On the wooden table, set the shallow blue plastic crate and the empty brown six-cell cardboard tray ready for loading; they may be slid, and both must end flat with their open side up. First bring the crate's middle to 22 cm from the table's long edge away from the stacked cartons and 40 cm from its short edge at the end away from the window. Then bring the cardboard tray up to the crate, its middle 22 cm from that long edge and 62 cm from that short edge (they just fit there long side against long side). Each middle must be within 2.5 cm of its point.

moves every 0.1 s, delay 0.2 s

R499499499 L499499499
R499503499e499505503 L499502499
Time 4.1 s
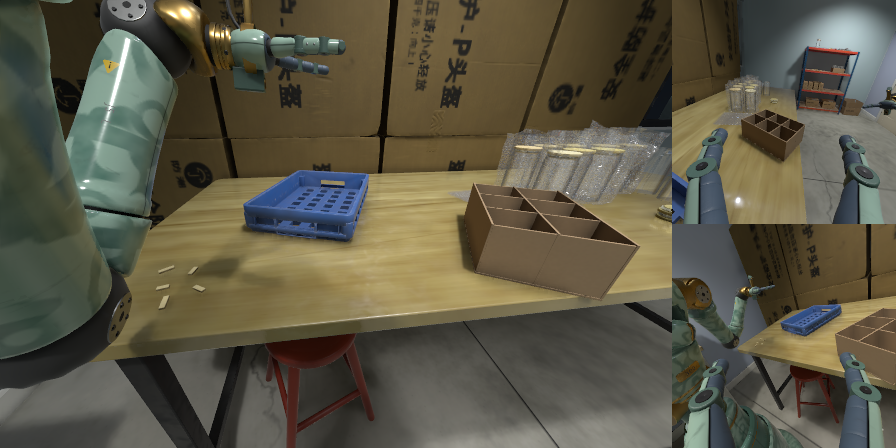C526 R588502254429507570570524568083t500451596i500549597e576515179 L498486326598507518518496402083t500550596i500451597e448531279

R499510500e498516506 L500510500e502510501
R500517500e498524507 L500518500e502518501
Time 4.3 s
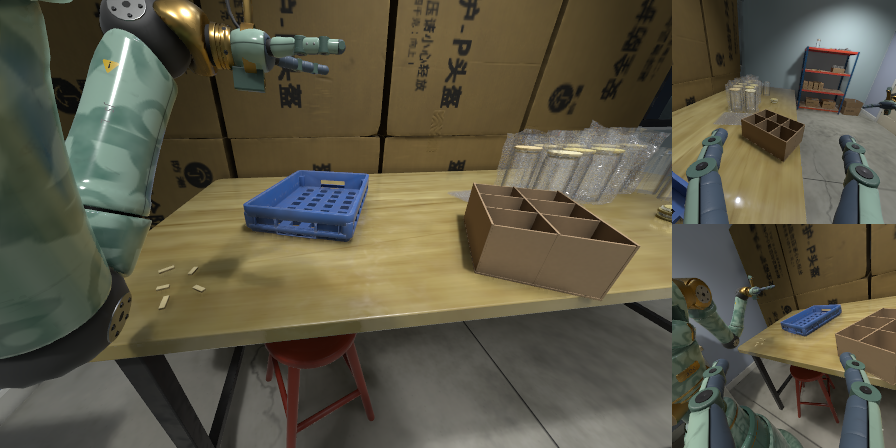C526 R588502254429507570570524568083t500451596i500549597e576515179 L498486326598507518518496402083t500550596i500451597e448531279

R500520499e498527506 L499520499e502521501
R499517499e499525505 L499517499e502520502
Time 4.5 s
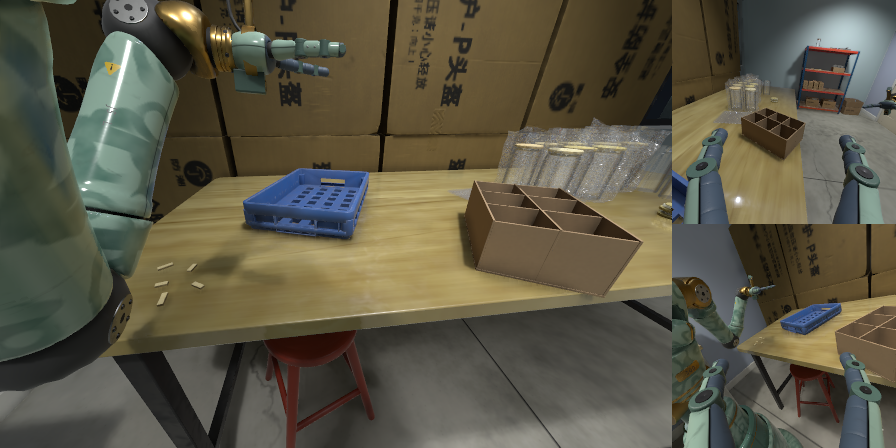C527 R587506251430507571570524567083t500450596i500549597e574519177 L497490324598507517517496402083t500550596i500451597e448534276

R499511499e499517504 L499511499e502514502
Re499508503 Le501506501
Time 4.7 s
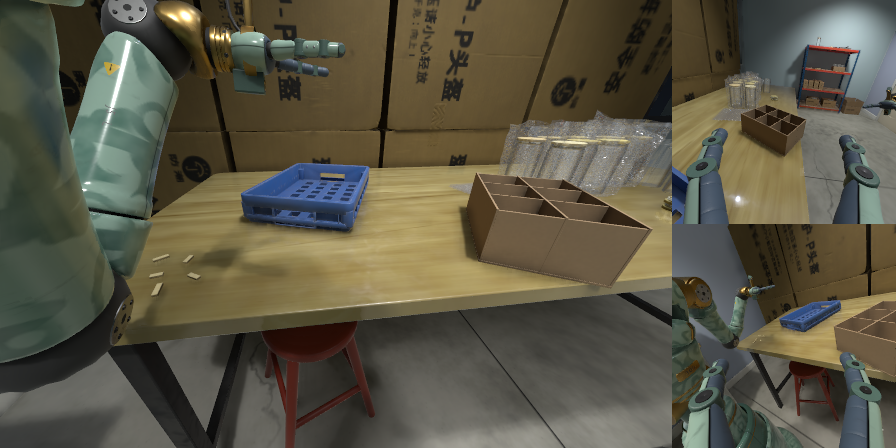C527 R589506253430507571570524567083t500450596i500549597e576520180 L499490325598507517517496402083t500550596i500451597e450534278

hold
hold
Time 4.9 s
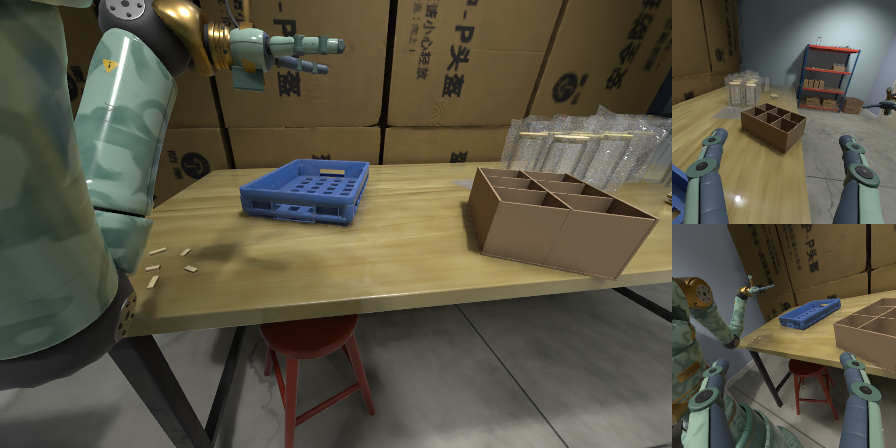C527 R589502252430507571570524567083t500450596i500549597e575519180 L499486325598507517517496402083t500550596i500451597e450532278

L499500499
hold
L497500501499499500500t500493500i500510500
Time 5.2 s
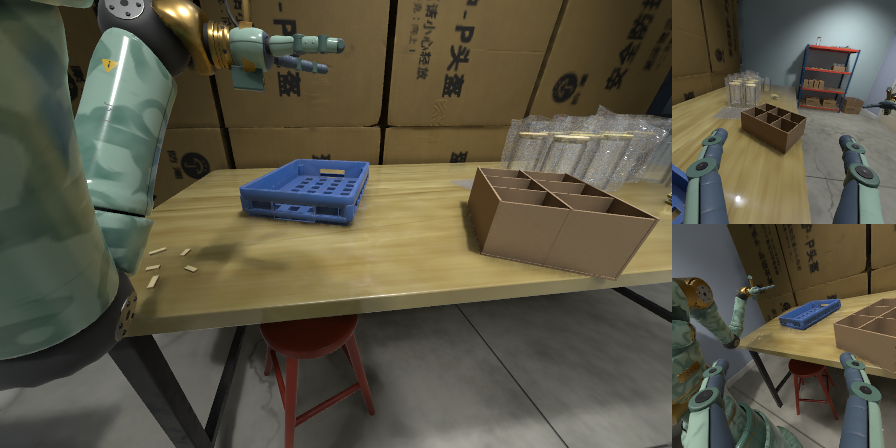C527 R589502252430507571570524567083t500450596i500549597e575519181 L499486325598507517517496402083t500550596i500451597e450532278

R499499499 L494502505497497502500t500488500i500512500
L489504510494494504500t500488500i500511500
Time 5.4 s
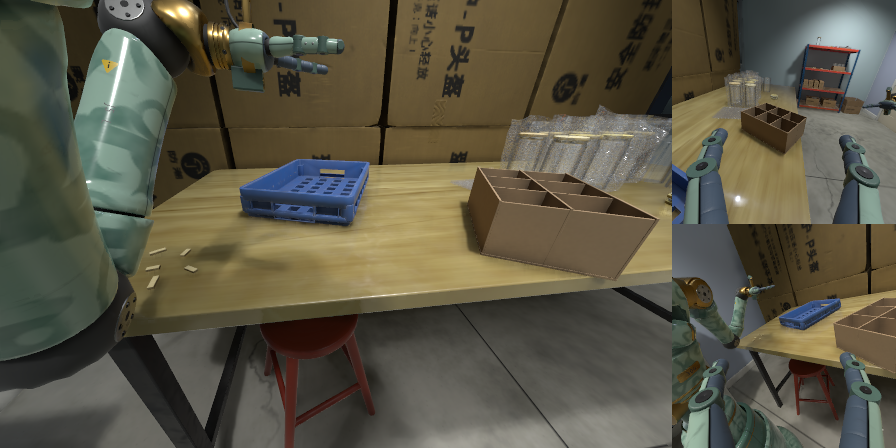C527 R589502252430507571570524567083t500450596i500549597e575519181 L499486325598507517517496402083t500550596i500451597e450532278

L483506516491491506500t500490499i500510499
L479507521489489508500t500493500i500511500
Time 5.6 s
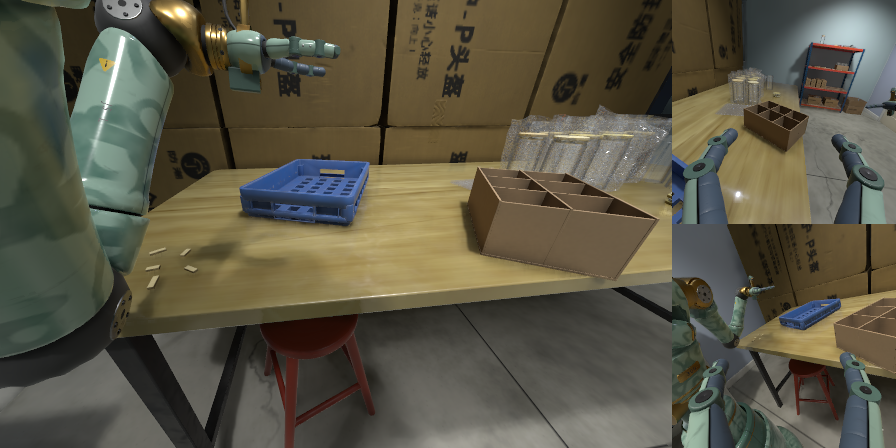C527 R588502252430507571570524567083t500450596i500549597e575519181 L497487327598510520520493402070t500541597i500460597e449531278

L477508523488489509500t500495500i500511500
L476509523488488509500t500495500i500505500
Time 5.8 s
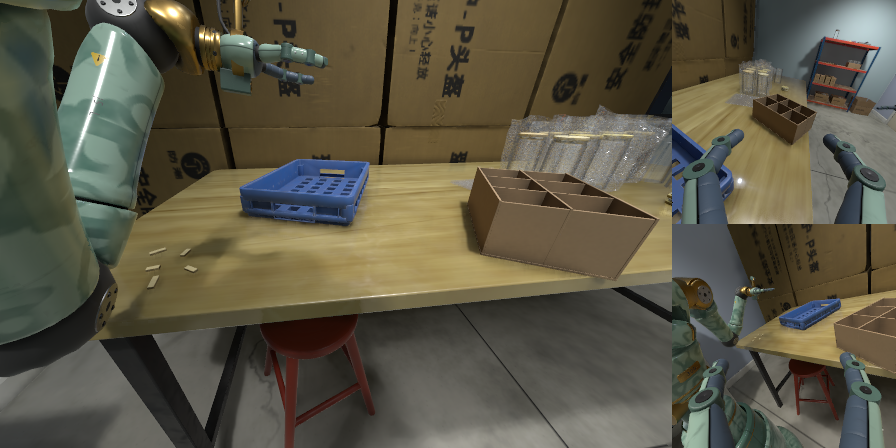C527 R588502252430507571570524567083t500450596i500549597e575519181 L493489331595517526528487405059t500535596i500465597e447530279

L476510524489488510500t500495500i500504500
L476510525490488510500t500496500i500501500
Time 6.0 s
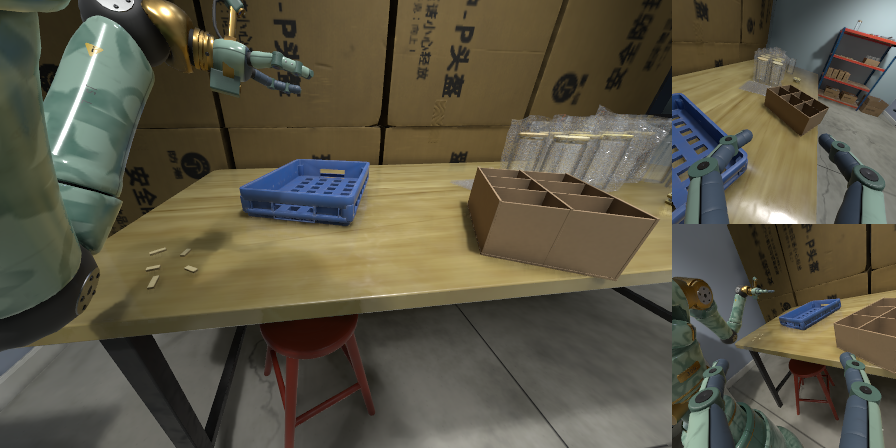C527 R589502252430507571570524567083t500450596i500549597e575519180 L488491337591526532537480409050t500532597i500472597e443527280

L476511525490488510500t500496500i500515498
L475512526490487511500t500502500i500502500
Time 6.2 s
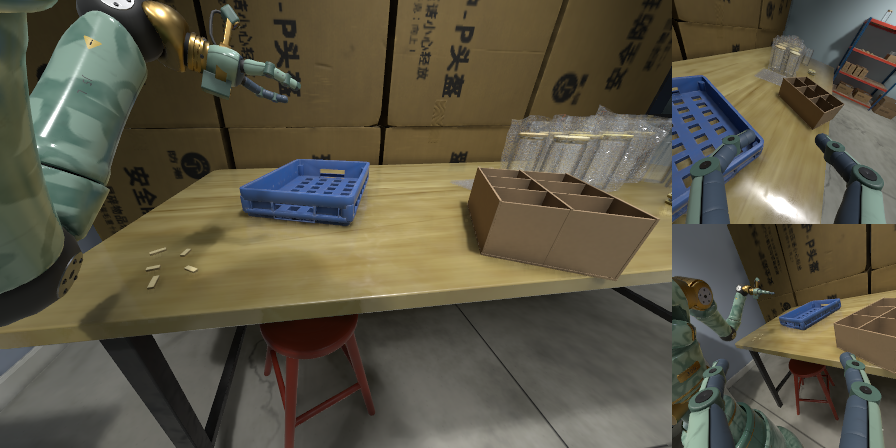C527 R589502252430507571570524567083t500450596i500549597e575519180 L483493342585536538547477415046t500529596i500473597e439523282

L475513527491487511500t500496499i500506499
L475514528492487511500t500498500i500495501
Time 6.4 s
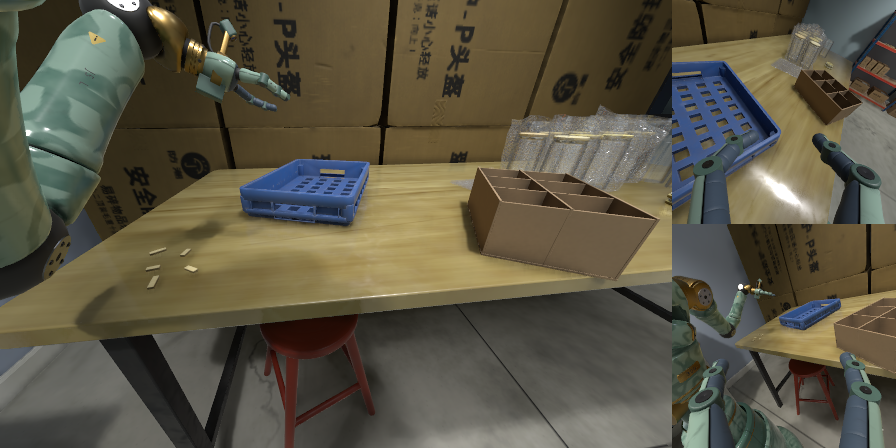C527 R589502252430507571570524567083t500450596i500549597e575519180 L478496348578545542557474422038t500527597i500478596e436520284

L475515530492487511500i500496500
L476517531493487512500
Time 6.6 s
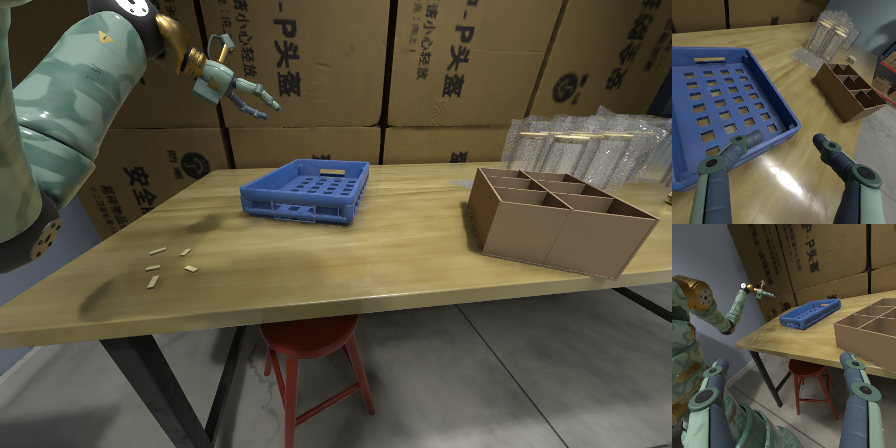C527 R589502252430507571570524567083t500450596i500549597e575519180 L472500355570555546566474430037t500527596i500479596e434517286

L476520532494486512500
L477522533495486511500
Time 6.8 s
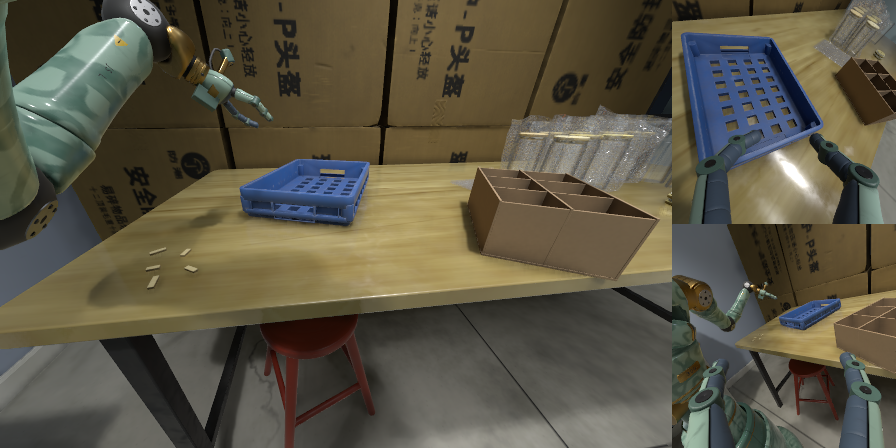C527 R589502252430507571570524567083t500450596i500549597e575519180 L467504362560563549575477438038t500526596i500476597e432513289

L480525534496486511500
L484528534497485512500
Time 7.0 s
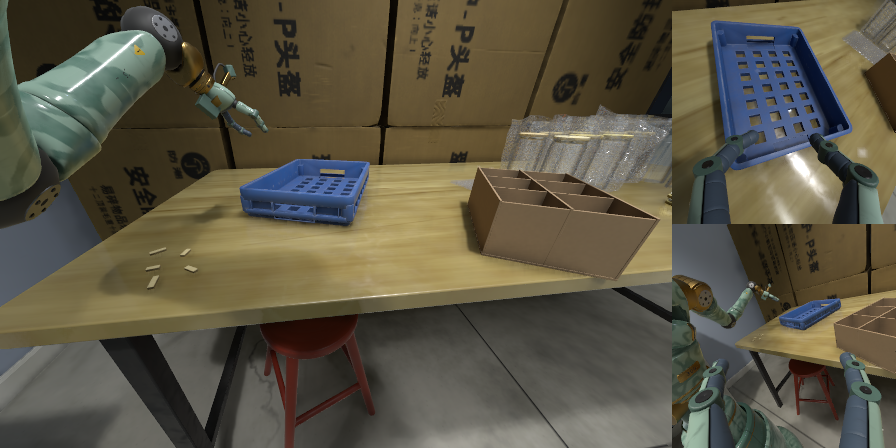C526 R587502254430507571570524567083t500450596i500549597e574519182 L460509371548571552583481448039t500526596i500475597e430510294

L488531533498485511500
L493530529499486509500
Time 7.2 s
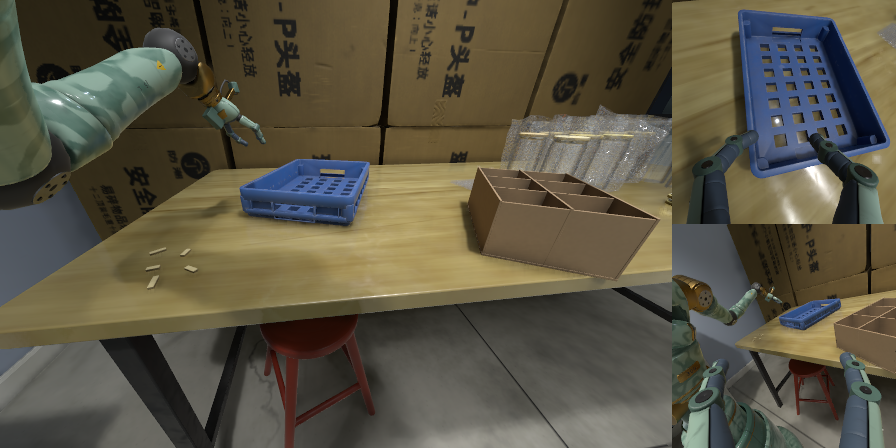C526 R587502254430507571570524567083t500450596i500549597e574519182 L456515379536576554590487458040t500525596i500475597e430507297

L498524521500489507500
L501515513501493505500
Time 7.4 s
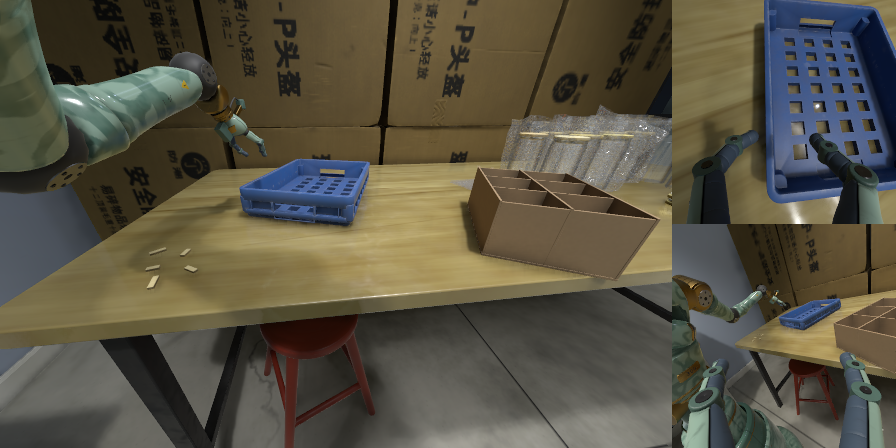C526 R587502254430507571570524567083t500450596i500549597e574519182 L453522387523579556595494469040t500525596i500475597e431505301

L501506505
hold
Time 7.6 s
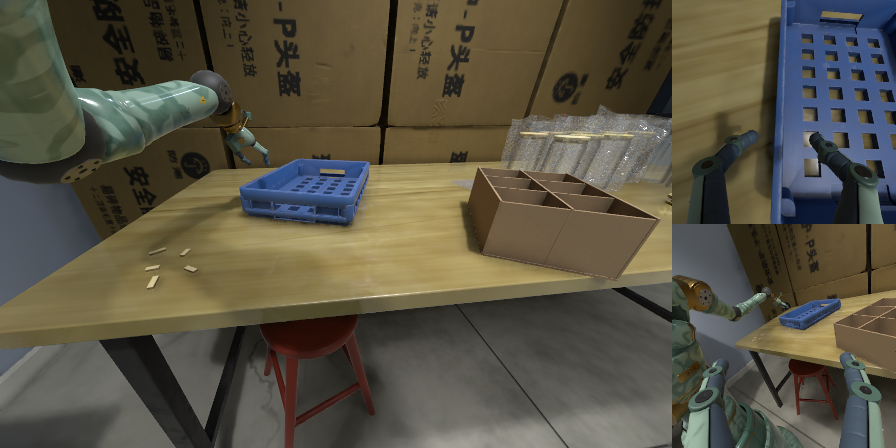C526 R587502254430507571570524567083t500450596i500549597e574519182 L453527391515580558597499476040t500525596i500475597e433503304

hold
hold
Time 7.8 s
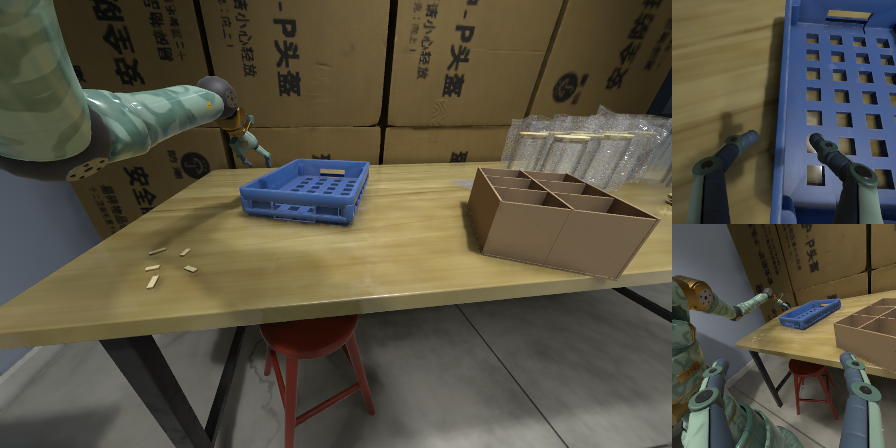C526 R587502254430507571570524567083t500450596i500549597e574519182 L453528392513580559597500477040t500525596i500475597e434503306

hold
hold
L500498498
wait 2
L500502500t500496500i500503500e504503502
L500506502t500495500i500505500
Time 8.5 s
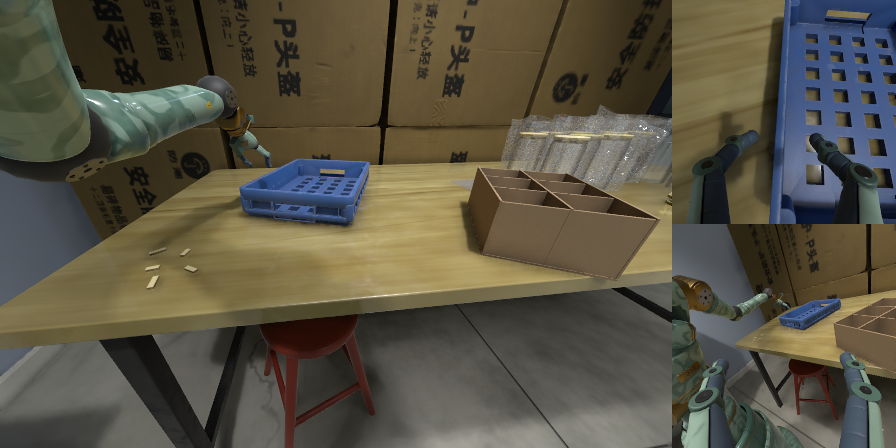C526 R587502254430507571570524567083t500450596i500549597e574519182 L453528392514580559597500477040t500525596i500475597e434503305

L501510506t500495500
L501513510t500495500i500505500
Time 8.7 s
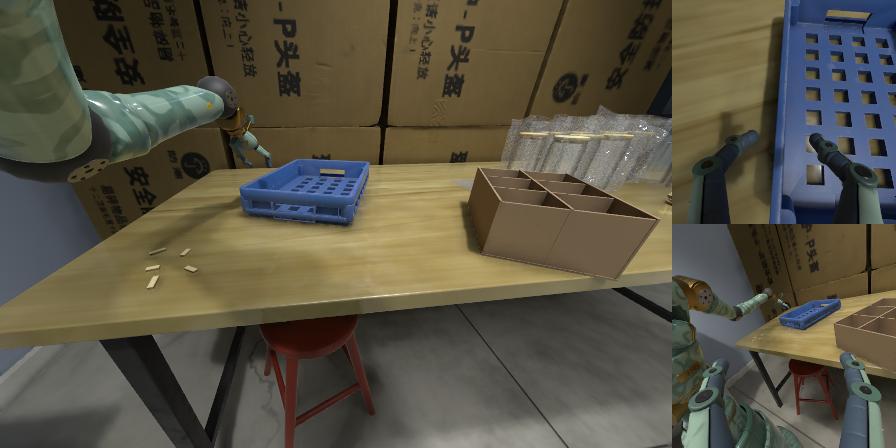C526 R587502254430507571570524567083t500450596i500549597e574519182 L453529392514580558597500477039t500525597i500475597e435504306

L501515511t500495500i500505500
L502514510t500495500i500505500
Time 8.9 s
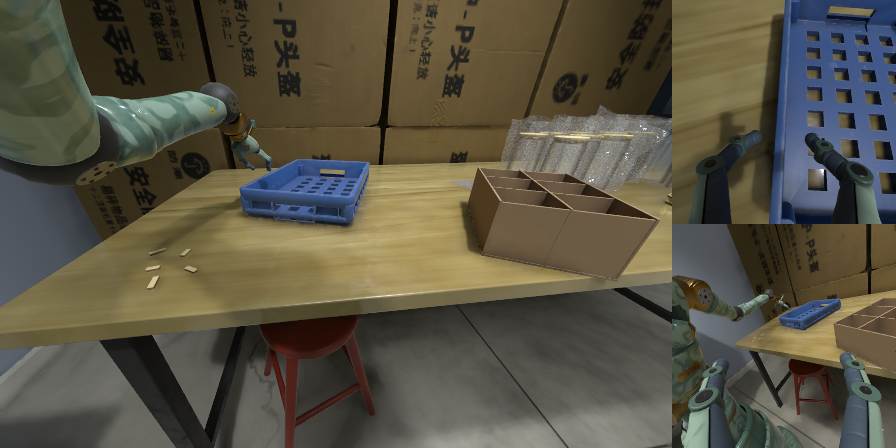C526 R587502254430507571570524567083t500450596i500549597e574519182 L454531393514580558597500477032t500521597i500478597e436504307

L502511507t500495500i500505500
L501508505t500495500i500505500
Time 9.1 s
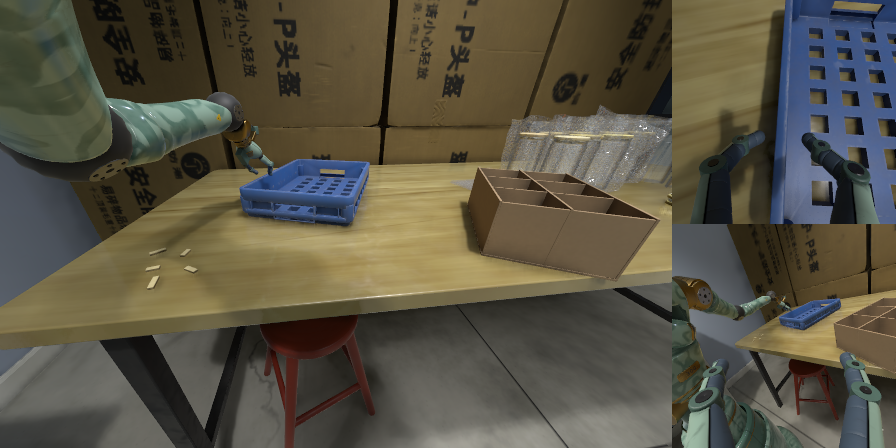C526 R587502254430507571570524567083t500450596i500549597e574519182 L454535396514580558597500477027t500518597i500481597e437504309

L501506504t500495500i500505500
L501505504t500495500i500505500
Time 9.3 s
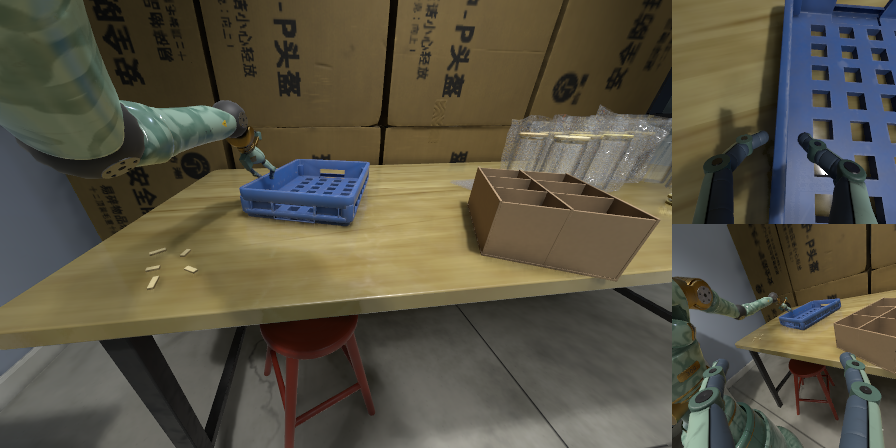C526 R587502254430507571570524567083t500450596i500549597e574519182 L454538398514580558597500477021t500516597i500484597e439504310

Lt500495500i500505500
Lt500495500i500505500
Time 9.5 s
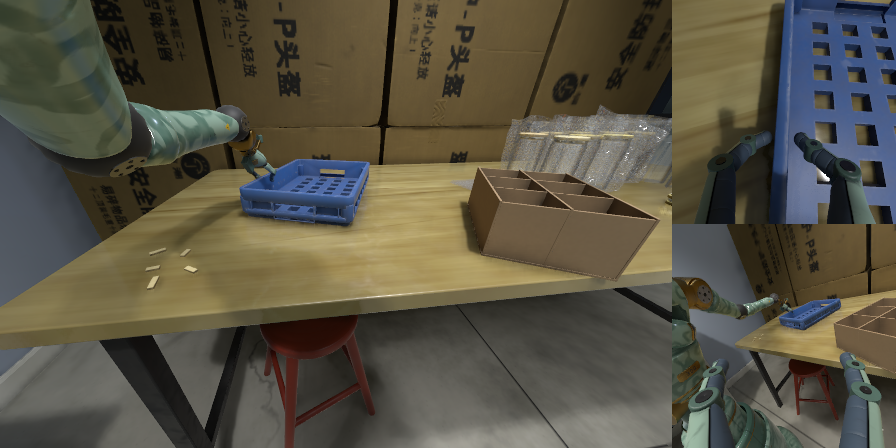C526 R587502254430507571570524567083t500450596i500549597e574519182 L455539399514580559597500477015t500512597i500486597e440503311

Lt500499500i500505500
Lt500498500i500502500
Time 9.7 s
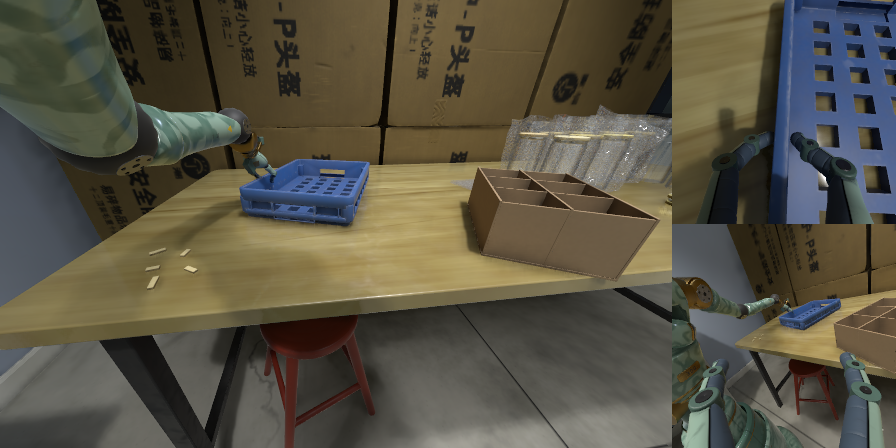C526 R587502254430507571570524567083t500450596i500549597e574519182 L455540400514580558597500477010t500510597i500489597e441503312

L500499497t500485492i500520489
L500499491500501500500t500473481i500533472
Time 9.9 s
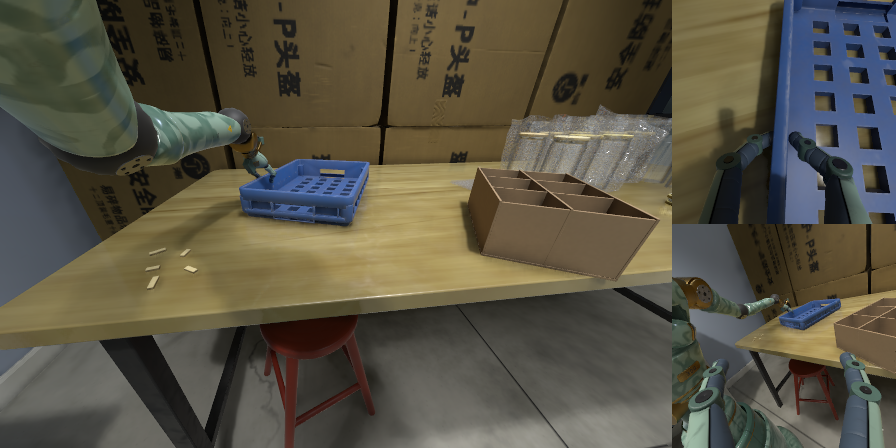C526 R587502254430507571570524567083t500450596i500549597e574519182 L455540400514580559597500477008t500509597i500490597e441503312

L500499483499501500500t500469470i500538455
L501499471498501500500t500470472i500537456
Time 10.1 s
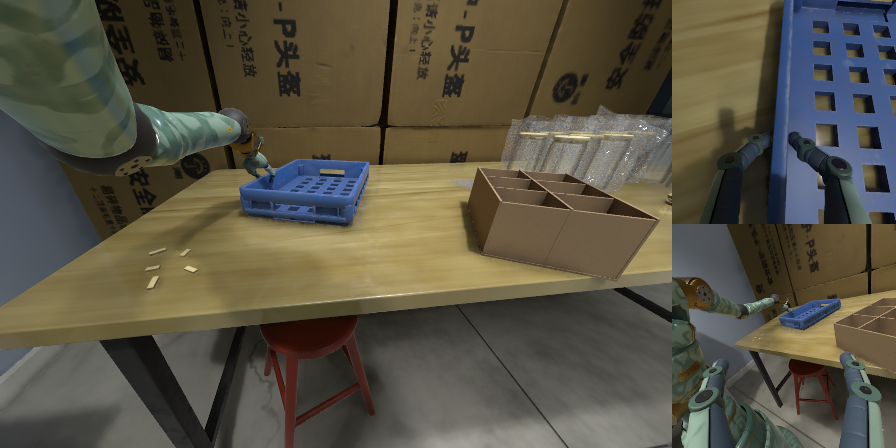C526 R587502254430507571570524567083t500450596i500549597e574519182 L455540399514580558597500477005t500507597i500491597e441503312

L501499462498500500500t500471473i500538456
L501498458498498500500t500472475e484515468
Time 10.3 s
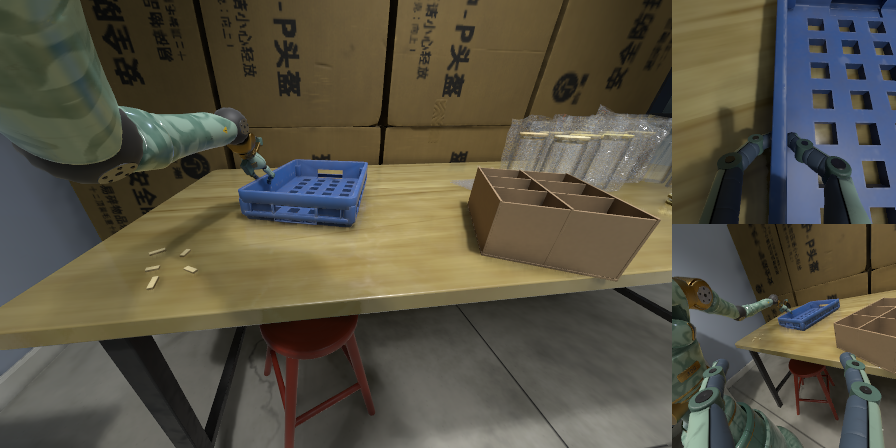C526 R587502254430507571570524567083t500450596i500549597e574519182 L455540395514581557597500476003t500505595i500491596e439505309

L502498459498496501500
L502498468498496501500
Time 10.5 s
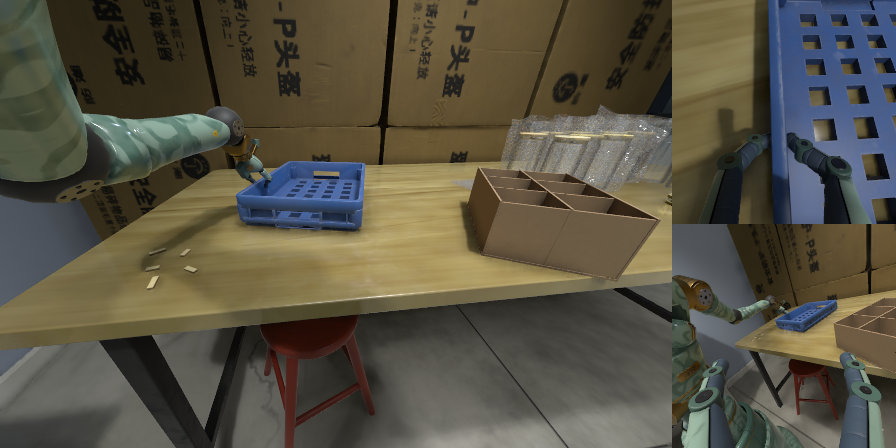C526 R587502254430507571570524567083t500450596i500549597e574519182 L455540386514582556597500477003t500505595i500491596e434507303

L501498478499497500500
L500498489
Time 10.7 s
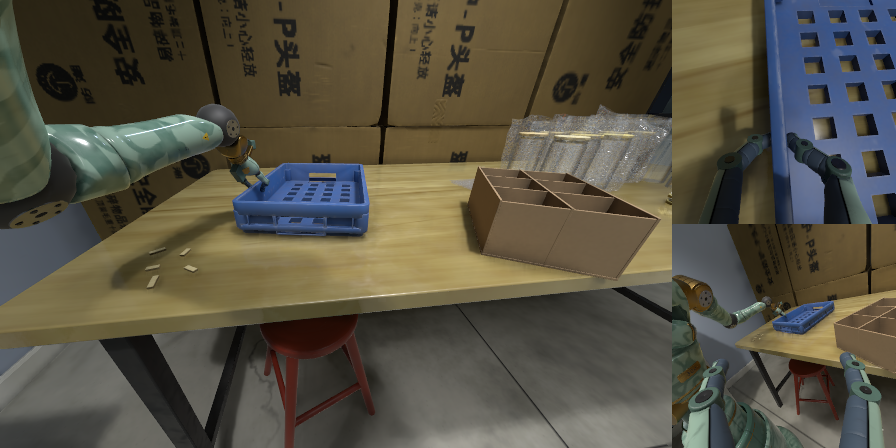C526 R587502254430507571570524567083t500450596i500549597e574519182 L456540378511583555598500480003t500506595i500491596e431510296

L500498496500500500500
hold
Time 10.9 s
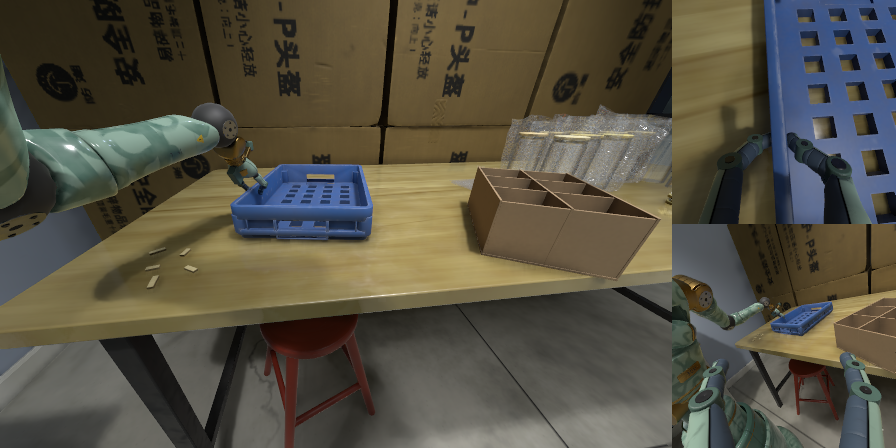C526 R587502254430507571570524567083t500450596i500549597e574519182 L456540374510583555598500482003t500506595i500491596e430511292

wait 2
L501499493500500500500
L501499485499498500500
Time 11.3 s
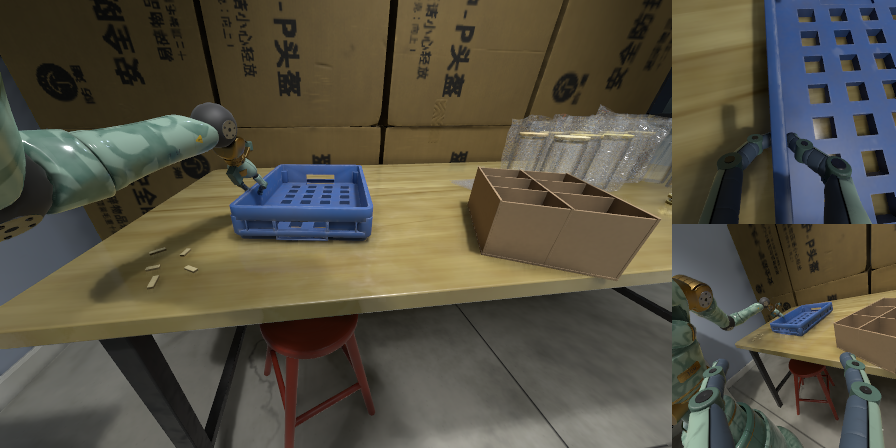C526 R587502254430507571570524567083t500450596i500549597e574519182 L456540374510583555598500482003t500506595i500491596e430512291

L502498474499497500500
L503498465498496500500
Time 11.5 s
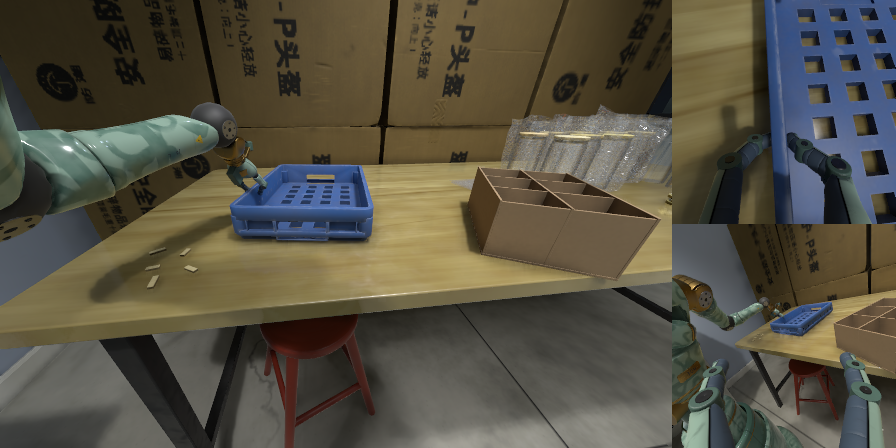C526 R587502254430507571570524567083t500450596i500549597e574519182 L456540373510583555598500483003t500506595i500491596e430512291

L503499459498496501500
L504499457498496501500
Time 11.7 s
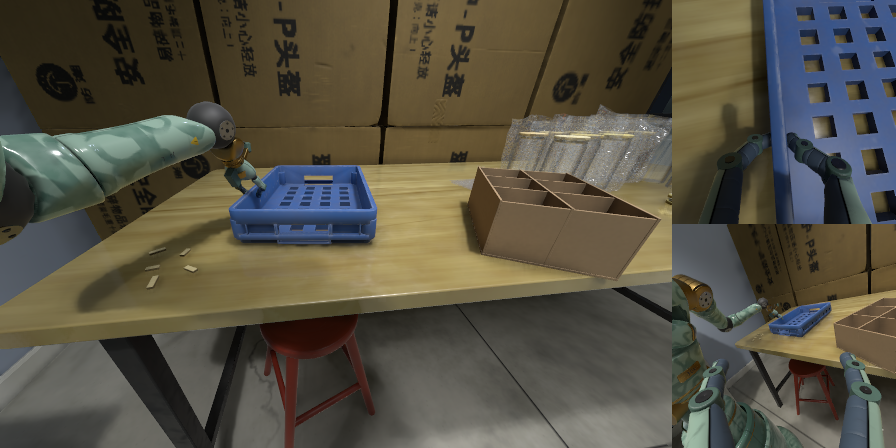C526 R587502254430507571570524567083t500450596i500549597e574519182 L456540368508584554599500485003t500506595i500491596e429513287

L504499459497496500500e499506471
L504499464497496500500
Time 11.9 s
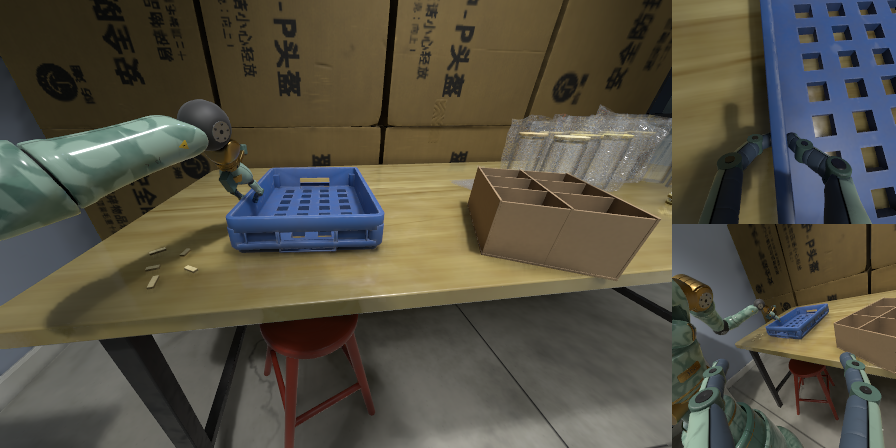C526 R587502254430507571570524567083t500450596i500549597e574519182 L457540359506584553599500489003t500506595i500491596e427514280

L503499473
L501499483499499500500
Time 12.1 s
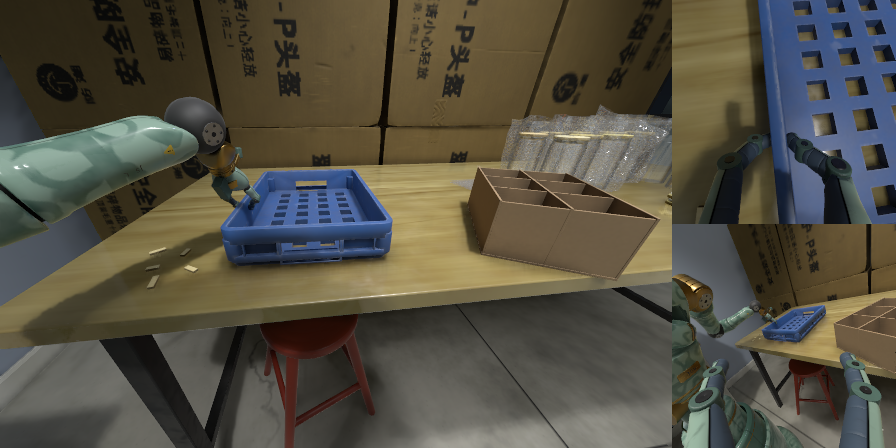C526 R587502254430507571570524567083t500450596i500549597e574519182 L458540350504586552600500492003t500506595i500491596e427515273

L501498491
hold
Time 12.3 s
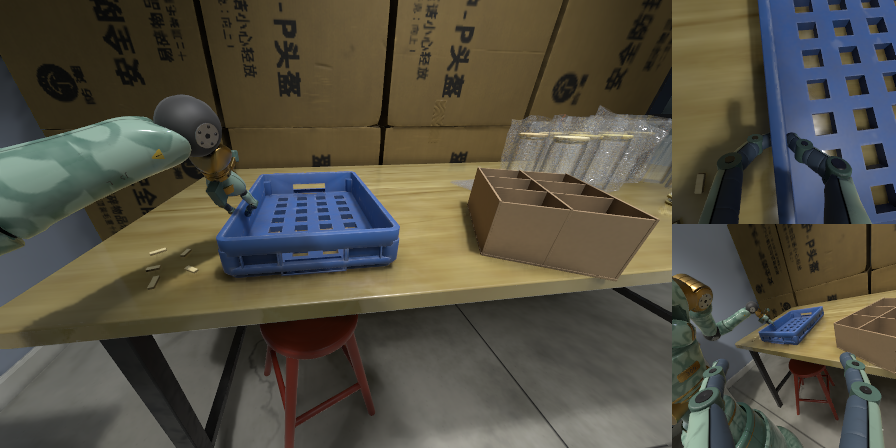C527 R589502252430507571570524567083t500450596i500549597e575519181 L460540343503586551600500494003t500506595i500491596e428516267

hold
L499499500
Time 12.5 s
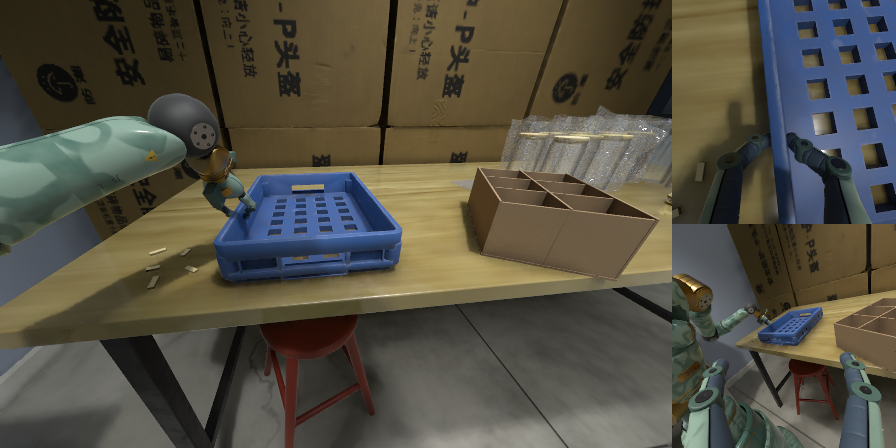C527 R589502252430507571570524567083t500450596i500549597e575519181 L460540341502586550600500495003t500506595i500491596e428516266

Lt500477483i500534470
L500500499t500491496i500515493
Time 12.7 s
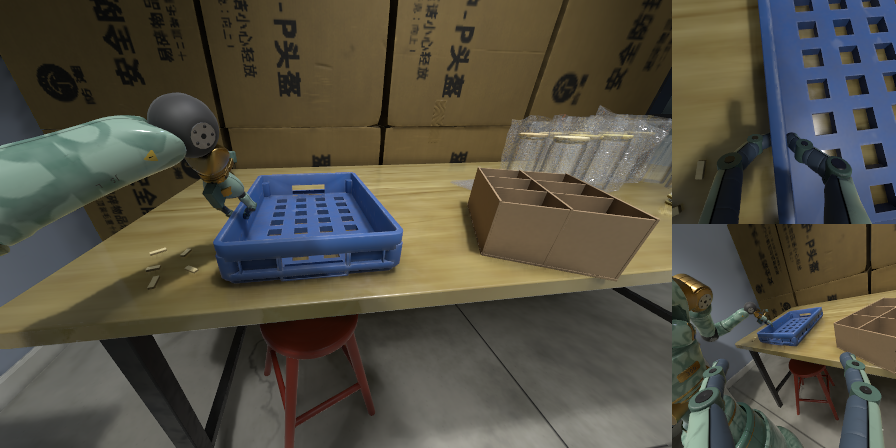C527 R589502252430507571570524567083t500450596i500549597e575519181 L460540341502587550600500495003t500506595i500491596e428516266

Lt500501500i500499500
L500499499t500503500i500497500
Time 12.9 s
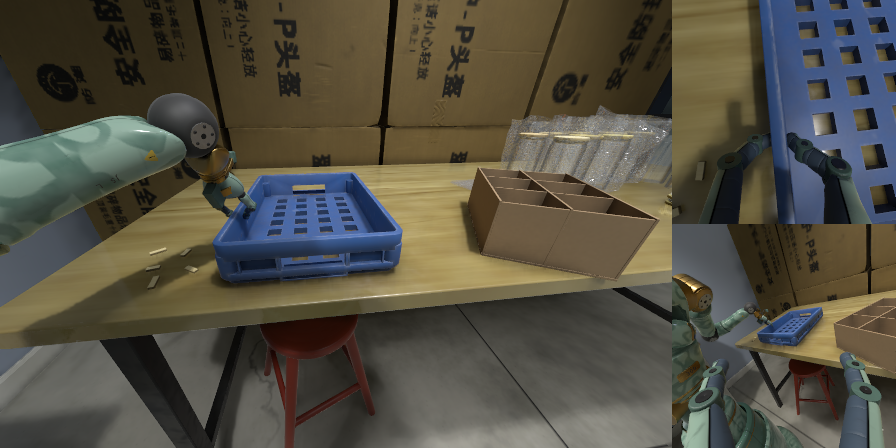C527 R589502252430507571570524567083t500450596i500549597e575519181 L460540341502587550600500495004t500506595i500491596e428516266

L499497499t500504500i500495500
L499489499t500515500i500487500
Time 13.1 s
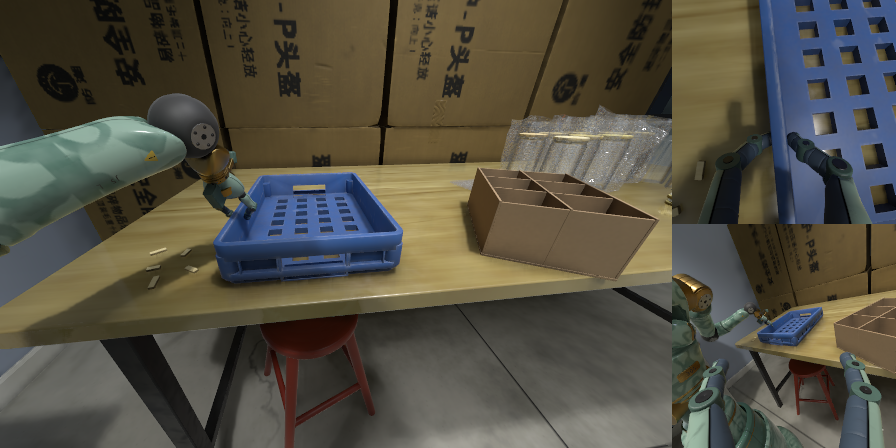C527 R589502252430507571570524567083t500450596i500549597e575519181 L460540341503586550600500495007t500508596i500490597e428516266

L501480500
L509469501t500510500i500491500
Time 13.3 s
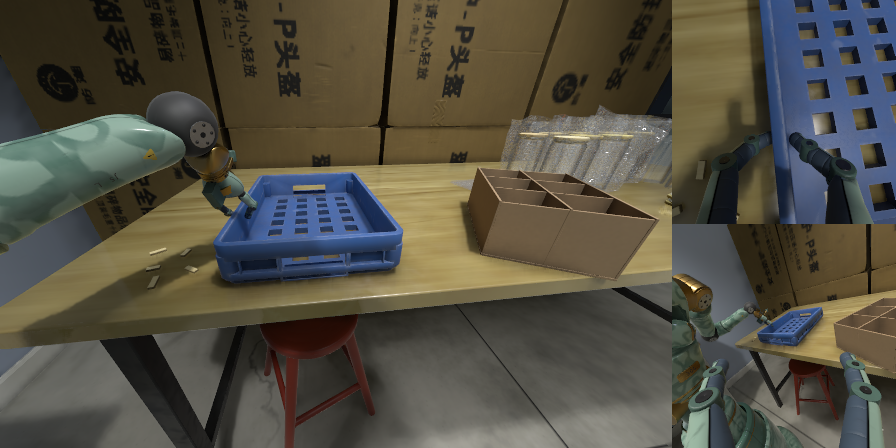C527 R589502252430507571570524567083t500450596i500549597e575519181 L460539341503587550600500495012t500510596i500488596e428516266

L518461501i500497500
L531466501
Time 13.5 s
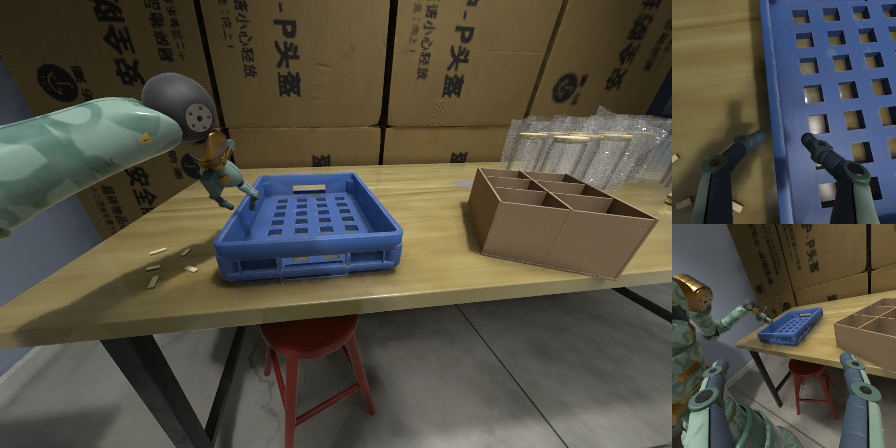C527 R589502252430507571570524567083t500450596i500549597e575519181 L461534341503587550600500495031t500521596i500479597e427515267

L543475502500500499500e507489549
L549483502496501496500e509484552
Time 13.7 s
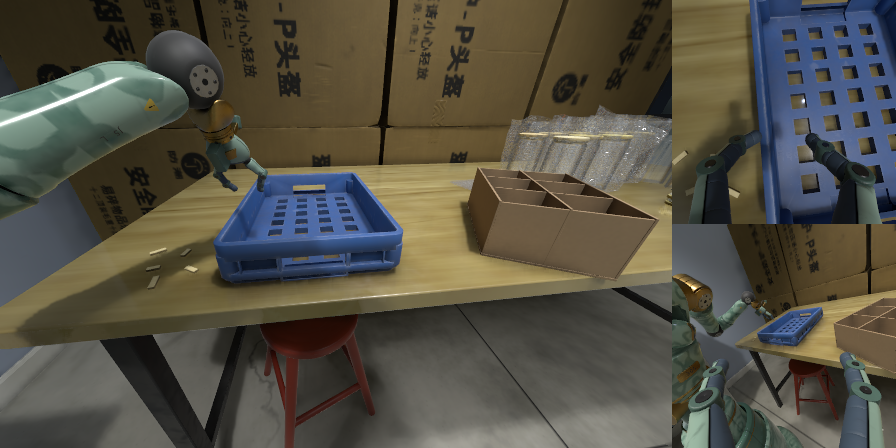C527 R589502252430507571570524567083t500450596i500549597e575519181 L466525341503587550600500495034t500522596i500478597e426513274

L550488501492502492500e518489549
L551490500492503491500e524492545
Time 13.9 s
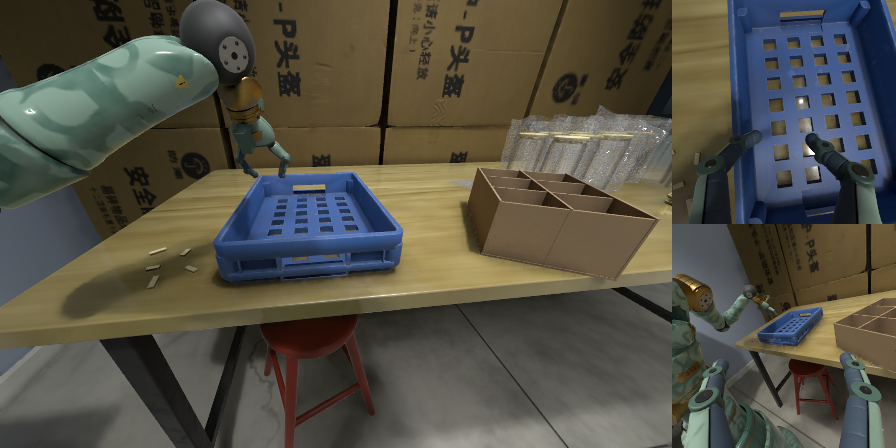C527 R589502252430507571570524567083t500450596i500549597e575519181 L477521342504587549600499494034t500522596i500478597e428511284

L552492500493503492500e525488542
L552494499494503492500
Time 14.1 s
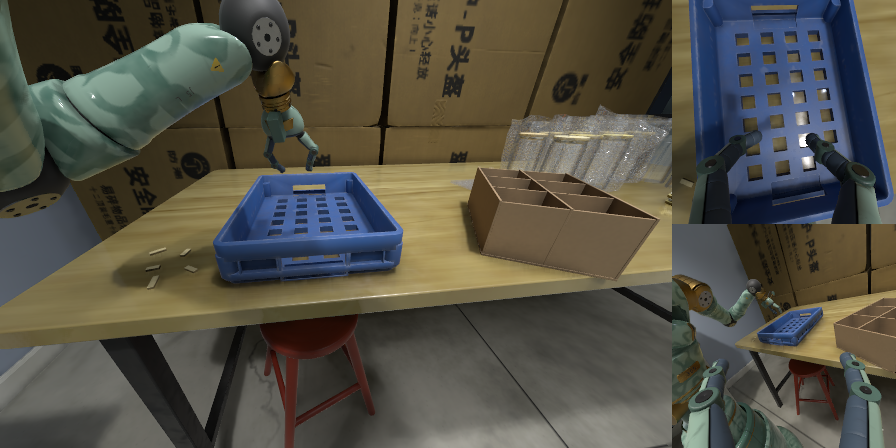C526 R587502254430507571570524567083t500450596i500549597e574519182 L487519343510590543599492493034t500522596i500478597e430508297

L551494498495503493500
L546495497497503495500
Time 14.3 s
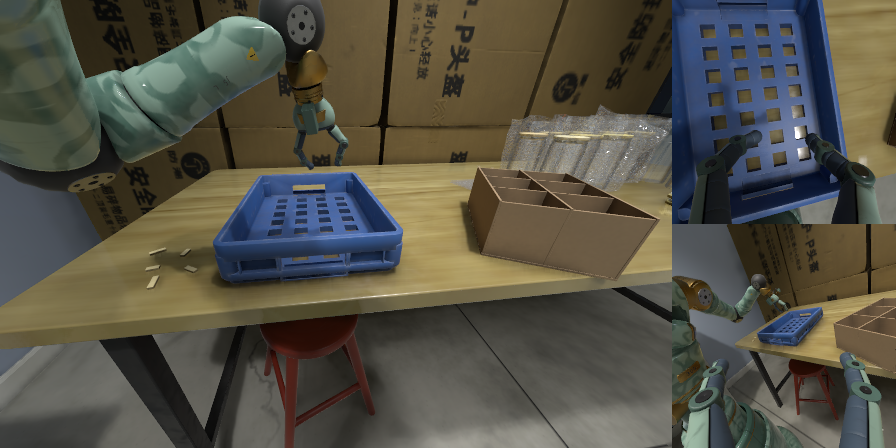C526 R587502254430507571570524567083t500450596i500549597e574519182 L499517343516591538599486491034t500522596i500478597e436506306

L542496497498503496500
L538497498499503496500e526484522
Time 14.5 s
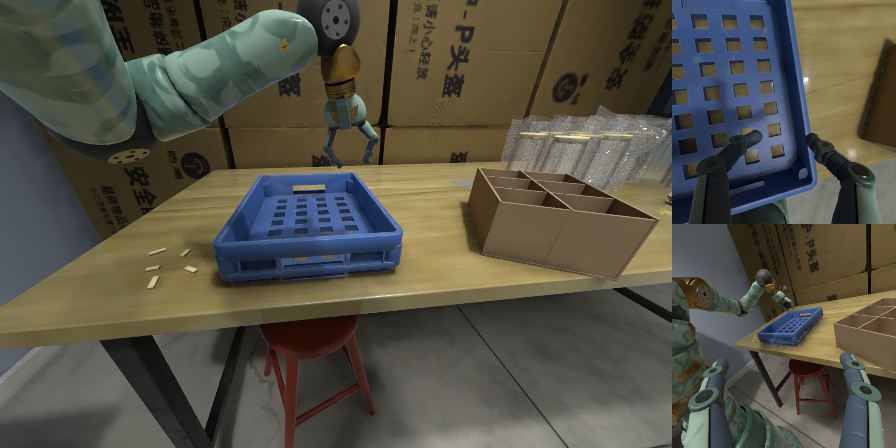C526 R587502254430507571570524567083t500450596i500549597e574519182 L510516343521591535598481490034t500522596i500478597e441500314

L536497498499502497500e535510514
L538496496500503497500e543523509
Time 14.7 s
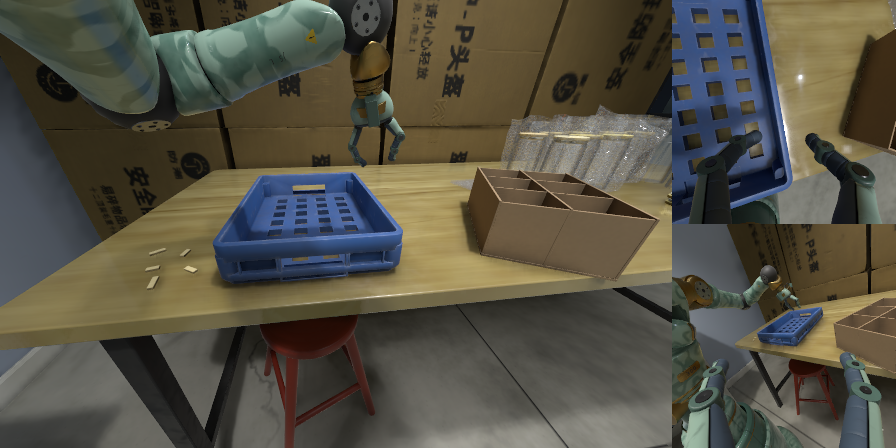C526 R587502254430507571570524567083t500450596i500549597e574519182 L519516343524591533597478488034t500522596i500478597e446493321

L543496495501504498500
L549496495502504499500
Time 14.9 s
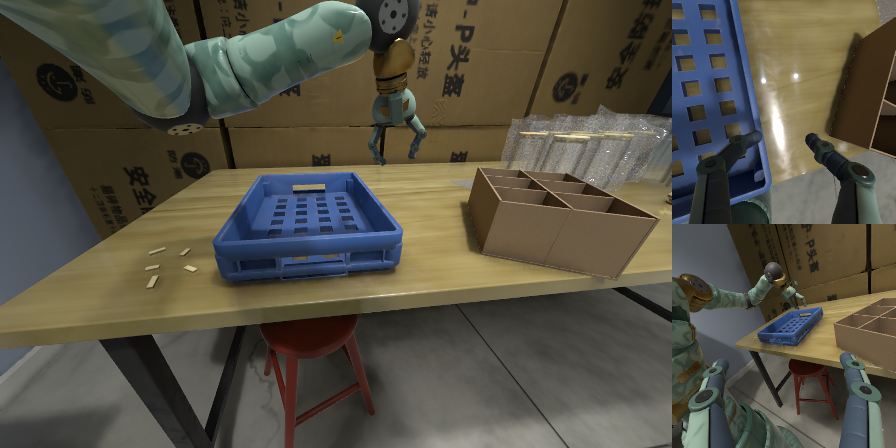C526 R587502254430507571570524567083t500450596i500549597e574519182 L527515342527591532596476487034t500522596i500478597e453494324

L552495495504504500500
L552495494505505500500
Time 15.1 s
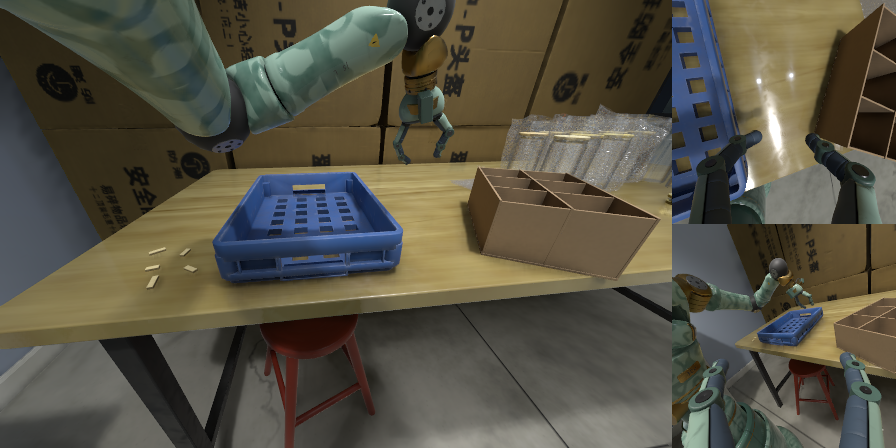C526 R587502254430507571570524567083t500450596i500549597e574519182 L537514341529590532596475484034t500522596i500478597e463499325

L552495494506505501500
L552496494507505502500e550489497
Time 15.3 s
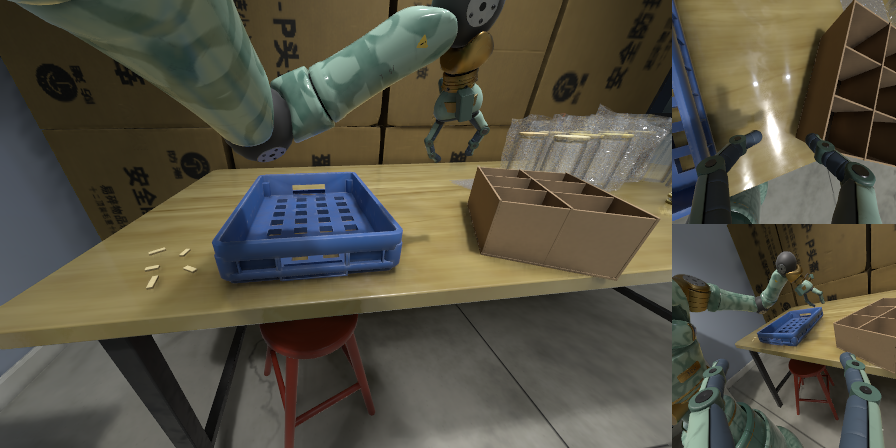C526 R587502254430507571570524567083t500450596i500549597e574519182 L549513340530589534595476480034t500522596i500478597e476502325

L552499494508505504500e546479498
L551501496509505505500e546477494
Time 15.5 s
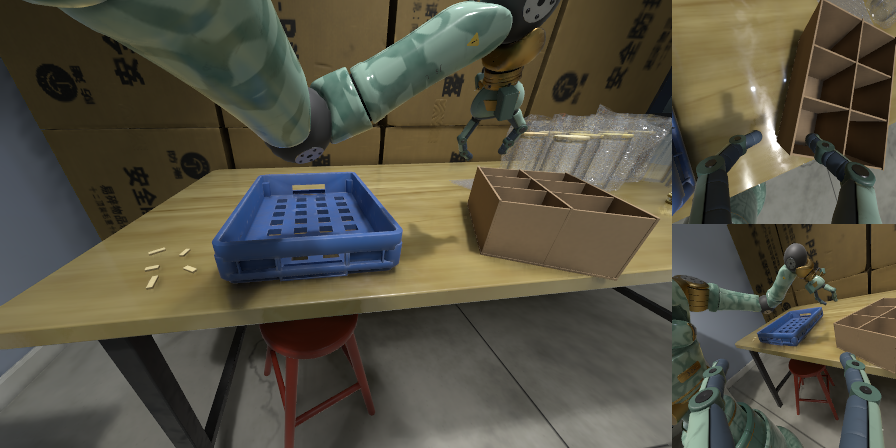C526 R587502254430507571570524567083t500450596i500549597e574519182 L561513339530588537594479475034t500522596i500478597e488503325

L549505500510506506500e546483487
L546511503511506506500e544487482
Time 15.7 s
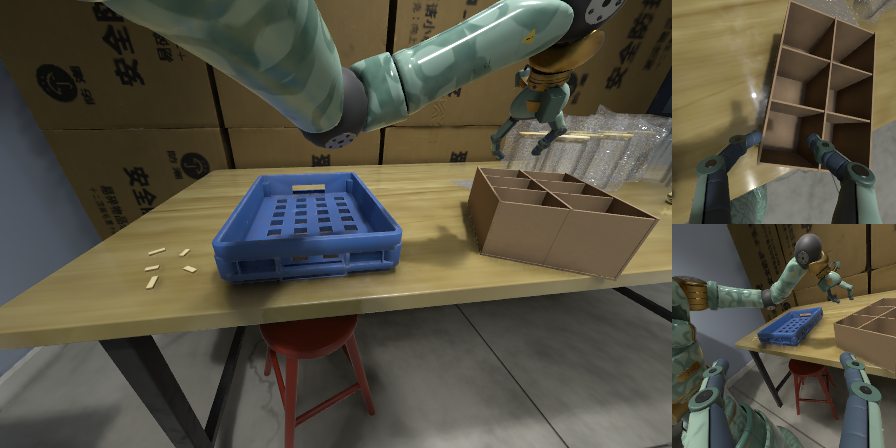C526 R587502254430507571570524567083t500450596i500549597e573519182 L572513338528586542594484470034t500522596i500478597e498498324

L534515506510505506500e534489484
L519516509508503505500e520494488
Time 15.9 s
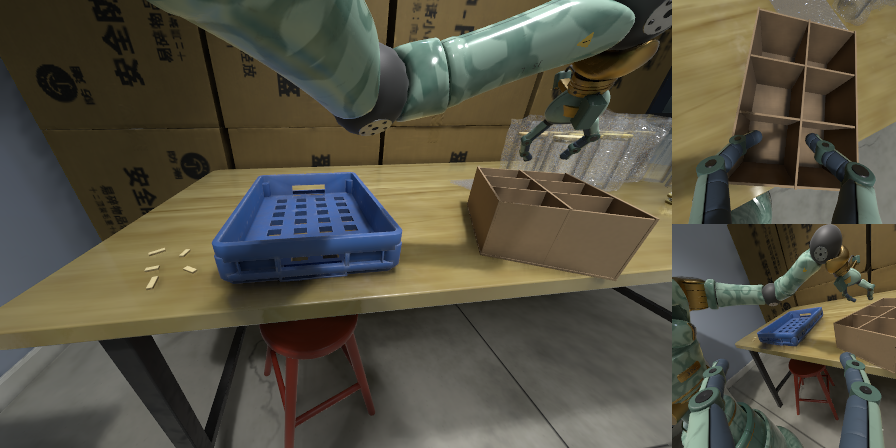C526 R587502254430507571570524567083t500450596i500549597e573519182 L583515339526584547593491465034t500522596i500478597e508494322

L507511508504502502500
L501504503501501500500
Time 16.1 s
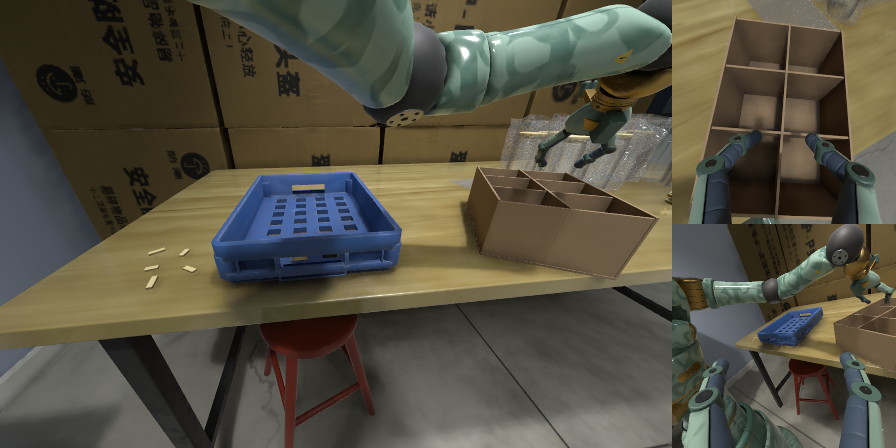C527 R588502252430507571570524567083t500450596i500549597e574519180 L591518338524582553592498461034t500522596i500478597e517491316

hold
L498500499500500500500
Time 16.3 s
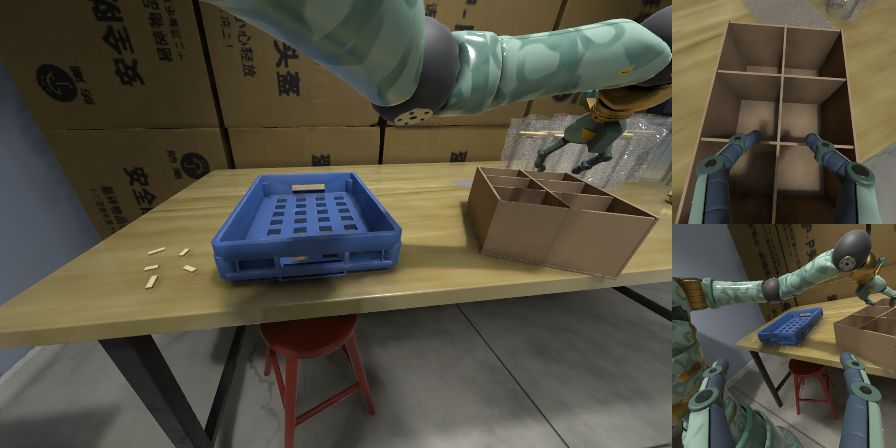C527 R588502252430507571570524567083t500450596i500549597e574519180 L593520340524581554592500460034t500522596i500478597e519491315

L498499500
hold
L499500500t500495500i500505500
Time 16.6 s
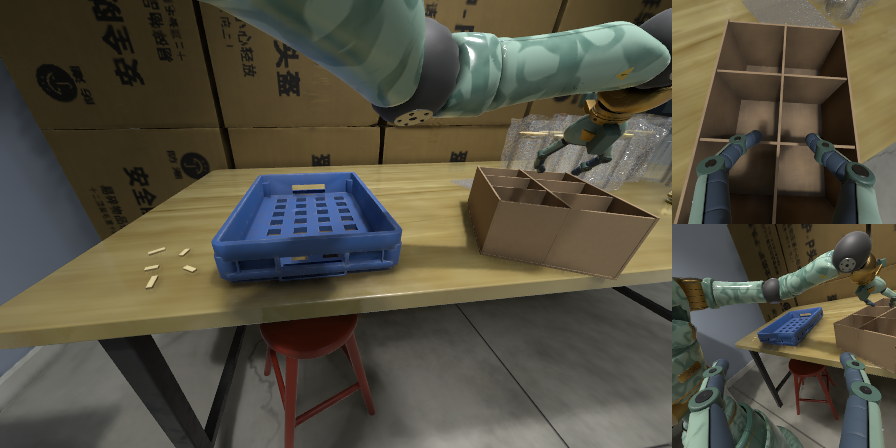C526 R587502254430507571570524567083t500450596i500549597e573519182 L591520342524581554592500460034t500522596i500478597e518491317

L499503502
L499507505t500495500i500505500
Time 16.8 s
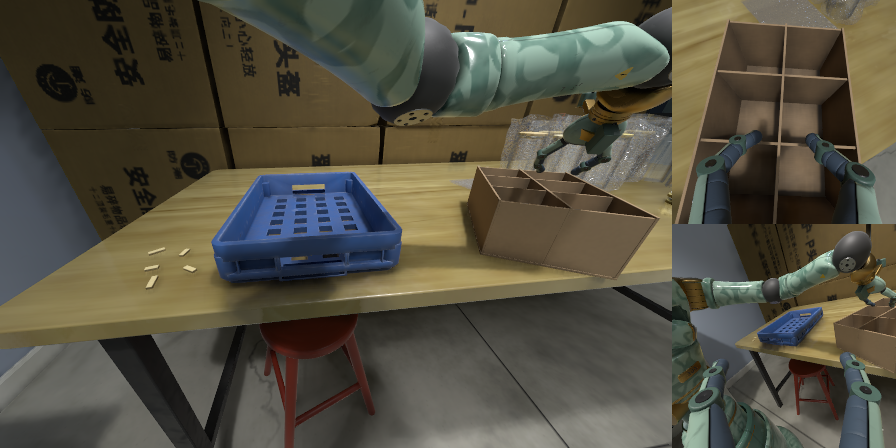C526 R587502254430507571570524567083t500450596i500549597e573519182 L591520342524581554592500460033t500522596i500478597e518491317

L501512509t500495500i500505500
L502515511t500495500i500505500e507499495
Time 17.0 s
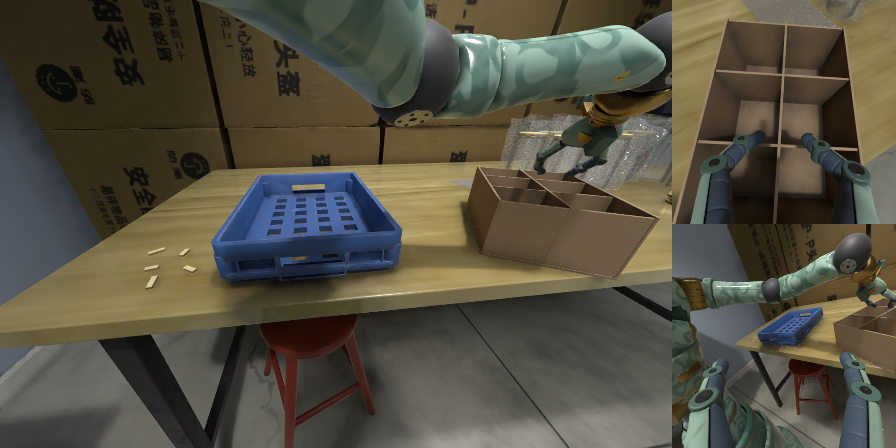C527 R588502252430507571570524567083t500450596i500549597e574519180 L593521341524581554592500460026t500518596i500481597e519491315

L502516511t500495500i500505500e508497495
L502514510t500495500i500505500
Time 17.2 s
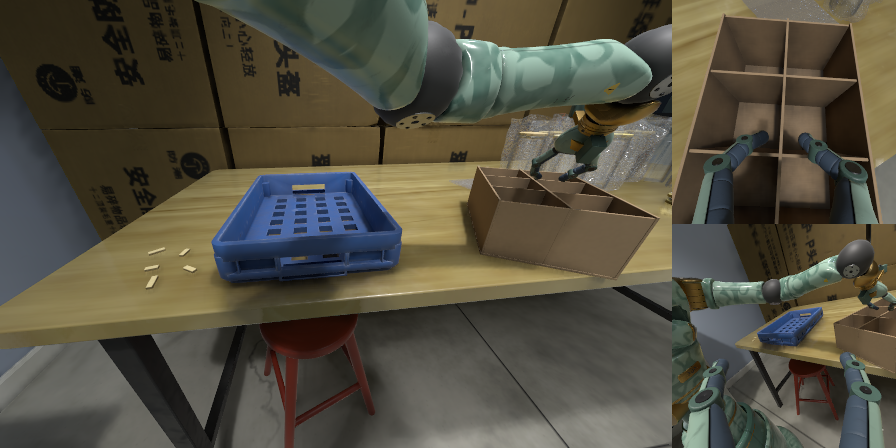C526 R587502254430507571570524567083t500450596i500549597e573519182 L592525345524581554592500460021t500516596i500484597e518492316

L502511508t500495500i500505500
L501509506t500495500i500505500
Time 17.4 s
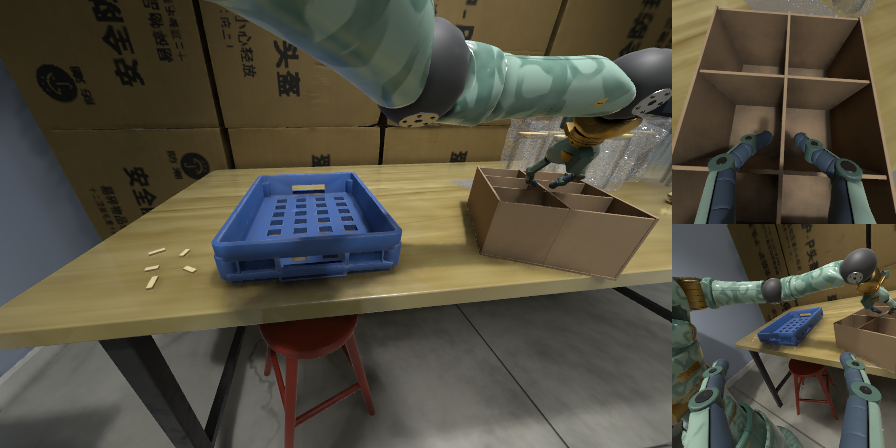C526 R587502254430507571570524567083t500450596i500549597e573519182 L593528348524581554592500460015t500513596i500487597e519491315

L501507504t500495500i500505500
L500505503t500495500i500505500
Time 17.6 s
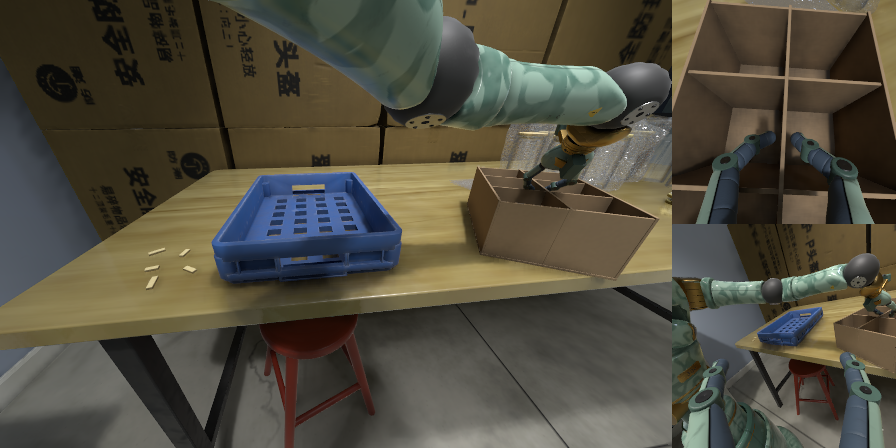C526 R587502254430507571570524567083t500450596i500549597e573519182 L594531349524581554592500460010t500510596i500489597e521492314

L499502501t500495500i500505500
Lt500496500i500505500
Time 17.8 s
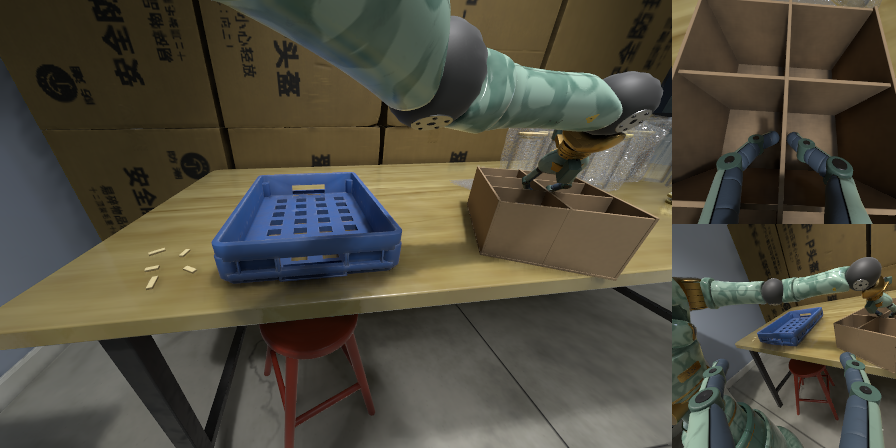C526 R587502254430507571570524567083t500450596i500549597e573519182 L594532350524581554592500460004t500507596i500492597e522492313

Lt500498499i500504498
Lt500494496i500510494
L497498500500499500500t500490494i500516491
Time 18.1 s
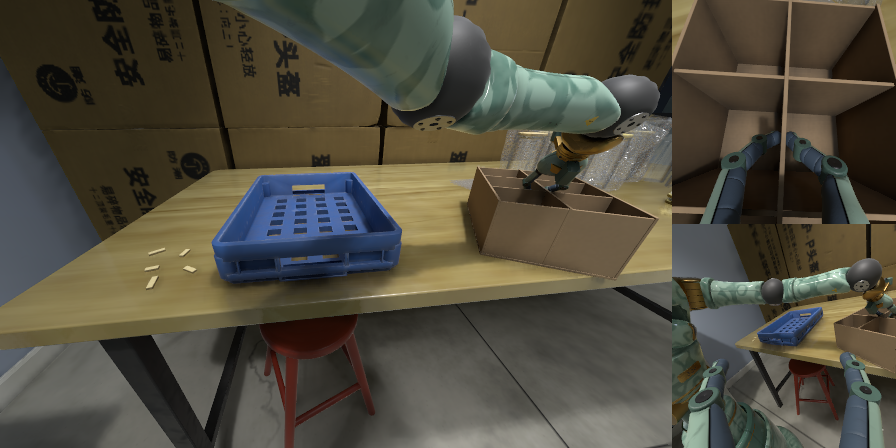C527 R588502252430507571570524567083t500450596i500549597e574519180 L596533349524581554592500460000t500505597i500494598e524492310

L494495501500498500500t500489494
L488492503500496500500
L477491505500492500500
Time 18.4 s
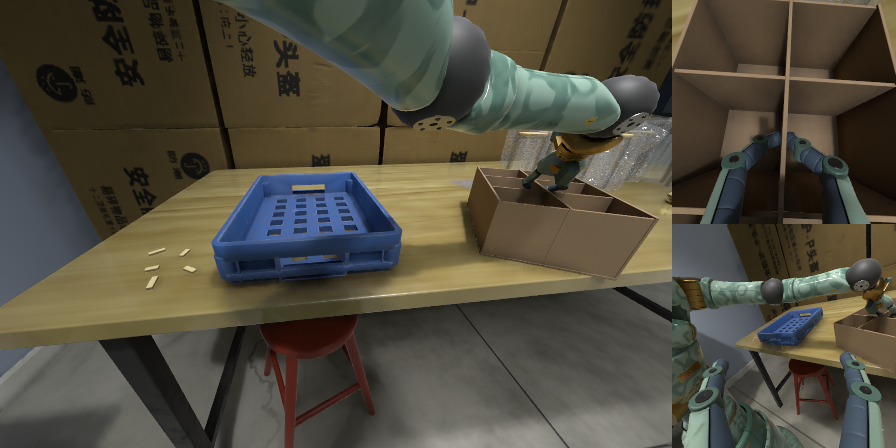C527 R588502252430507571570524567083t500450596i500549597e574519180 L595533349523581554592500460000t500504596i500495596e523492311

L467492507500488500500i500515492
L462493509500486500500
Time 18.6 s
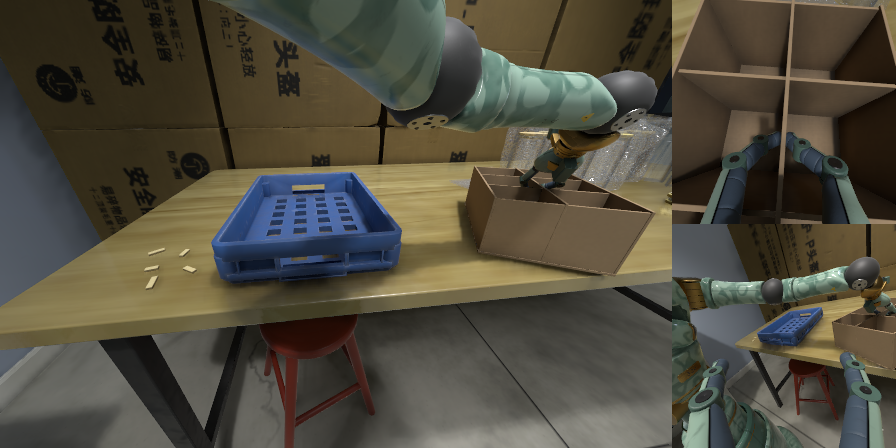C526 R587502254430507571570524567083t500450596i500549597e573519182 L592531351522581555593500463000t500504596i500495596e520492314

L460495511500486500500
L460497511500485500500
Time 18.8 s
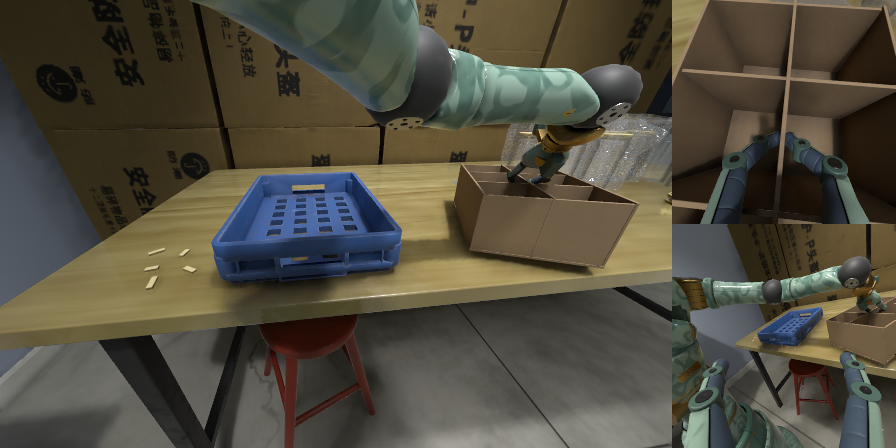C526 R587502254430507571570524567083t500450596i500549597e573519182 L585530353517581557596500472000t500504596i500495596e515492318

L460498510500485500500
L460499510500485500500
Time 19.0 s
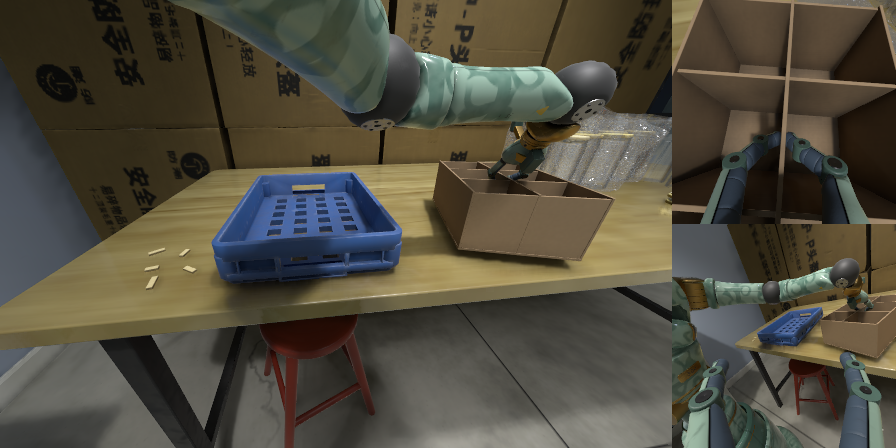C526 R587502254430507571570524567083t500450596i500549597e573519182 L576529356510581558598500482000t500504596i500495596e509493322

L460500510500486500500
L460502510500489500500
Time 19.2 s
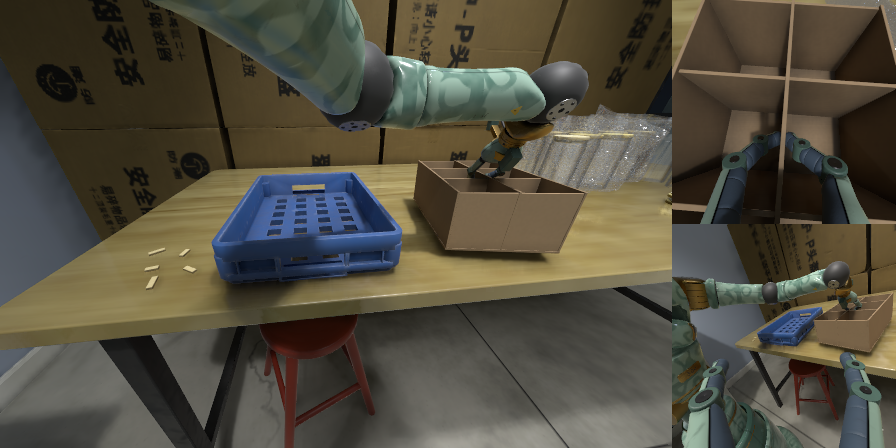C526 R587502254430507571570524567083t500450596i500549597e573519182 L568529358504581559600500494000t500504596i500495596e503493324

L462503510500492500500
L468504508500495500500
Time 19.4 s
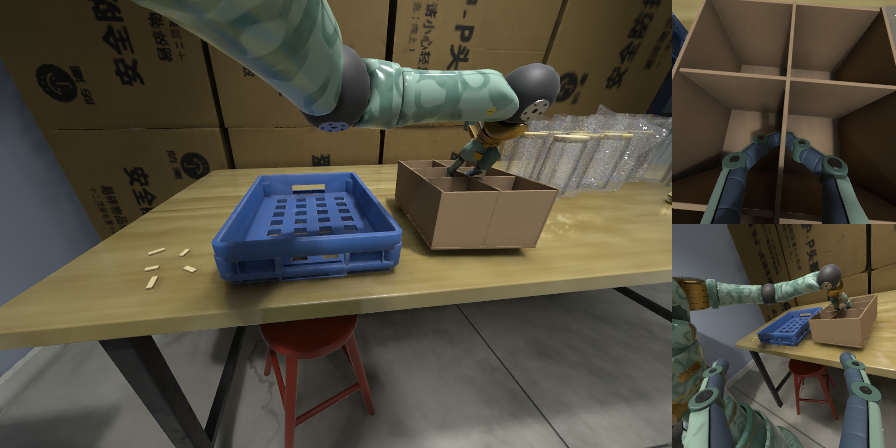C526 R587502254430507571570524567083t500450596i500549597e573519182 L559529361497581559600500505000t500504596i500495596e497493326

L476505506
L484505504
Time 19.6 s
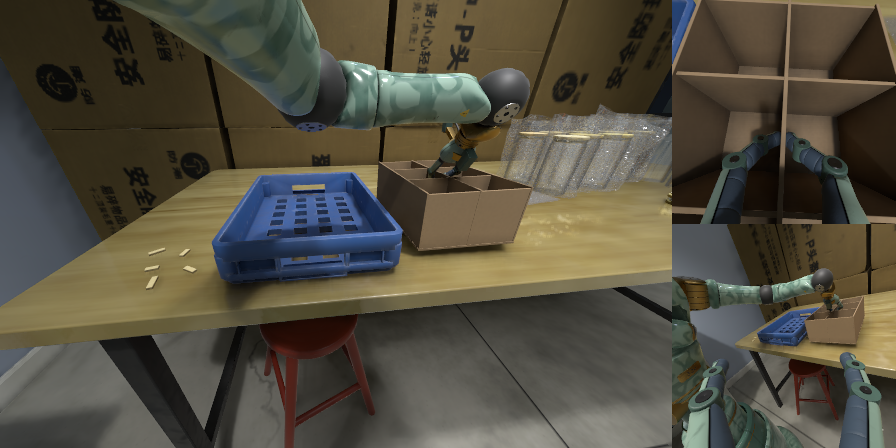C526 R587502254430507571570524567083t500450596i500549597e573519182 L550530363493581559599500511000t500504596i500495596e490493328

L491504501
L496502500
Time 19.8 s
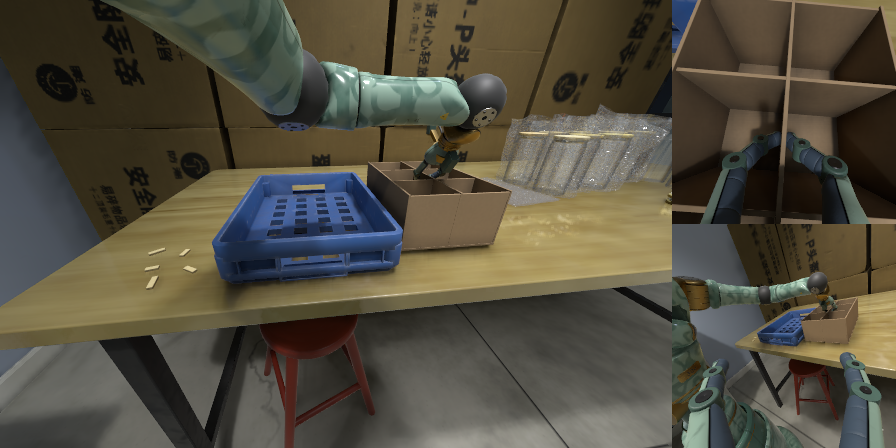C526 R587502254430507571570524567083t500450596i500549597e574519182 L545532365492581558599500513000t500504596i500495596e486493329

L499500499
hold
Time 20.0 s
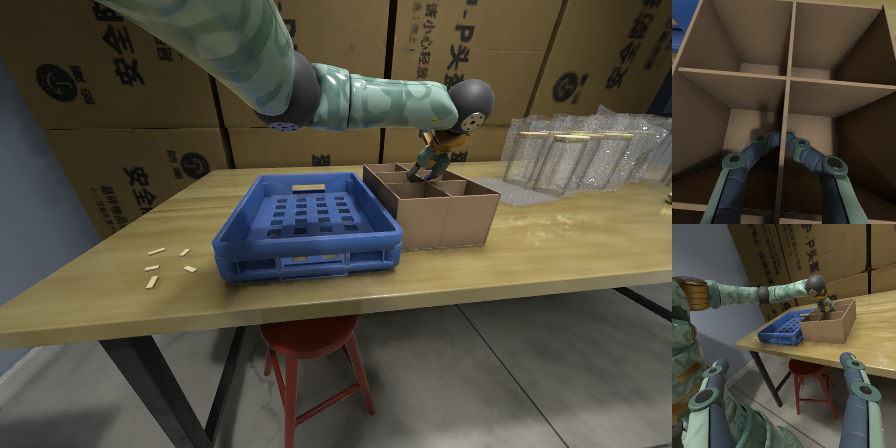C526 R587502254430507571570524567083t500450596i500549597e574519182 L543533365492581558599500513000t500504596i500495596e484494329

hold
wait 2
L499499499
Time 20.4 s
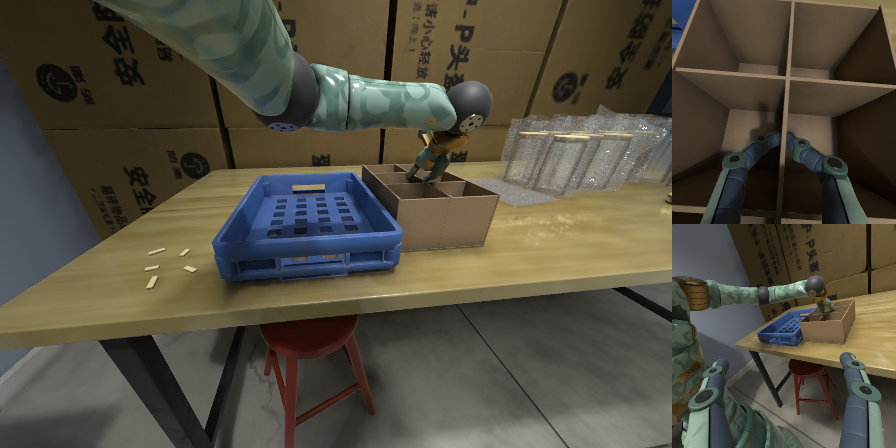C526 R587502254430507571570524567083t500450596i500549597e573519182 L543533366492581558599500513000t500504596i500495596e484494329

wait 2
L499500500t500493496i500510495
Lt500498499i500502499
L499500499t500502500i500499500
L499498499t500504500i500497500
L499490498t500507500i500494500
L499480497t500520500i500480500
L500467492t500523500i500477500
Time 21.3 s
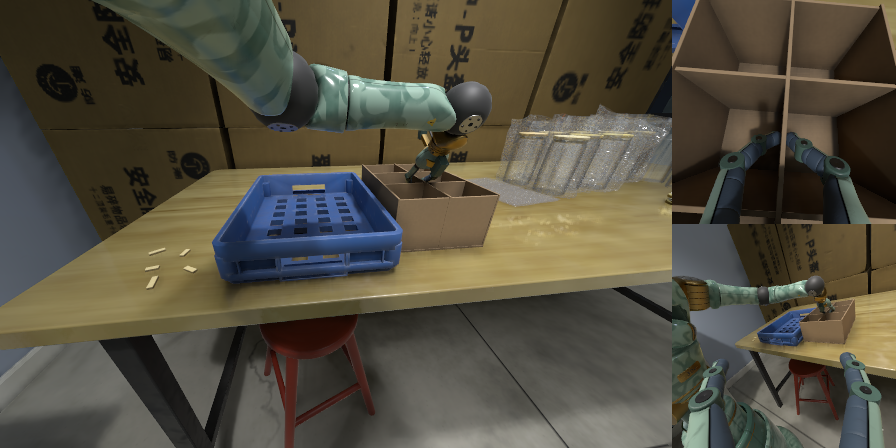C526 R587502254430507571570524567083t500450596i500549597e574519182 L543533366492581558599500513002t500506596i500493597e483494329

L502456485t500518500i500482500
L503454478
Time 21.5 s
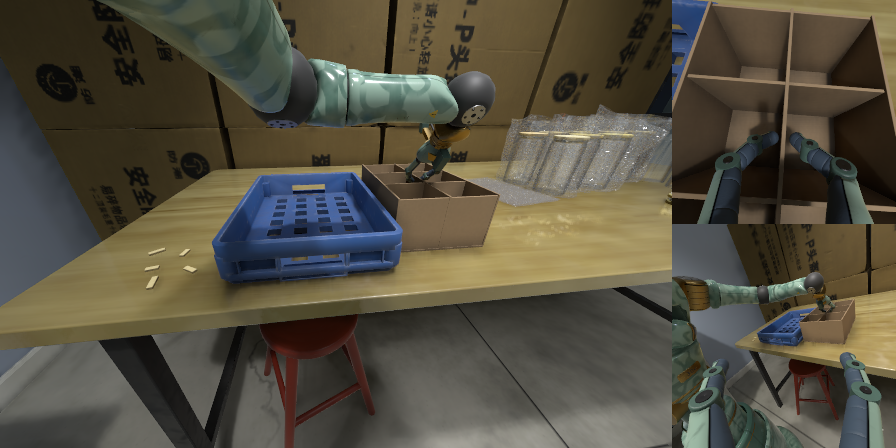C526 R587502254430507571570524567083t500450596i500549597e573519182 L543529365492581558599500513014t500513596i500488597e483492329

L503457474e506483503
L502468477e506481503
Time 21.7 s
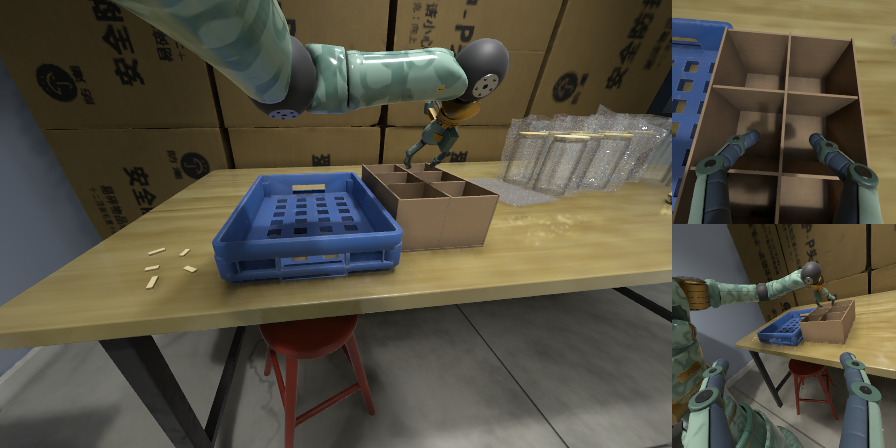C526 R587502254430507571570524567083t500450596i500549597e574519182 L543520362492581558599500513043t500528596i500474597e483489330

L501480484e505485502
L500490492e503493501
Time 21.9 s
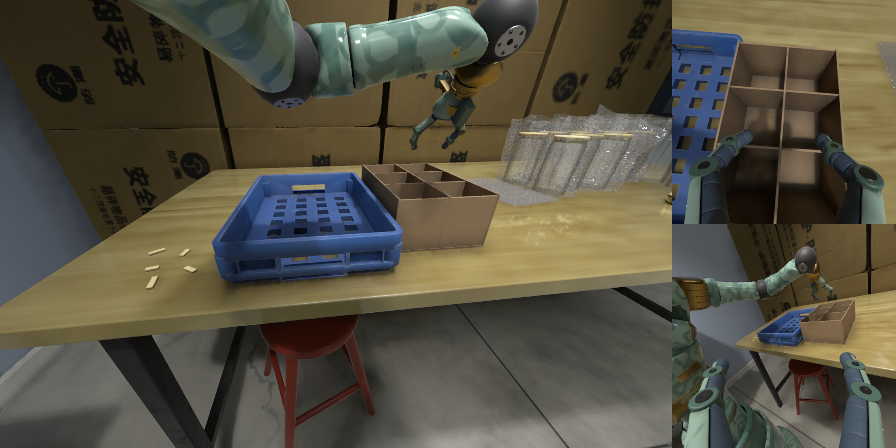C526 R587502254430507571570524567083t500450596i500549597e573519182 L544510357493581559599500513049t500530596i500471597e484486331

hold
L499499499
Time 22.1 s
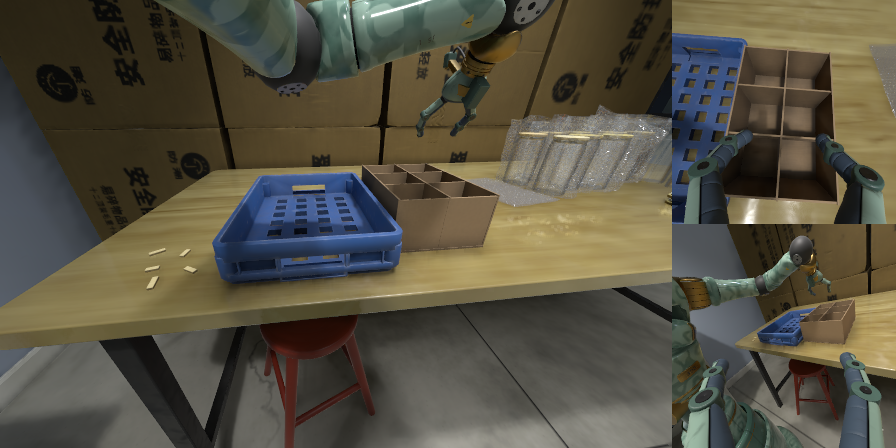C526 R587502254430507571570524567083t500450596i500549597e573519182 L544506353492581559599500513049t500530596i500470597e485482331

hold
hold
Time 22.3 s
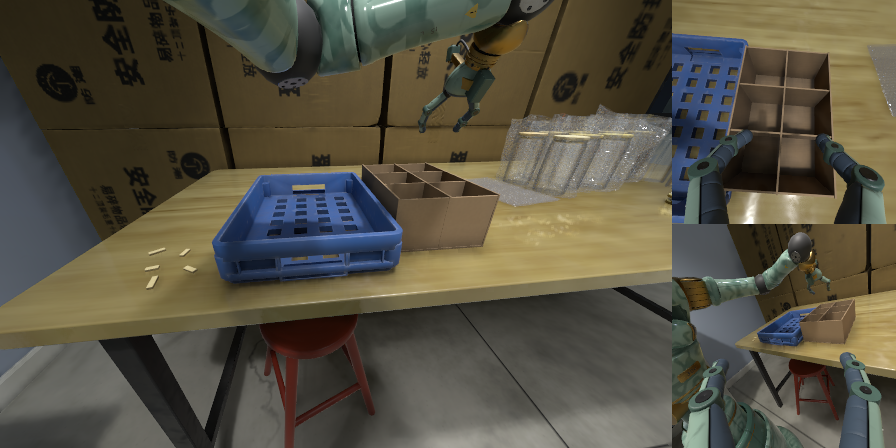C526 R587502254430507571570524567083t500450596i500549597e573519182 L544505352492581559599500513049t500530596i500470597e485481332

hold
hold
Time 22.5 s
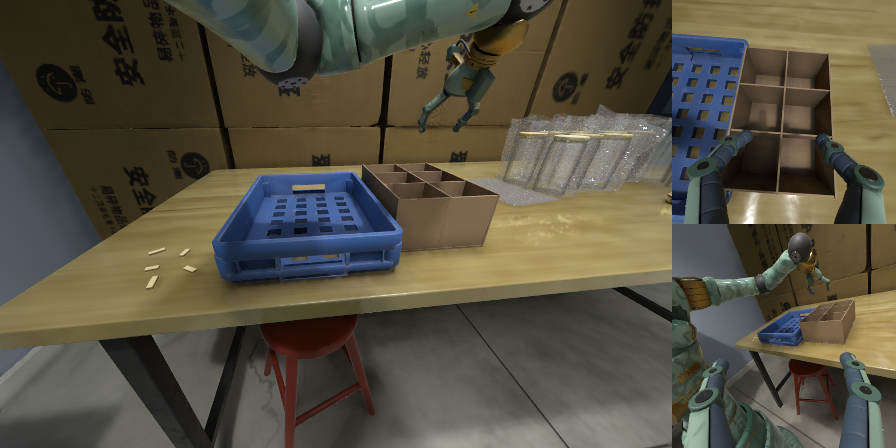C526 R587502254430507571570524567083t500450596i500549597e574519182 L544505352492581559599500513049t500530596i500470597e485481331

hold
hold
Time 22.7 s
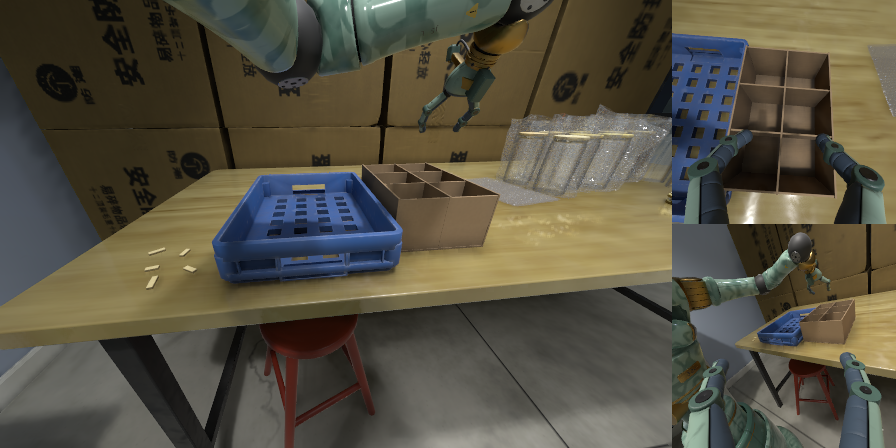C526 R587502254430507571570524567083t500450596i500549597e573519182 L544505352492581559599500513049t500530596i500470597e485481332

hold
hold
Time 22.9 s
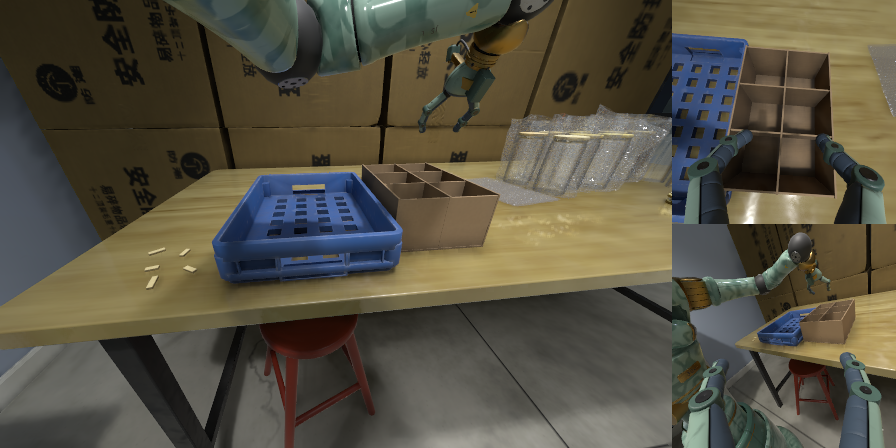C526 R587502254430507571570524567083t500450596i500549597e573519182 L544505352492581559599500513049t500530596i500470597e485481331

done
